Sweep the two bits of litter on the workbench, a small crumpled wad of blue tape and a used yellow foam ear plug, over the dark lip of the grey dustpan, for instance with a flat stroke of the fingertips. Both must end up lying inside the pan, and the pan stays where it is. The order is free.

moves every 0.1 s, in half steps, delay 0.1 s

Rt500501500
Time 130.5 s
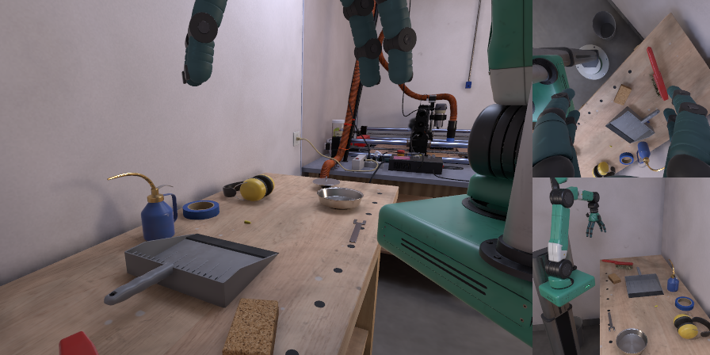C515 R509495310500600500405500470126t518426647i518574647m482574647r482426647e573425349

Rt500502500
Rt500517505
Rt500533507
Rt500533506
Rt500537500
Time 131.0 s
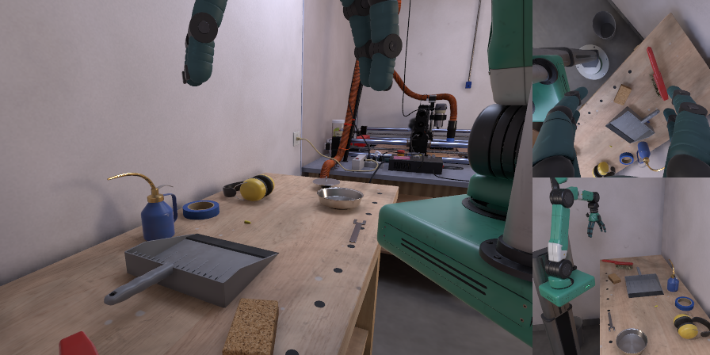C515 R509495310500600500405500470101t518456654i518574647m482574647r482426647e573425349

Rt500539493
Rt500538489
Rt500535483
Rt500531478
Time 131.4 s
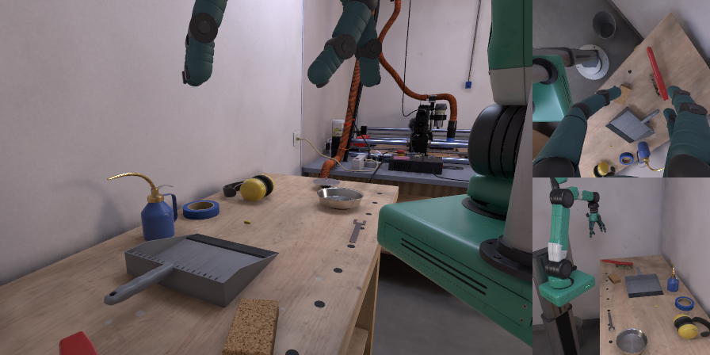C515 R509495310500600500405500470054t518504642i518574647m482574647r482426647e573425349

Rt500523477
Rt500514478
Rt500507479
hold
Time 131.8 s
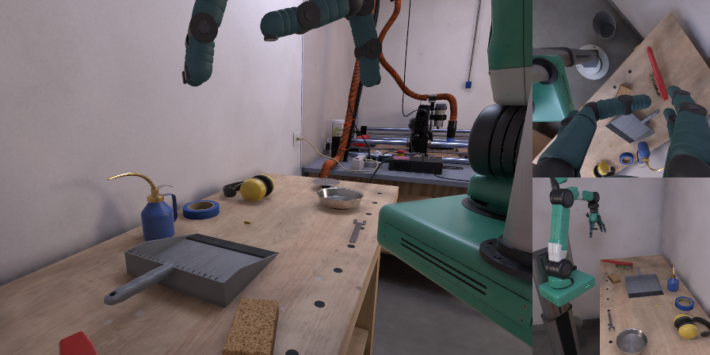C515 R509495310500600500405500470030t518527616i518574647m482574647r482426647e573425349

R494502505t500502493
R482504513501500502500t500501499
R463510524t500501502
R447516537500498504500
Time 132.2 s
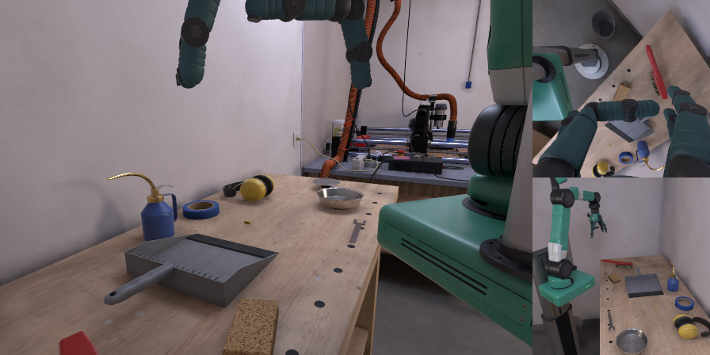C515 R506496312499600500405499470028t518530607i518574647m482574647r482426647e573425349

R431524546501498506500
R422530555502498508500
R419536557502498508500
R417538558502498508500
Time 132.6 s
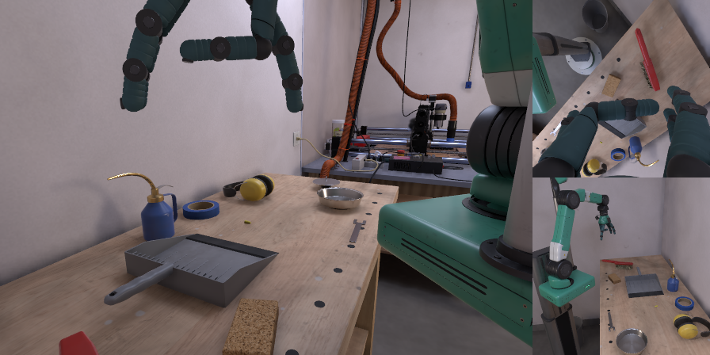C515 R492501322495600501405496469027t518530608i518574647m482574647r482426647e565428350

R419540557502498508500
R419542554502498508500
R419546554503498510500
R421548553503498510500
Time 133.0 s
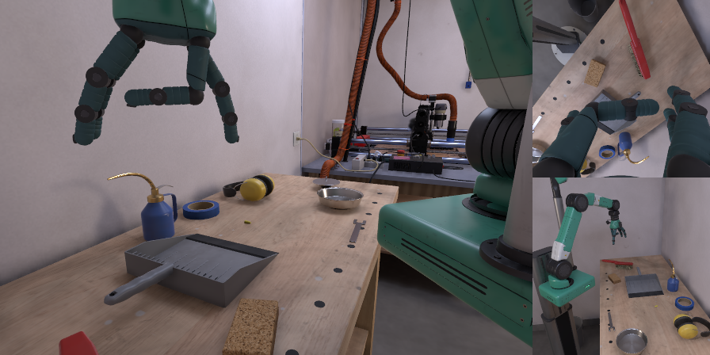C515 R472511335489599502406490467027t518530609i518574647m482574647r482426647e551434353

R423552552502498508500
R425554552502498508500
R427556551502498508500
R428558550502498508500
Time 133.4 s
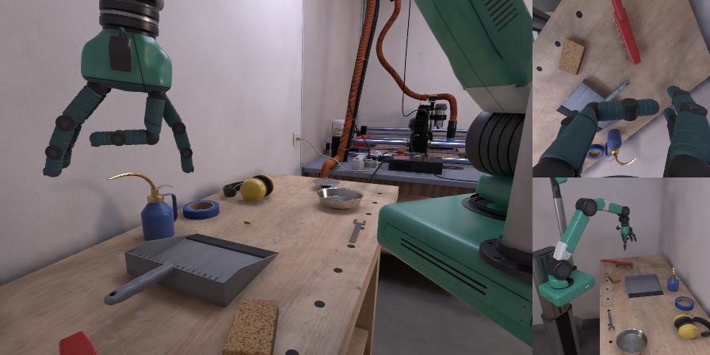C515 R458521345484599502407486466027t518530609i518574647m482574647r482426647e541440355

R430564549502498508500
R434568547502498508500
R439572545501498511500
R445578542501498511500
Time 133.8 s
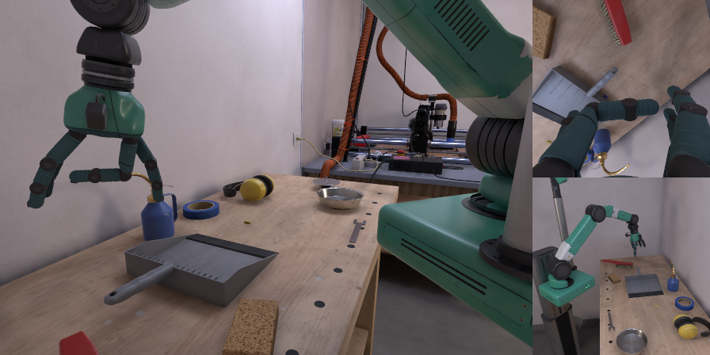C515 R443535355479598503408482464027t518530609i518574647m482574647r482426647e529450359

R452586539
R458592533502500504500
R468592526
R482584518
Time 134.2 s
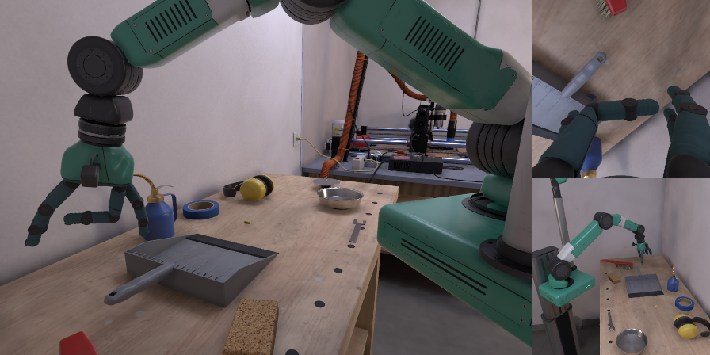C515 R433553363476597503409479464027t518530609i518574647m482574647r482426647e520462363

R492574511
R496566506
R499554503
R501542502
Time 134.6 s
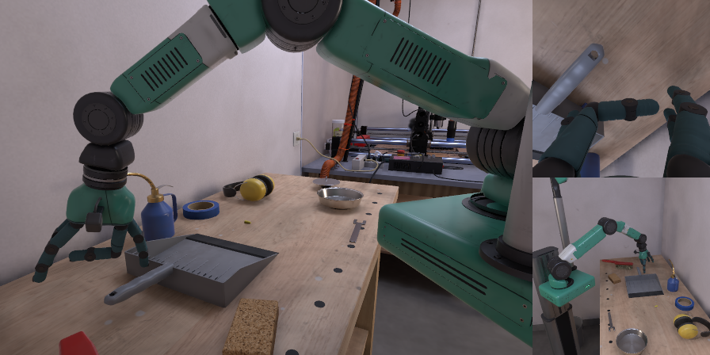C515 R431570365475597503409478464027t518530609i518574647m482574647r482426647e513473364

R503528501
hold
hold
hold
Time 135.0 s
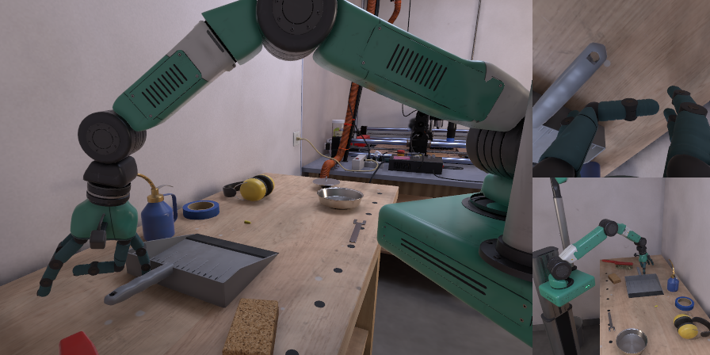C515 R431573365475597504409478464027t518530609i518574647m482574647r482426647e512474364

hold
R500504500
R500508500
R501512502
R501512502
R502512504
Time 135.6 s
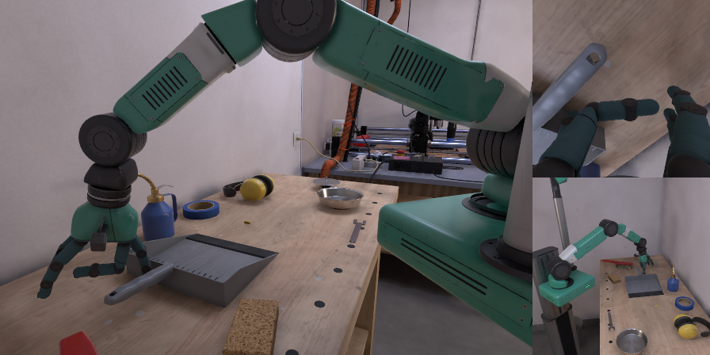C515 R432575366475597504409478464027t518530609i518574647m482574647r482426647e512475364

R502512504
R501512502
R500510500
R500508500
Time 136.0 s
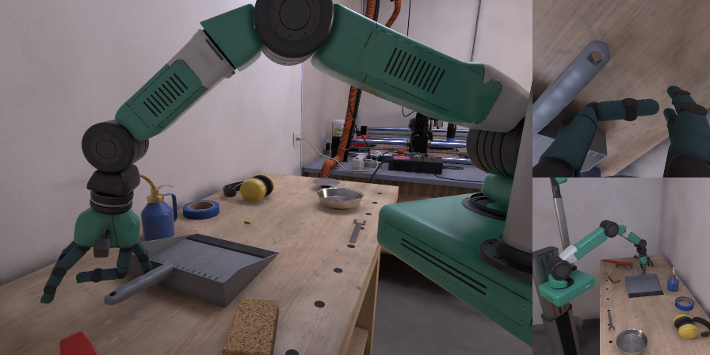C515 R432577366475597503409478464027t518530609i518574647m482574647r482426647e511476364

R500508500
R500510500
R500510500
R500500500
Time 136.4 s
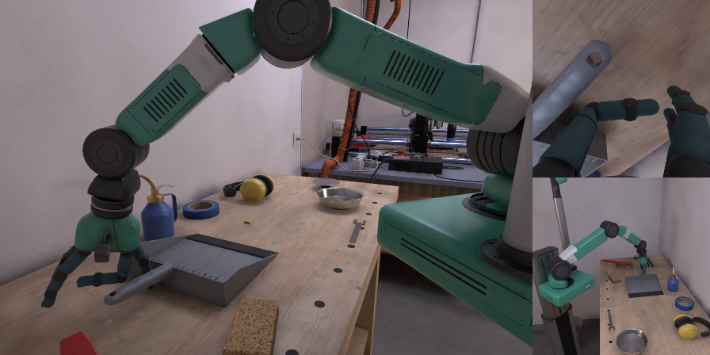C515 R432579366475597504409478464027t518530609i518574647m482574647r482426647e511477364

hold
hold
hold
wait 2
R498500501
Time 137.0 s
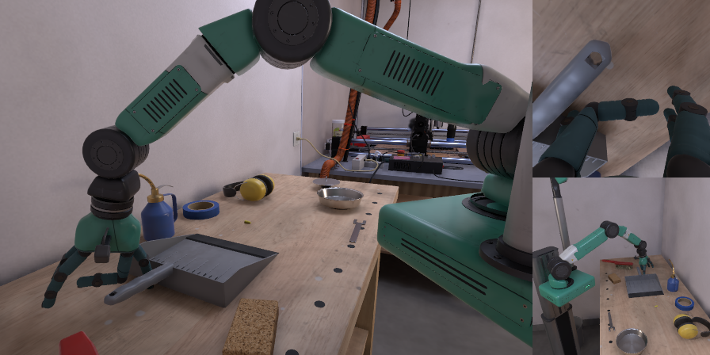C515 R432579366475597504409478464027t518530609i518574647m482574647r482426647e511477364

R494500505
R485498511501498502500
R480498514501494502500
R477500513503490501500
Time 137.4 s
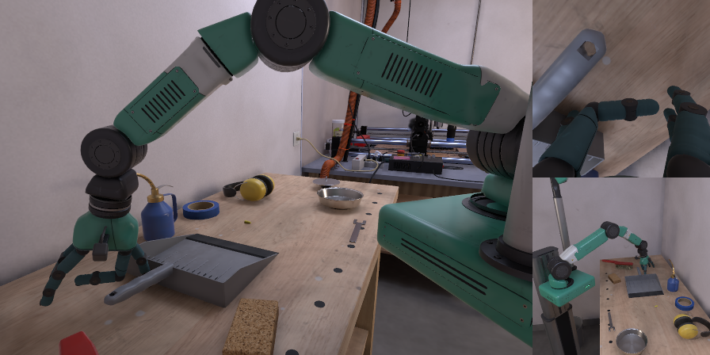C515 R429579368474597503410478462027t518530609i518574647m482574647r482426647e510479365

R474502510503488501500
R469502510503488501500
R468500513502486499500
R468500513500484500500
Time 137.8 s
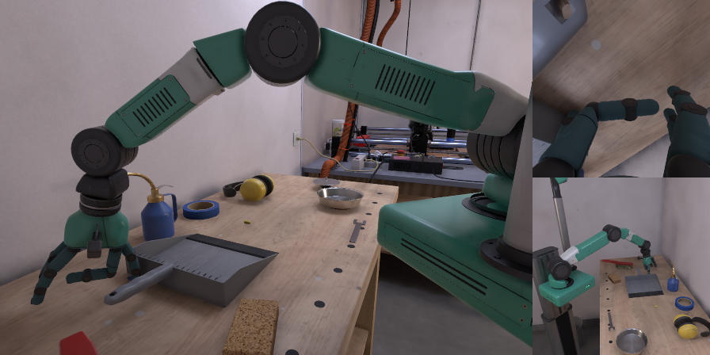C515 R424579370474597503414478455027t518530609i518574647m482574647r482426647e508484367

R470500512498484501500
R473500513498486501500
R477500511500488500500
R481500507500490500500
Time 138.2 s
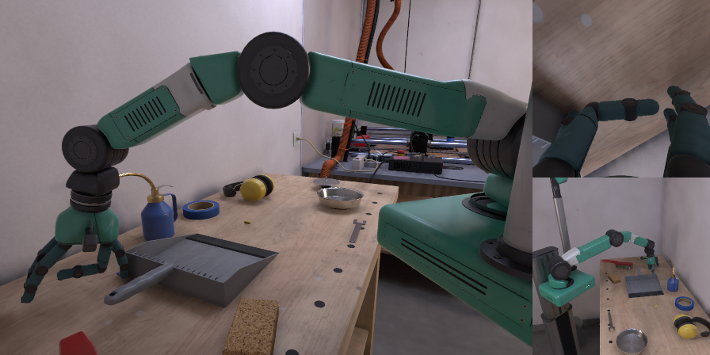C515 R418579372474597500419478446027t518530609i518574647m482574647r482426647e506492369

R485498501499490503500
R487496495495490504500
R489496490494490505500
R489496487495490503500
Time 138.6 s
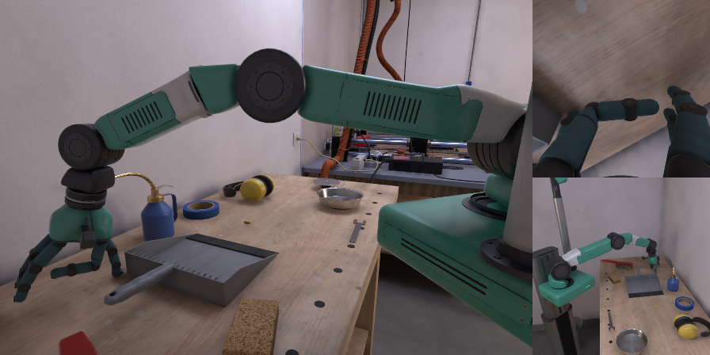C515 R415578372473596496424476440027t518530609i518574647m482574647r482426647e505497370

R492496493496492502500
hold
hold
hold
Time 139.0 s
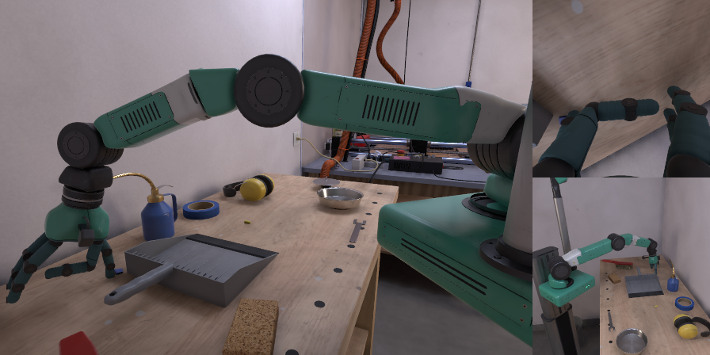C515 R414578371472596492427473437027t518530609i518574647m482574647r482426647e504498371

R501496502493488503500
R503492505486474507500
R509488514481468507500
R517488516479468508500
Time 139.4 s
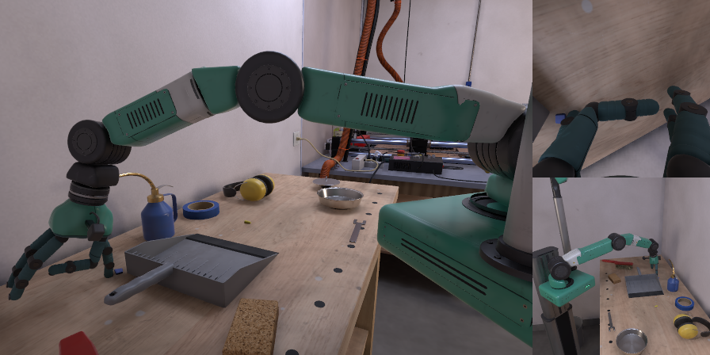C515 R414576372471594480437466430027t518530609i518574647m482574647r482426647e505497376

R525488519480470505500
R530490521481472502500
R527492520483476502500
R527494518487480500500
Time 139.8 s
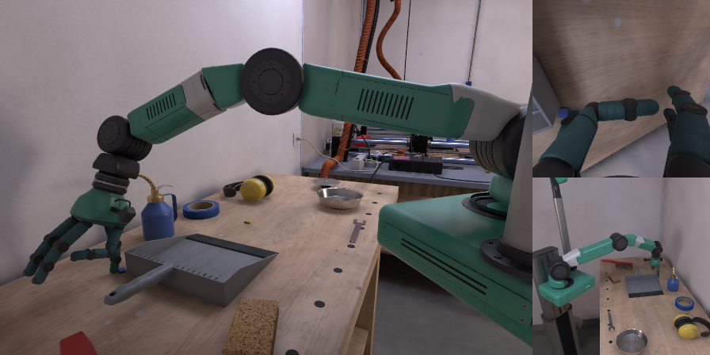C515 R420574375474589463453454424027t518530609i518574647m482574647r482426647e507495384

R525494519490486498500
R522496523493490499500
R520498528494490501500
R522498532496490500500
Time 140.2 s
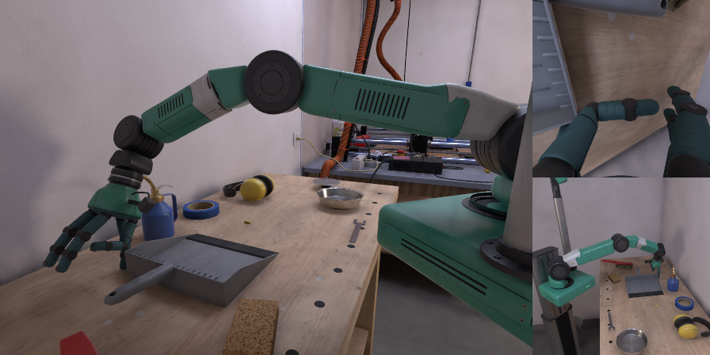C515 R425573380478586455460450423027t518530609i518574647m482574647r482426647e508494390

R523500540497494499500
R525500543498496501500
R528498549498496501500
R528500549
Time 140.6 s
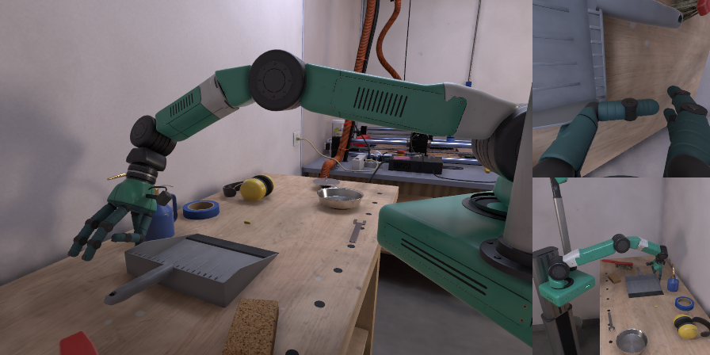C515 R430573389479586453464448423027t518530609i518574647m482574647r482427647e510492396

R527500547500498500500
R527500547
R527500547501498502500
R528502549501498502500
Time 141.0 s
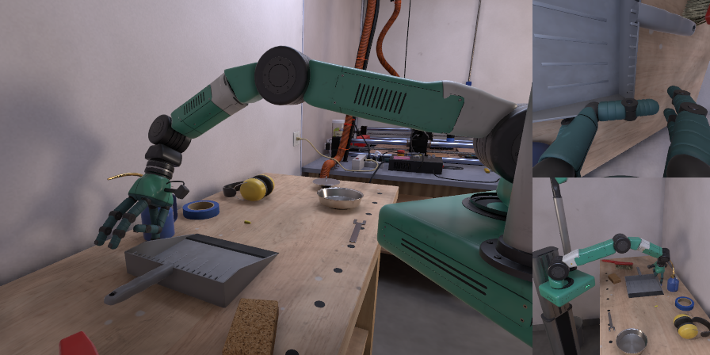C515 R436573399479585453465448422027t518530609i518574647m482574647r482426647e513490402

R527500547502498504500
R527502547
R527502547502500504500
R525500548
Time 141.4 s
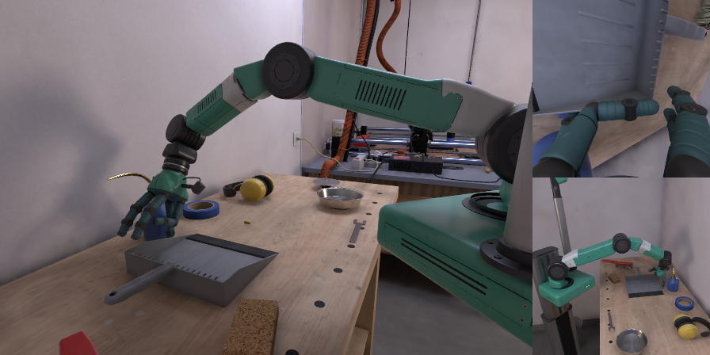C515 R441573409477585453467448421027t518530609i518574647m482574647r482428647e517487407

R525500548503500501500
R525502548503500501500
R523500542501500502500
R520500537
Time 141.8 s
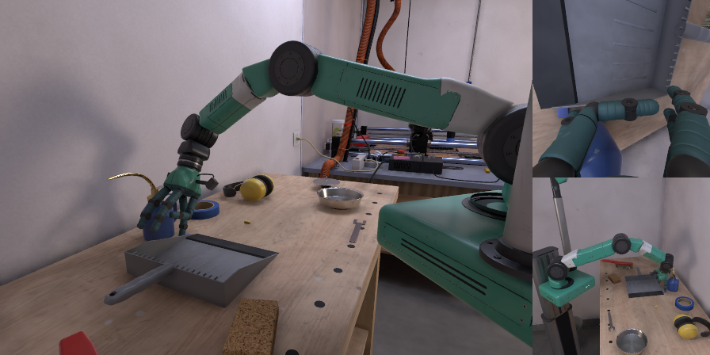C515 R447573418476586454467449421027t518530608i518574647m482574647r482426647e520486412

R516500530
R513502523
R507500519501500502500
R500500518
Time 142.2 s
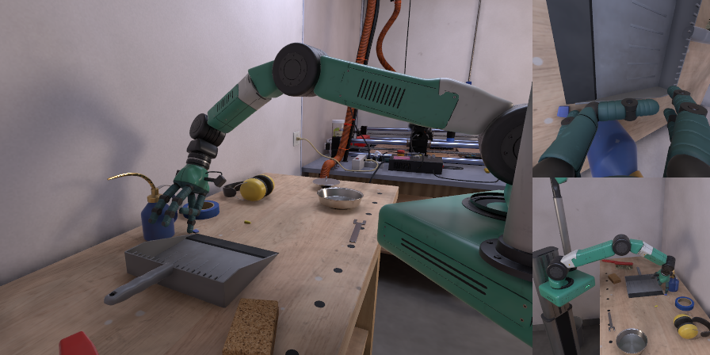C515 R449573424476586454468448421027t518530609i518574647m482574647r482427647e522487416

R493500519
R488502517
hold
hold
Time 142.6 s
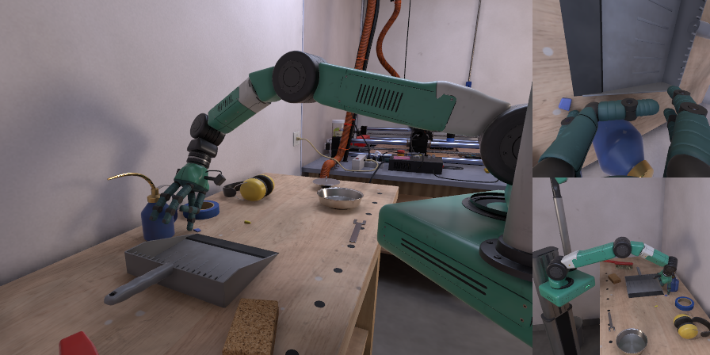C515 R448573427475586454468448421027t518530609i518574647m482574647r482427647e522490417

R500500500
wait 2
R499500507502502499500
R500502513505502497500
R507504510507504497500
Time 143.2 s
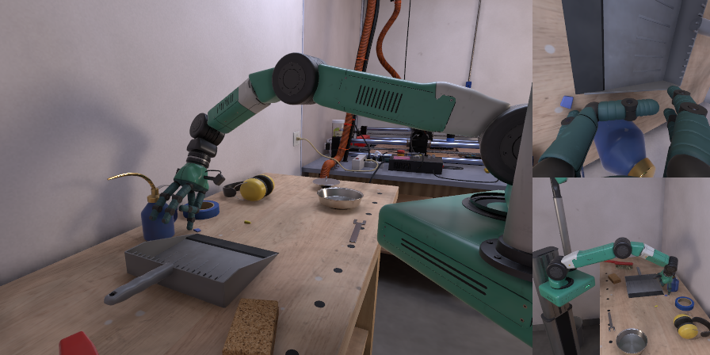C515 R448573429476587456467450420027t518530609i518574647m482574647r482426647e521491417

R515504499507504497500
R520502490505504497500
R523502487504502498500
R527502483504502498500
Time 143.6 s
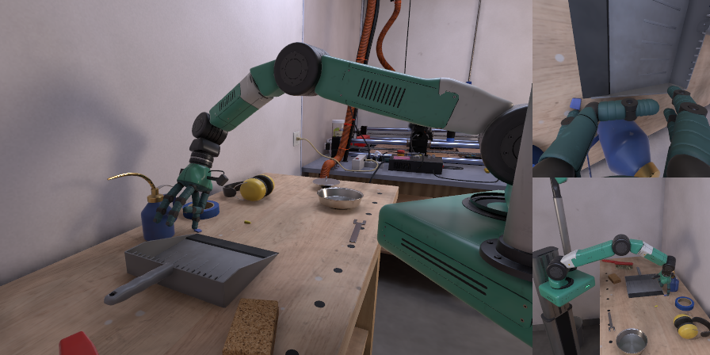C515 R451574428476589460464454419027t518530609i518574647m482574647r482426647e522486416

R531502481505504497500
R534502479
R534502479504504498500
R533502482502504499500
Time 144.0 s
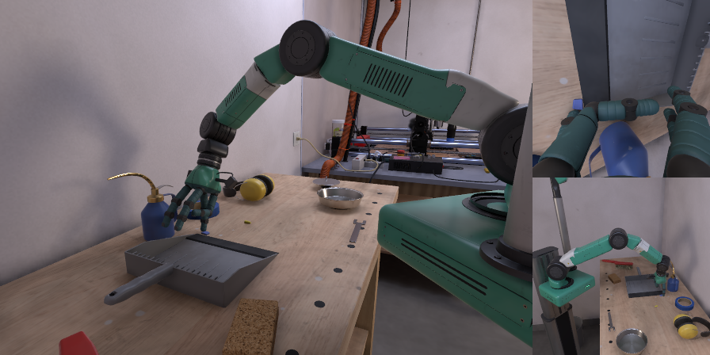C515 R457574424476590463462456419027t518530609i518574647m482574647r482426647e525477413

R531500481502504499500
R526498485502504499500
R521496488
R510490497499502498500
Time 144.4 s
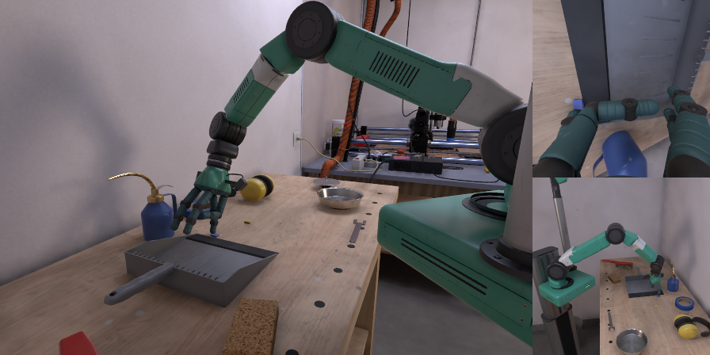C515 R464574420475591465459458419027t518530609i518574647m482574647r482426647e528469411

R500484504501504497500
R494478510504508498500
R493478508505508497500
R495486504504506498500
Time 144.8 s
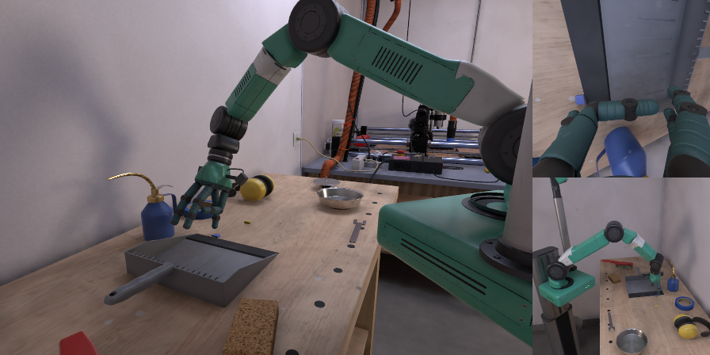C515 R463571421475591468455459420027t518530609i518574647m482574647r482426647e529467410

hold
hold
Rt500499502
Rt500492514
Rt500463537
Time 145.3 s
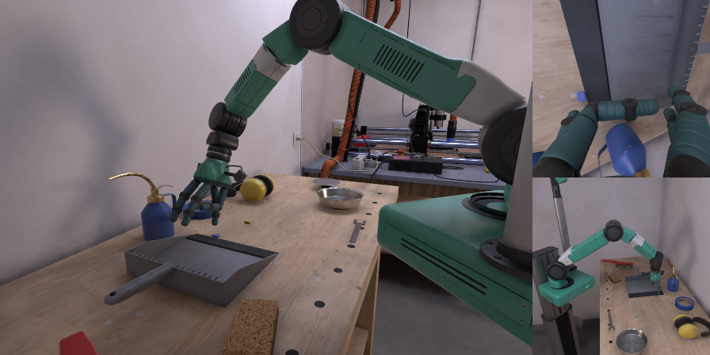C515 R463570422475592469454461421027t518530609i518574647m482574647r482426647e529466409

Rt500423540
Rt500411521
Rt500439503
Rt500467493
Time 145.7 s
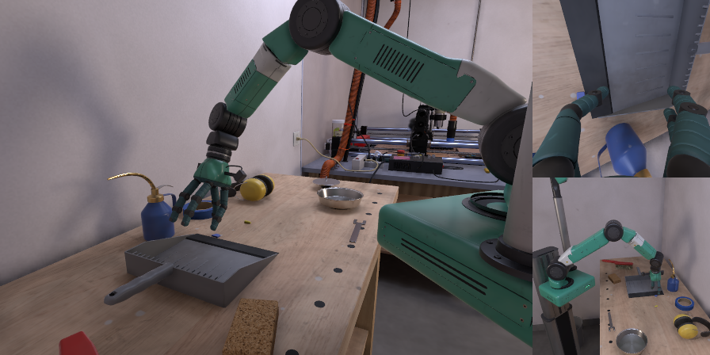C515 R463570422475592469454461421099t518458653i518574647m482574647r482426647e529466409

Rt500487496
Rt500494498
Rt500505500i500494500m500494500r500506500
R502500504502504499500t500513500i500488500m500488500r500512500
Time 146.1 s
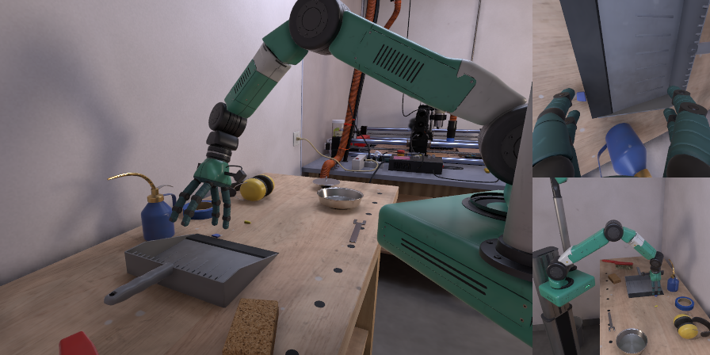C515 R463570422475592469454461421126t518426647i518574647m482574647r482426647e529466409

R503500507503508496500i500489500m500489500r500511500
R506500508503510496500t500508499i500490499m500490499r500510499
R508500512503512496500t500506500i500489500m500489500r500511500
R510500515503512496500t500505500i500489500m500489500r500511500
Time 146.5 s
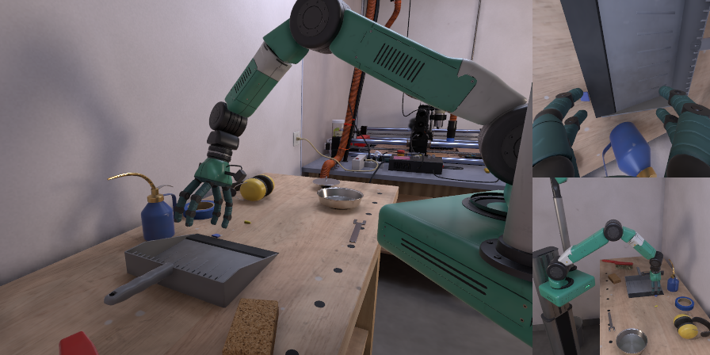C515 R464570423475593471449463422105t518439647i518560647m482560647r482440647e530466409

R510500517503514496500t500506500i500488500m500488500r500512500
R512502516505518496500t500507500i500489497m500489497r500511497
R514500520504520494500t500508499i500489492m500489492r500511492
R517500525505522493500t500508499i500487485m500487485r500513485
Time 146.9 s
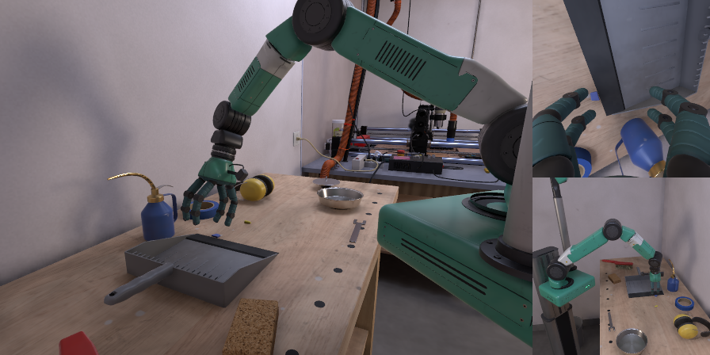C515 R466570427475594477439466428080t518448647i518544645m482544645r482456645e532463409

R519500531505526493500t500509497i500488487m500488487r500512487
R521500534507528492500t500509493i500489492m500489492r500511492
R523500538507530492500t500509490i500491497m500491497r500509497
R526502541509532491500t500512487i500495499m500495499r500505499
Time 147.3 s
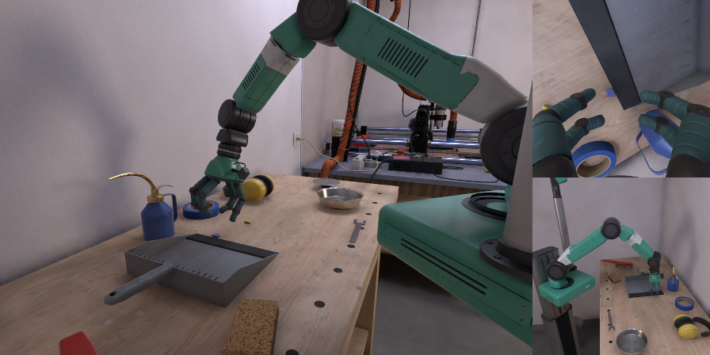C515 R470570433476596484427472438055t518459643i518530631m482530631r482470631e533462410

R527502543508534489500t500511491i500497500m500496500r500503500
R529500546508534489500t500509495i500498500m500498500
R530500550508536489500t500506499m500499500r500501500
R531502552509536491500t500496503i500495498m500495498r500505498
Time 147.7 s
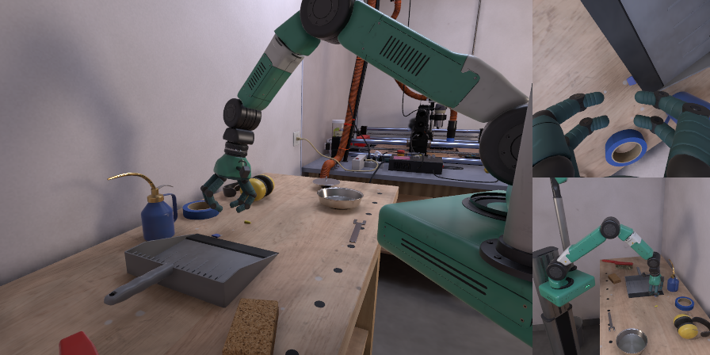C515 R476570444481598496410481459035t518473631i518524631m482524631r482475631e536461412

R528504549509534491500t500502500i500499500m500499500r500501500
R527504547508534489500i500501500m500501500
R526506545508534489500i500502501
R526508541507530492500
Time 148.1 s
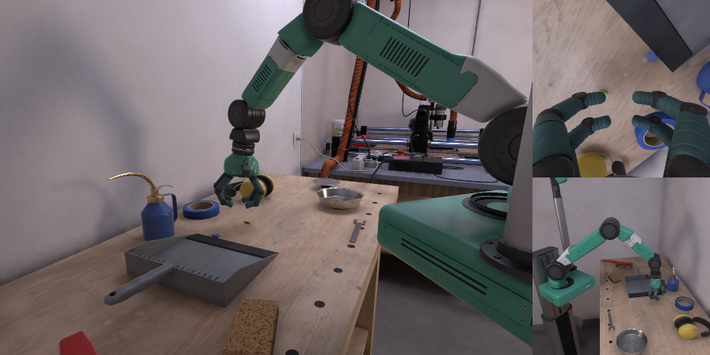C515 R482571454488599506402490483032t518475631i518523630m482523630r482477630e537462415

R523508533507528492500
R516508530505526493500
R515510526505522493500
R513512523506520495500
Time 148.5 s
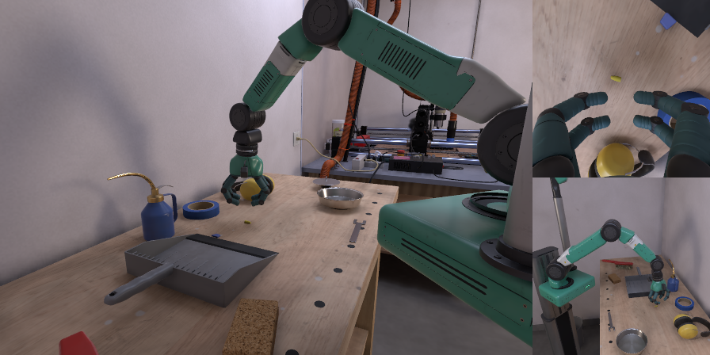C515 R487573462495599512400495502031t518476631i518524631m482524630r482477631e536464417

R510510517505518496500
R506510513505514496500
R505510511503512496500
R503510507503512496500
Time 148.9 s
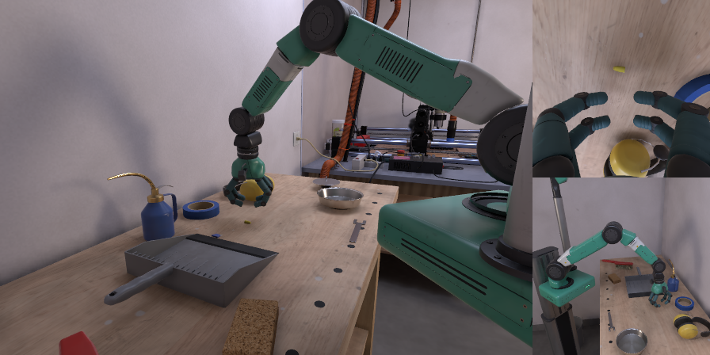C515 R489575465501599516401498514031t518476631i518524631m482524630r482477631e535467418

R504508505503510496500
R501508502501506497500
R501508502500504500500
R501508502500502500500
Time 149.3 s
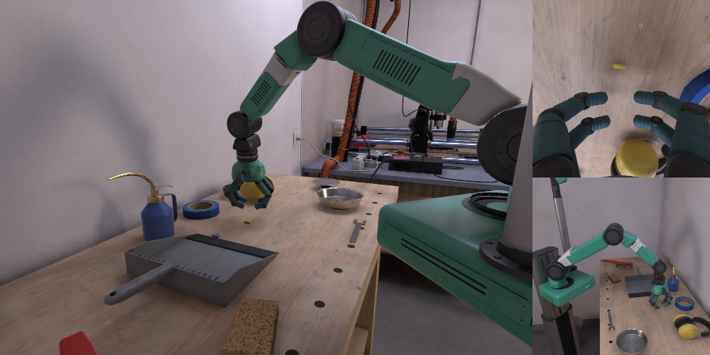C515 R490577466503599517402500520031t518476631i518524631m482524630r482477631e534468418

hold
R500504500
R500502500
hold
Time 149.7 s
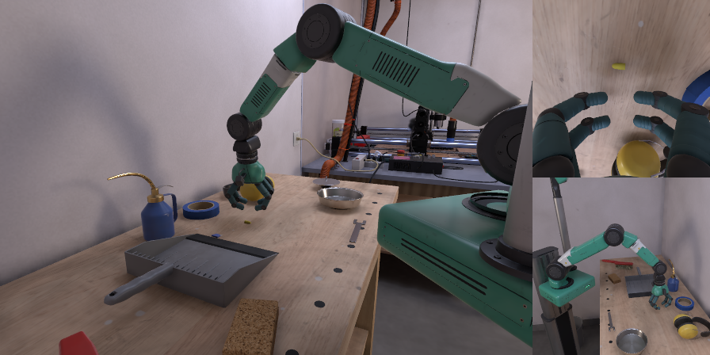C515 R490578466503599517402500521031t518476631i518524631m482524630r482477631e534469419

hold
R500502500t500505500i500495500m500495500r500505500
R500506500
R502510499t500505500i500495500r500505500
R502510499t500503500i500495500m500495500r500505500
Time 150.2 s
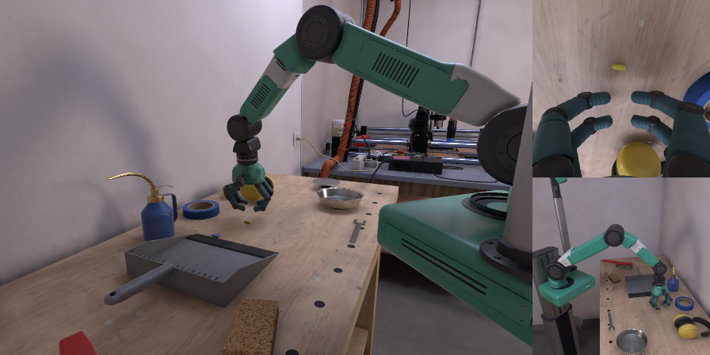C515 R490579466504599517402500521022t518481631i518519631m482520630r482481631e534470419

R502510499500502500500t500502500i500495500m500495500r500505500
R500510500t500502500i500495500m500495500r500505500
R500510500t500503500i500495500m500495500r500505500
R500510500t500504500i500495500m500495500r500505500
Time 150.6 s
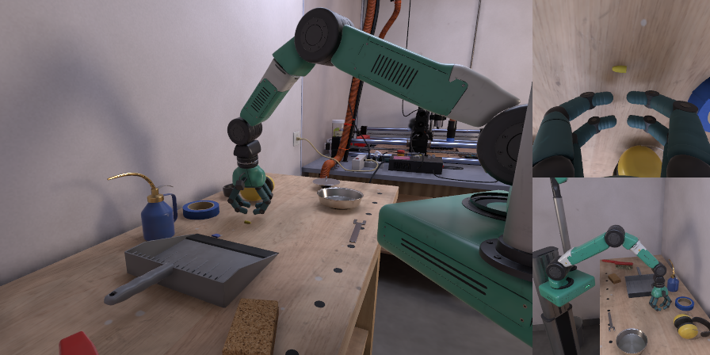C515 R490581466504599517402500522015t518483631i518514631m482515630r482486631e533471419

R502510499t500504500i500496500m500495500
R502510499t500504500
R502510499500502500500t500504500
R502510499t500502498i500495497m500496498r500505497
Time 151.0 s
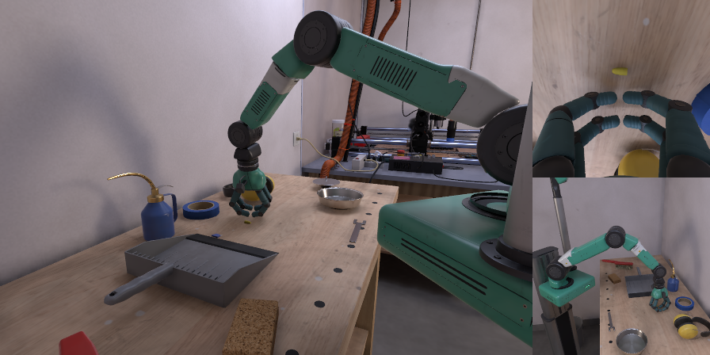C515 R491583466504599517402500522005t518489631i518510631m482509630r482490631e533472420

R500510500t500502500i500499500m500500501r500501500
R500510500i500501500r500499500
R500510500i500502501m500501501r500498501
R500510500m500501500
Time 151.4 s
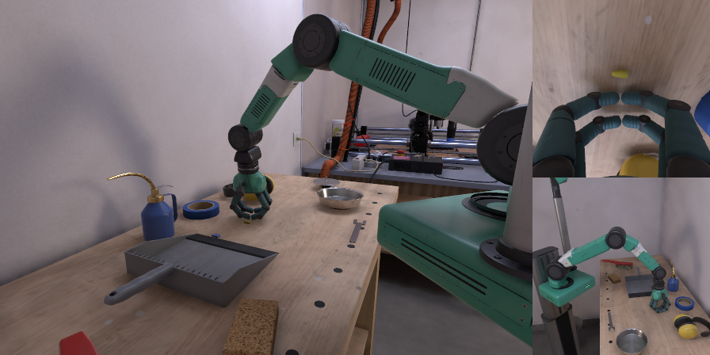C515 R491585466504599517403500523002t518491631i518509630m482509631r482491630e532473420

R500510500
R500498500
R500498500
hold
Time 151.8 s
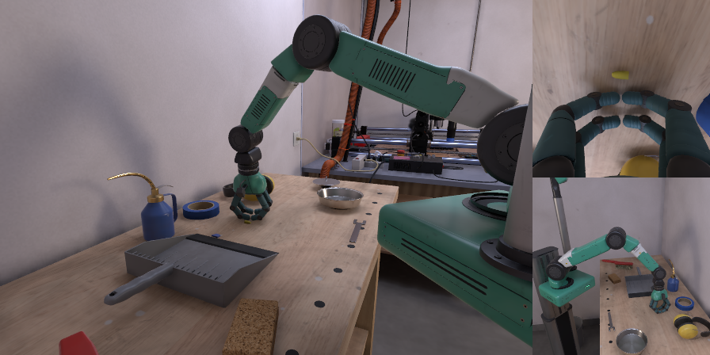C515 R491585466504599516403500523002t518491631i518509630m482509631r482491630e532473420

hold
hold
hold
R495500489500498500500
R492498479
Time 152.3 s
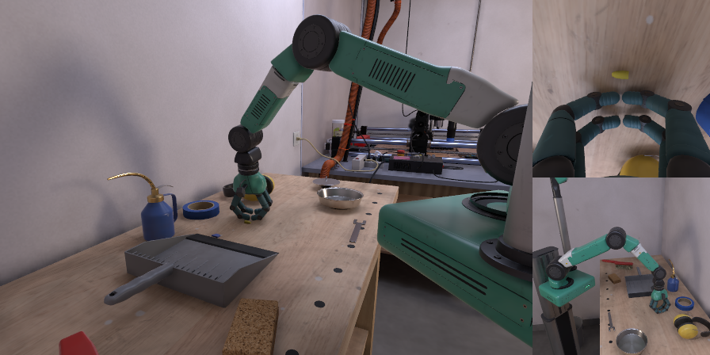C515 R491585466504599517403500522002t518491631i518509630m482509631r482491630e532473420

R492498470t500499500
R494500469
R495502467500504500500
R493500461500506500500
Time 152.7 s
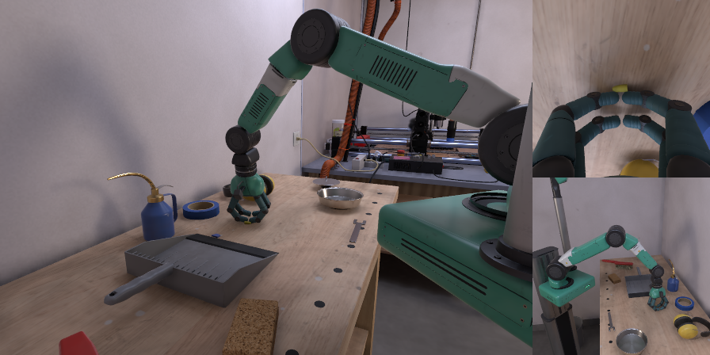C515 R489585460504599517402500522003t518490631i518509630m482509631r482491630e531472417

R494498456500508500500
R495498453500508500500
R494500450500508500500
R492502451500508500500
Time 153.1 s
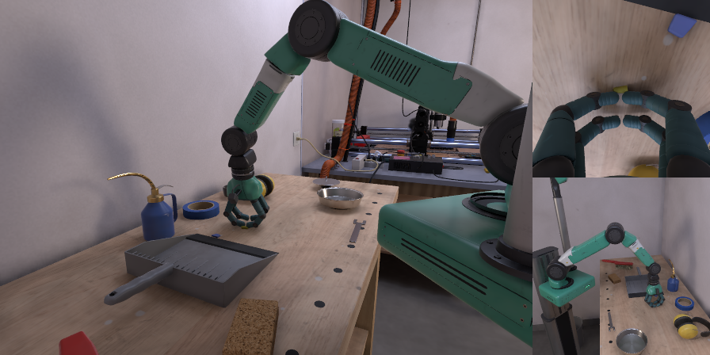C515 R488585451505599517404500527003t518490631i518509630m482509631r482491630e529469412

R493502452500508500500t500501500
R495502452500508500500
R495500452500510500500i500501501
R494500454500512500500
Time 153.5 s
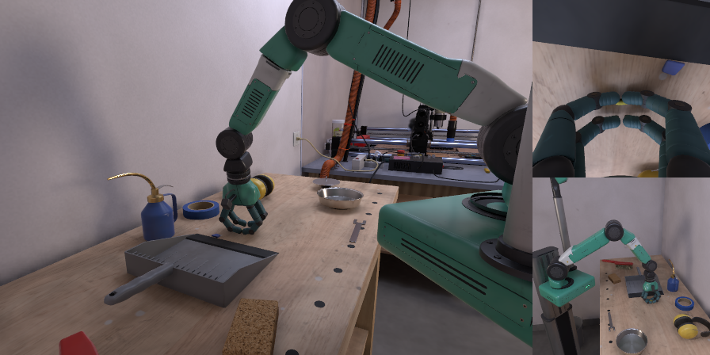C515 R487585440505598517406500533002t518491630i518509630m482509631r482491630e527467407

R493500461500514500500
R493500463499512498500
R493498466499512498500
R489496468500512500500
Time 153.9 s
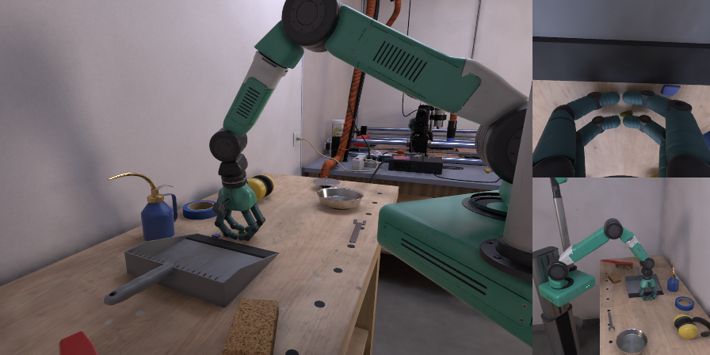C515 R485585432508598516409500542002t518491630i518510631m482509631r482491630e525466401

R488496470
R486494471
R486494471
R484494472
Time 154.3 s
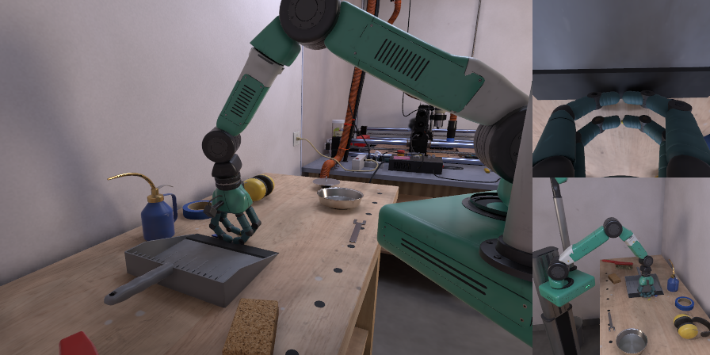C515 R482584425508598516411500546002t518491630i518510631m482509631r482491630e523465396

R484496470
R484496470
R484500470
R485502469
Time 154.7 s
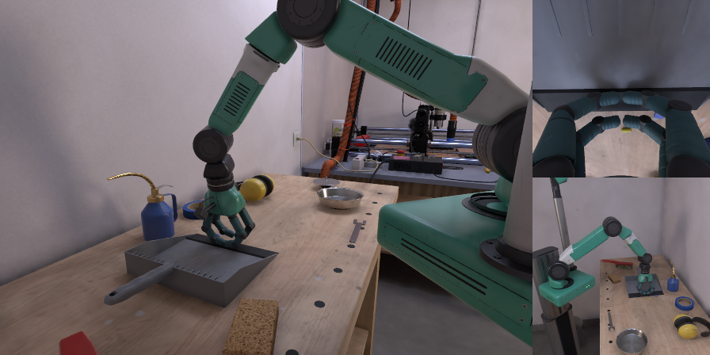C515 R479583419508598516411500546002t518491630i518510631m482509631r482491630e522465392

R483504464
R480502463
R480502463
R483502468
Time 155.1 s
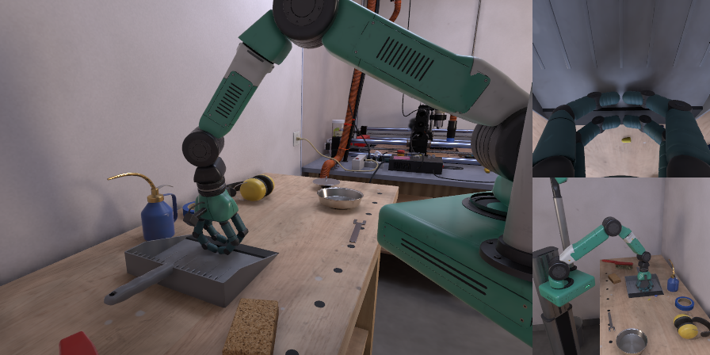C515 R475584411508598516411500546002t518491630i518510631m482509631r482491630e520467387

R490500480
R497500493
hold
hold
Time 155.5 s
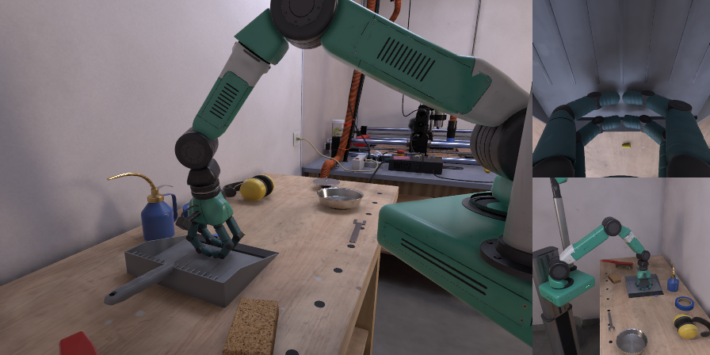C515 R474584408508598516411500546002t518491630i518510631m482509631r482491630e519467386

R501486502498500501500
R502470504498498501500
R506452517496496502500
R511446532496494502500
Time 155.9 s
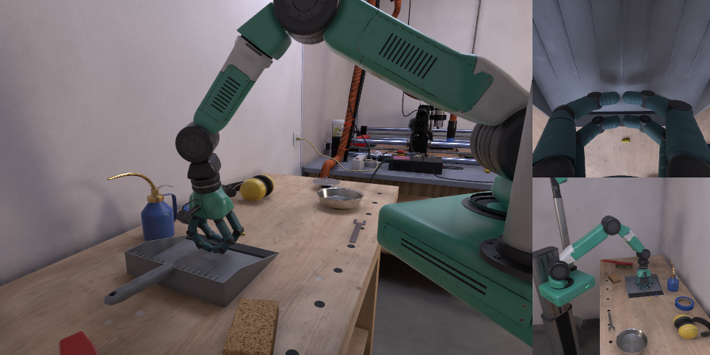C515 R474580409507599515411500545002t518491630i518510631m482509631r482491630e520465386

R522456560496494502500
R531472583495494503500
R535488596495492503500
R536500598495492503500
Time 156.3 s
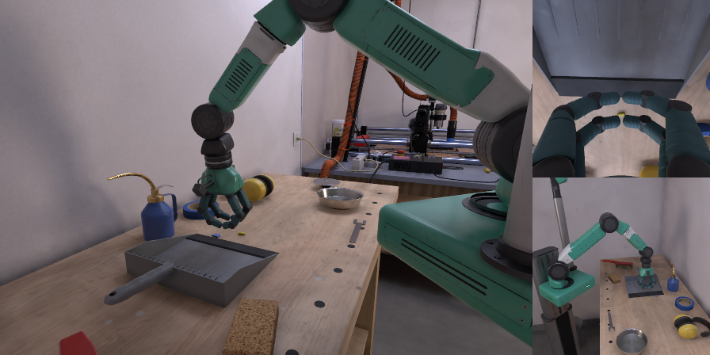C515 R479572423505599512409500541002t518491630i518510631m482509631r482491630e527459393

R536508594494492501500
R533516586494492501500
R525530570496492502500
R517542549496494502500
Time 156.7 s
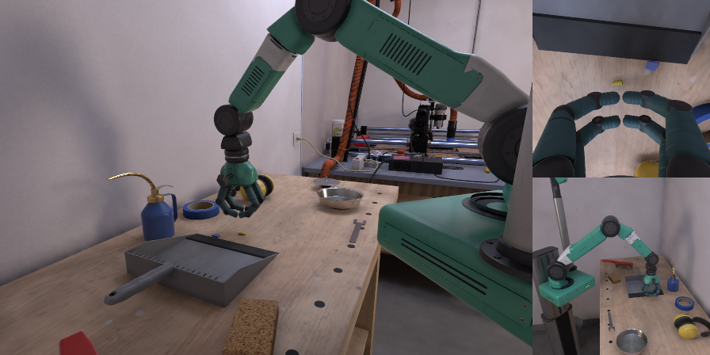C515 R486574442503600507406500535002t518491630i518510631m482509631r482491630e532461406

R510544526
R504536509
R501522502
hold
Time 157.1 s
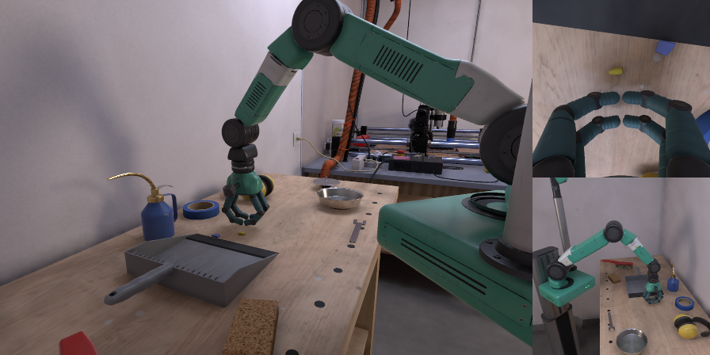C515 R488582446502600506406500533002t518491630i518510631m482509631r482491630e531467412

hold
hold
R501510497
R500520496
R501518488
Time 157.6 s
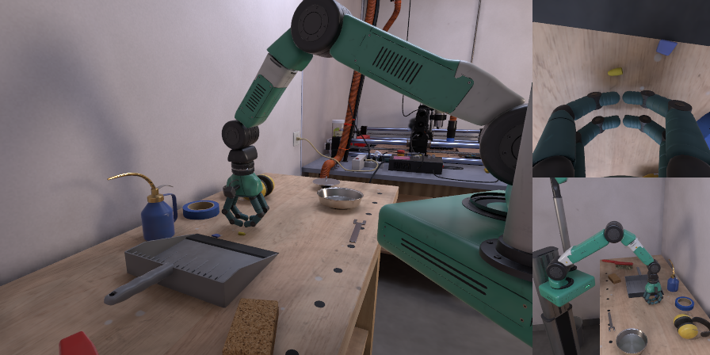C515 R488583446502600506406500533002t518491630i518510631m482509631r482491630e531467412

R499510480
R500502471501502502500
R501500469500506500500
R500500467500510500500
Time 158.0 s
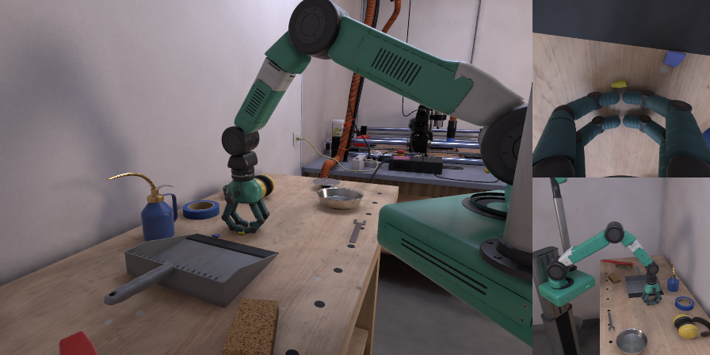C515 R488586442502600506406500534002t518491630i518510631m482509631r482491630e529467410

R501500469500510500500
R502500468500510500500
R502500468500512500500
R501500469500510500500
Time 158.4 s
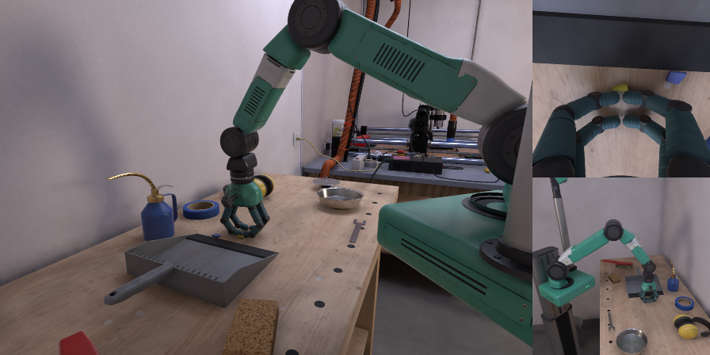C515 R488586436503600506408500540002t518491630i518510631m482509631r482491630e528466407

R500498467500508500500
R500498467
R501496469500502500500
R501496469
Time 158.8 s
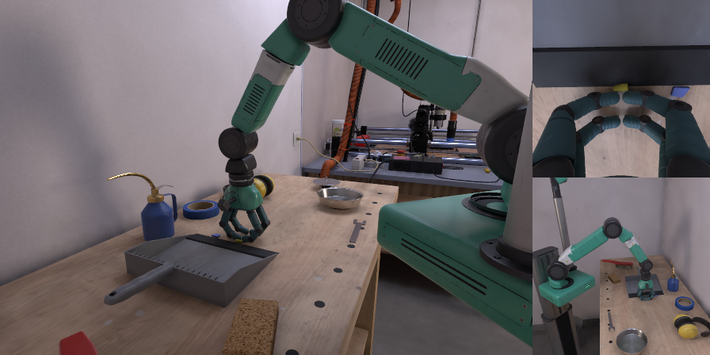C515 R488586429503600506411500546002t518491630i518510631m482509631r482491630e528464403

R500496471
R500498482
R499498494
hold
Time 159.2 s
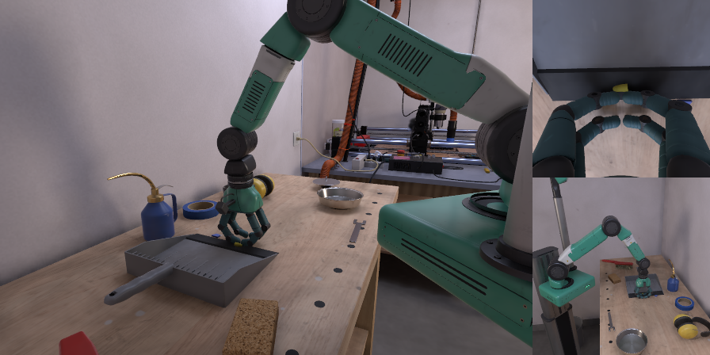C515 R488585423503600507411500546002t518491630i518510631m482509631r482491630e527462400

R500500500
R501500497
R499500489
R499498479
R498496472
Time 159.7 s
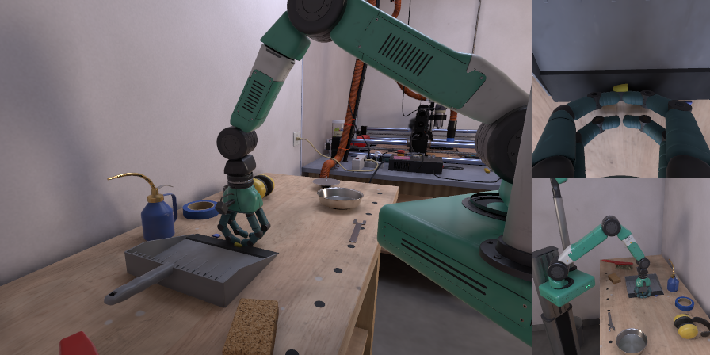C515 R488585423503600506411500546002t518491630i518510631m482509631r482491630e527462399

R497494470
R497496470
R498498472502500499500
R496500473504500498500
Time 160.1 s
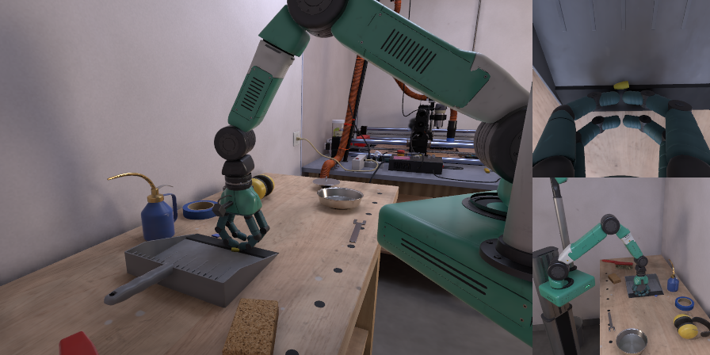C515 R488584417503600506411500546002t518491630i518510631m482509631r482491630e527460396

R497502475505500497500
R498502472507500497500
R496502469506500495500
R495500467505500496500
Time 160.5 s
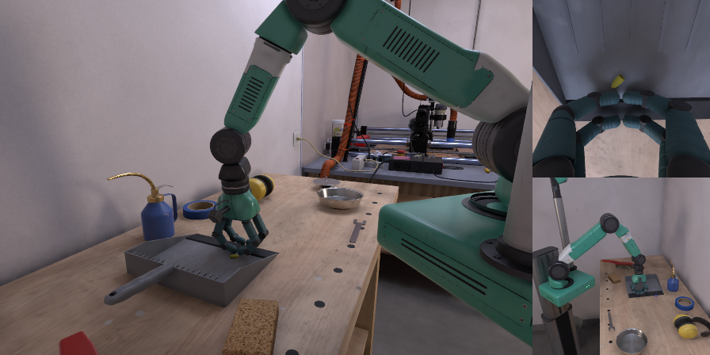C515 R487584411505599510411500546002t518491630i518510631m482509631r482491630e525460391

R497500470
R500500482
hold
R500500500
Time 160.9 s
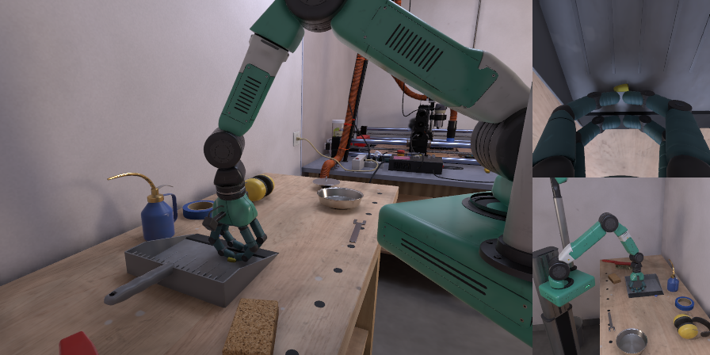C515 R487584405507599512411500546002t518491630i518510631m482509631r482491630e524460386

hold
R500498500
R500486500
R499472503
R495454513
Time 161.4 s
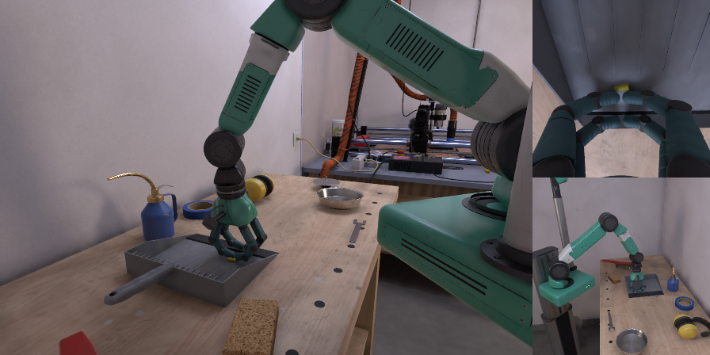C515 R487583405507599512411500546002t518491630i518510631m482509631r482491630e524459386

R490444529502500499500
R483454557
R475470583502500499500
R471488596502500499500
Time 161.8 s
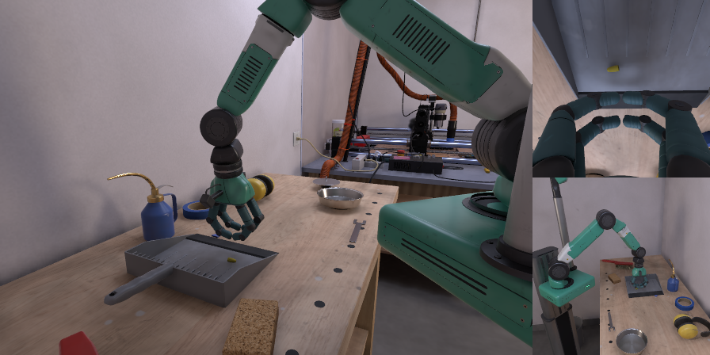C515 R485573412507599513411500546002t518491630i518510631m482509631r482491630e528455388

R470496599
R471506596502500499500
R471516592504500498500
R476530576
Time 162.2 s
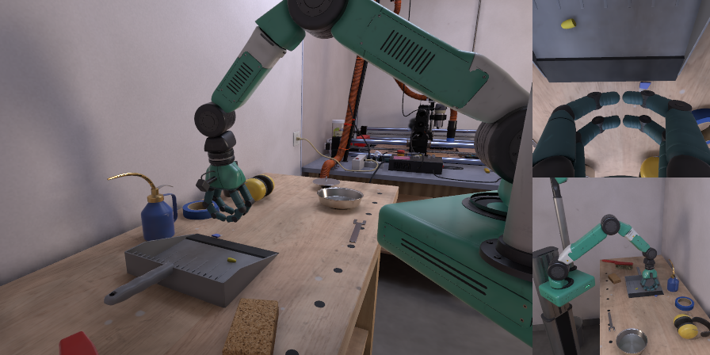C515 R478572432507599514411500546002t518491630i518510631m482509631r482491630e527462399

R484542554
R491542528503500501500
R496536511
R498522501
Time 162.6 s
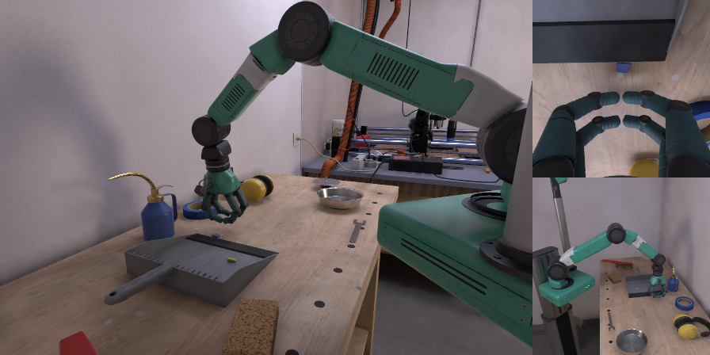C515 R475580444508599515411500546002t518491630i518510631m482509631r482491630e523474406

hold
hold
hold
R499506494
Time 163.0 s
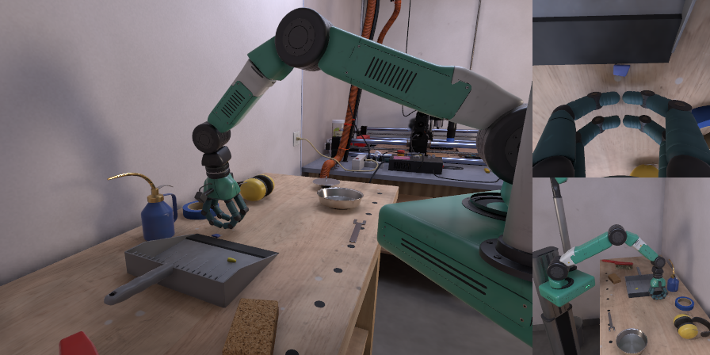C515 R475582444508598516411500546002t518491630i518510631m482509631r482491630e522474406

R497514490500502500500
R497516488
R497514490
R497508490
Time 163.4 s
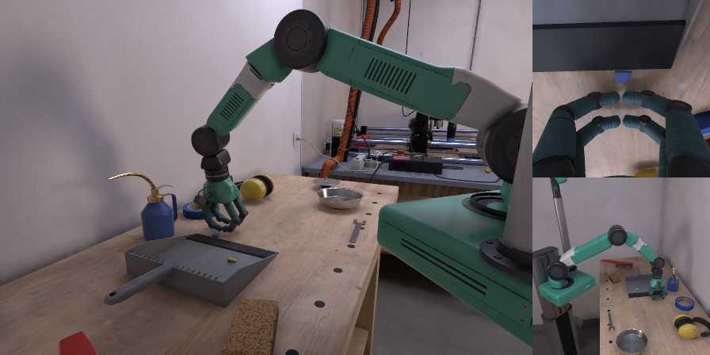C515 R474584443508598516411500547002t518491630i518510631m482509631r482491630e522475406

R495504489
R492498488
R493492486
R493490486
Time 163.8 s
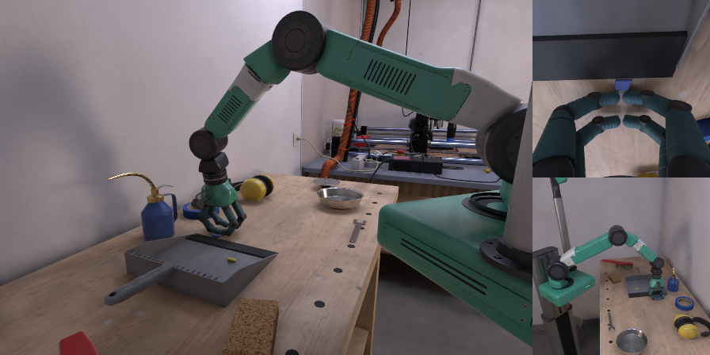C515 R473585440508598516412500547002t518491630i518510631m482509631r482491630e521476404

R493490486i500499500
R492492488
R492494488
R493494486
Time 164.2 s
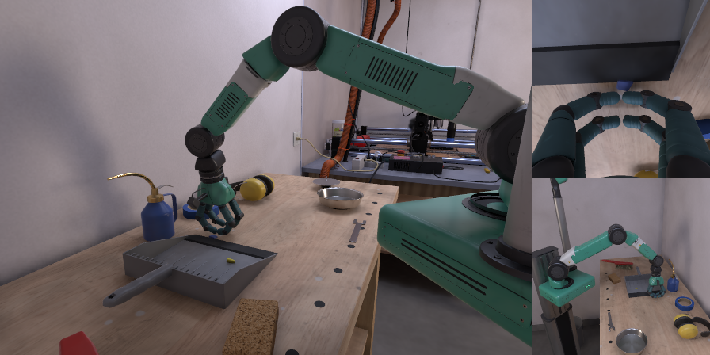C515 R472583437508598516412500547002t518491630i518509631m482509631r482491630e520475402

R491494482
R490496480
R490498483
R491500486
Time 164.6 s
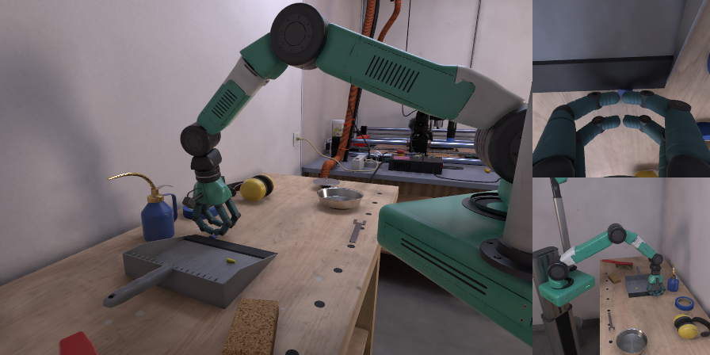C515 R470582434508598516411500547002t518491630i518509631m482509631r482491630e520474400

R494500487
R497492493
R501486502
R511488523
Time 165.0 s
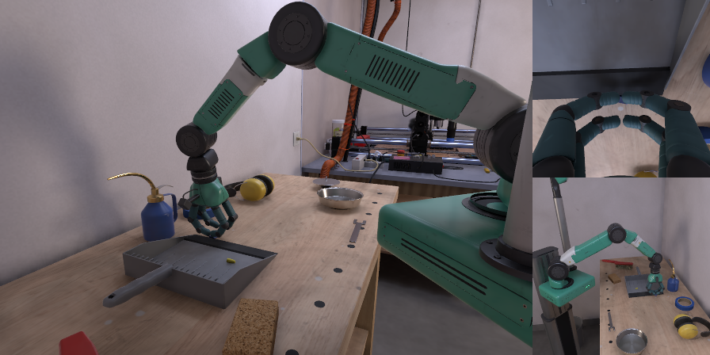C515 R469582431508598516412500547002t518491630i518509631m482509631r482491630e519474399

R523496542
R525506548
R522514541
R513512523
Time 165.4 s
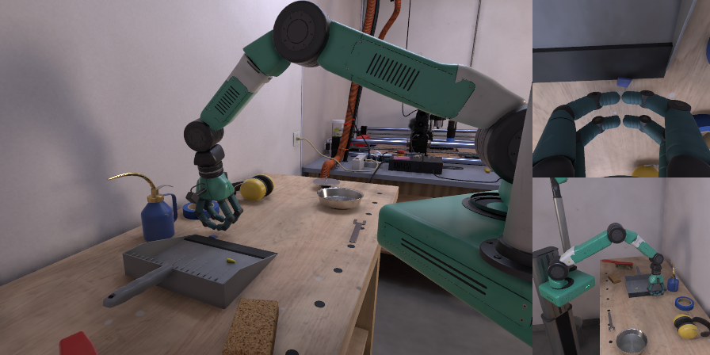C515 R473581439508598515412500547002t518491630i518509631m482509631r482491630e522473404

hold
R500500500
hold
R499502498
R496508495500498500500
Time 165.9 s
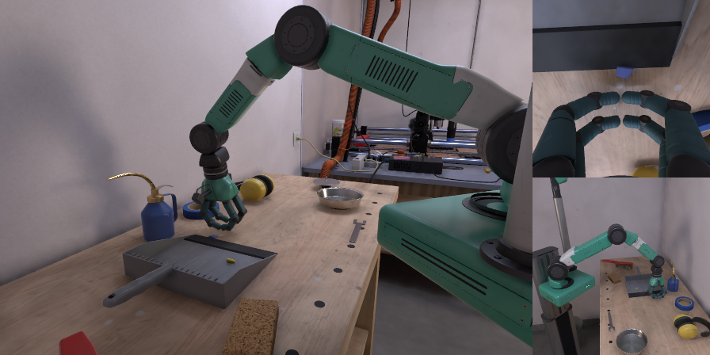C515 R474582441508598515412500547002t518491630i518509631m482509631r482491630e522474405

R489514492
R487516486500498500500
R487514482
R486506476
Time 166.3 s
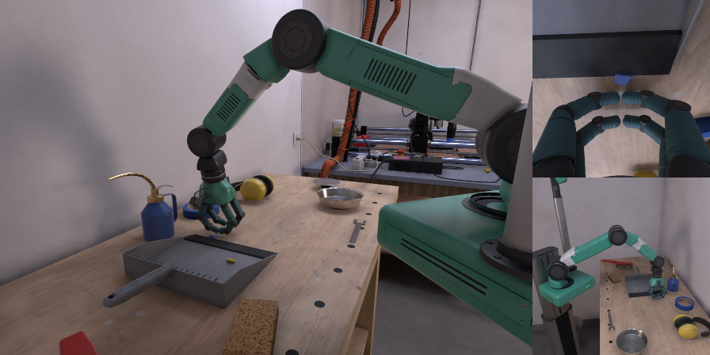C515 R472585439508598516411500545002t518491630i518509631m482509631r482491630e520476403

R485500469
R484496468
R486494467
R488492466i500501500
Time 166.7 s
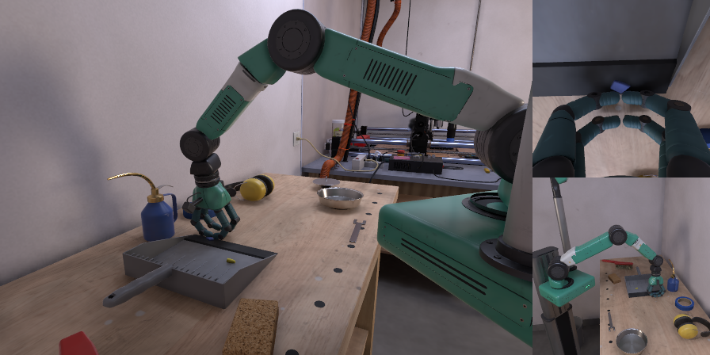C515 R469585434508598516411500545002t518491630i518509631m482509631r482491630e519476400

R490492465
R490494465
R490498465
R490502465
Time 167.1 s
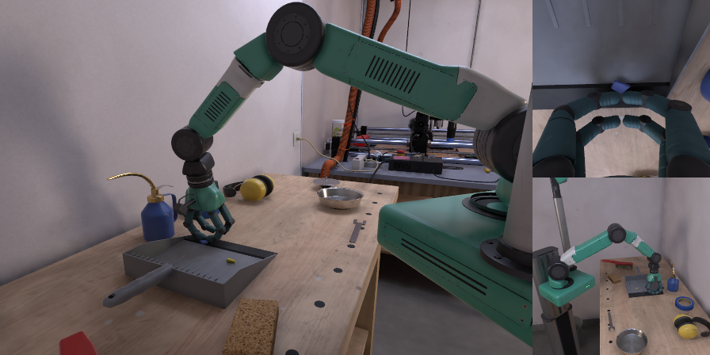C515 R467583427508598516411500545002t518491630i518510631m482509631r482491630e517475396

R490504465
R489504468
R491502471
R494500483
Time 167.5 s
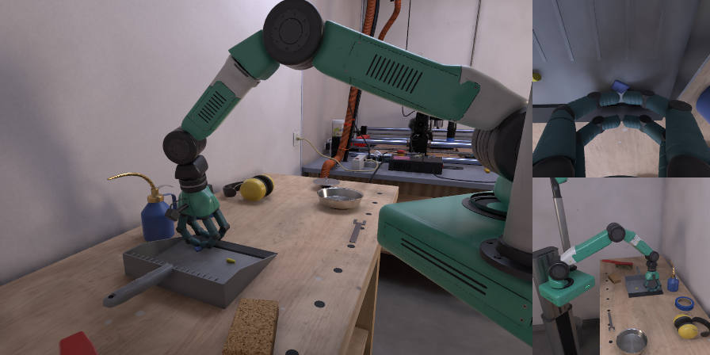C515 R465584419508598516411500545002t518491630i518510631m482509631r482491630e516475392

hold
hold
hold
R502486504t500488500i500512500m500512500r500488500
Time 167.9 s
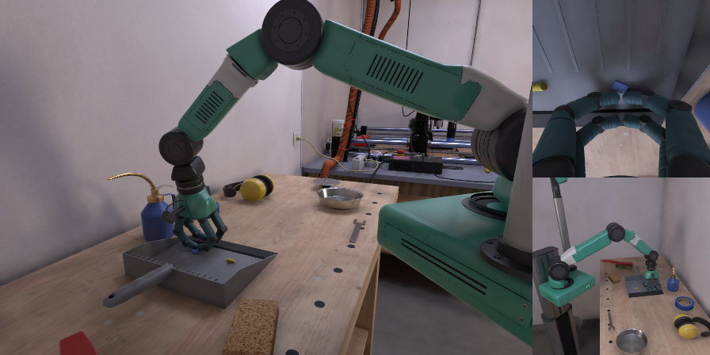C515 R464584417508598516411500545002t518491630i518510631m482509631r482491630e516475390

R505470506t500477501i500523502m500524502r500476502
R511452508498500501500t500476507i500529514m500529514r500471514
R516438510t500467515i500535515m500536515r500464515
R523428511498500501500t500467513i500537511m500536511r500463511
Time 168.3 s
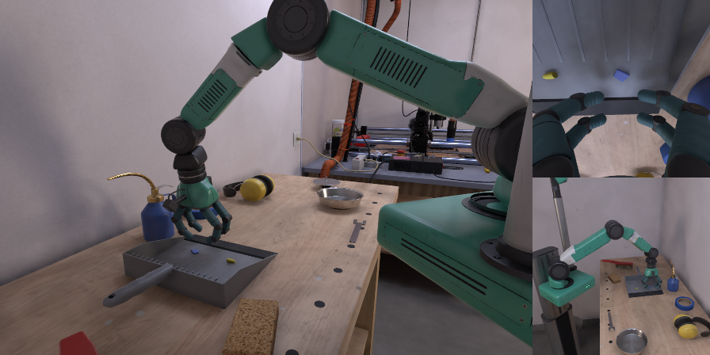C515 R465577418508599515411500545052t518467636i518535640m482535640r482465640e518471391

R529424510496500502500t500465507i500532503m500532503r500468504
R537426509495500503500i500521500m500521500r500479500
R542428504495500503500t500488500
R547432500493500503500
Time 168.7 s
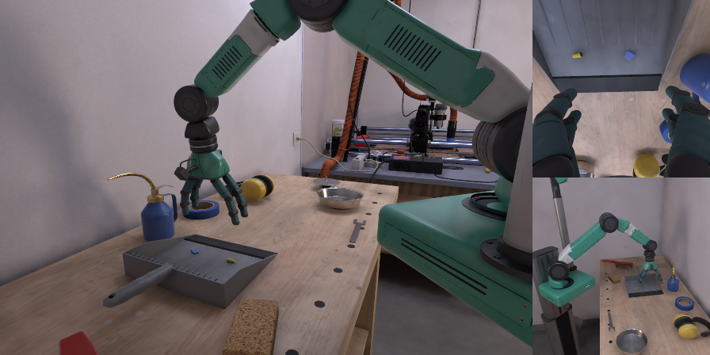C515 R473559420505599512411499545126t518427647i518574646m482574646r482426646e529456391

R550436494492500502500t500499500
R552440488490500503500
R554444483491500504500
R552450479491500504500
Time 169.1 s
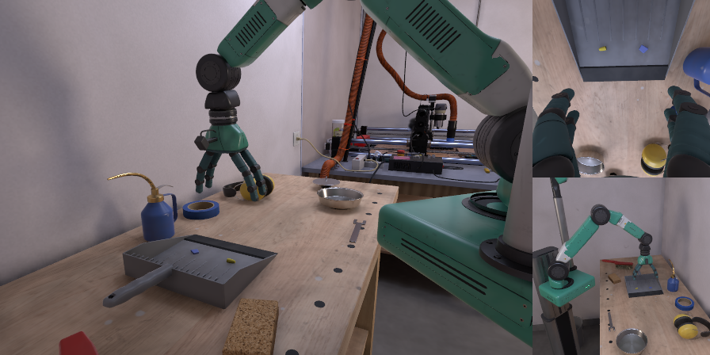C515 R484546418502600506411499545126t518426647i518574647m482575646r482426646e541443390

R548456479491500504500
R538468482492500502500
R527478487494500501500
R514490493
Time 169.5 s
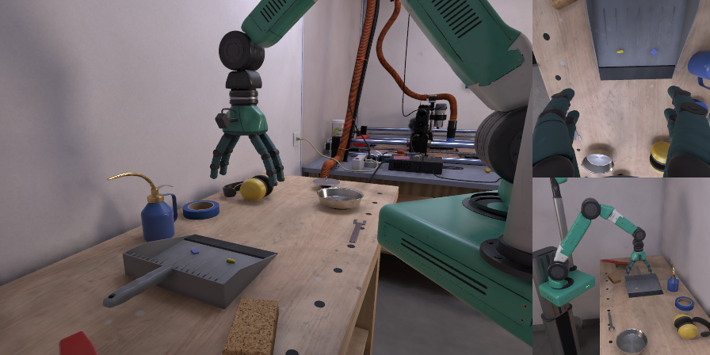C515 R492540414500600501411500545126t518426647i518574647m482574646r482426646e549437388

hold
hold
hold
hold
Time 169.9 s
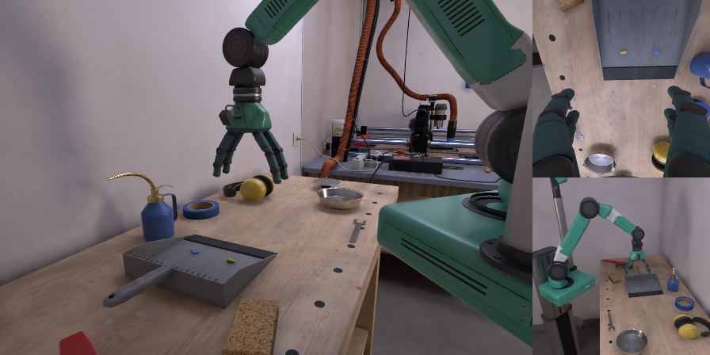C515 R493539414500600500411500545126t518426647i518574647m482574646r482426646e551436387

hold
hold
hold
hold
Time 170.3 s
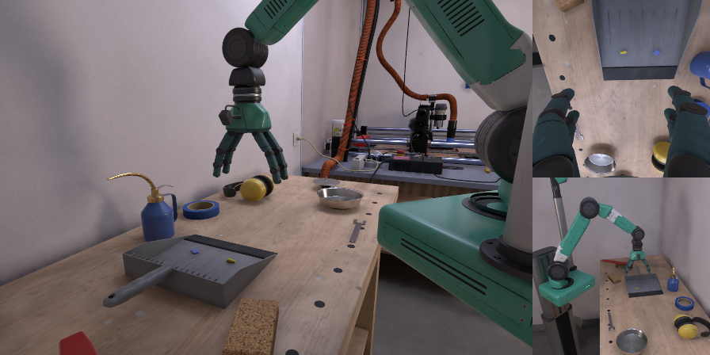C515 R493539414500600500411500545126t518426647i518574647m482574646r482426646e551436387

hold
hold
hold
hold
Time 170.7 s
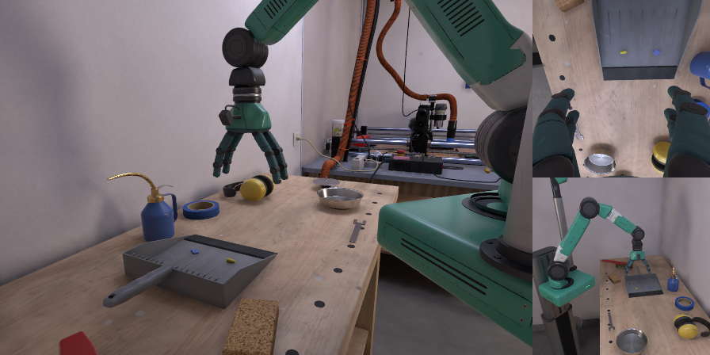C515 R493539414500600500411500545126t518426647i518574647m482574646r482426646e551436387

done
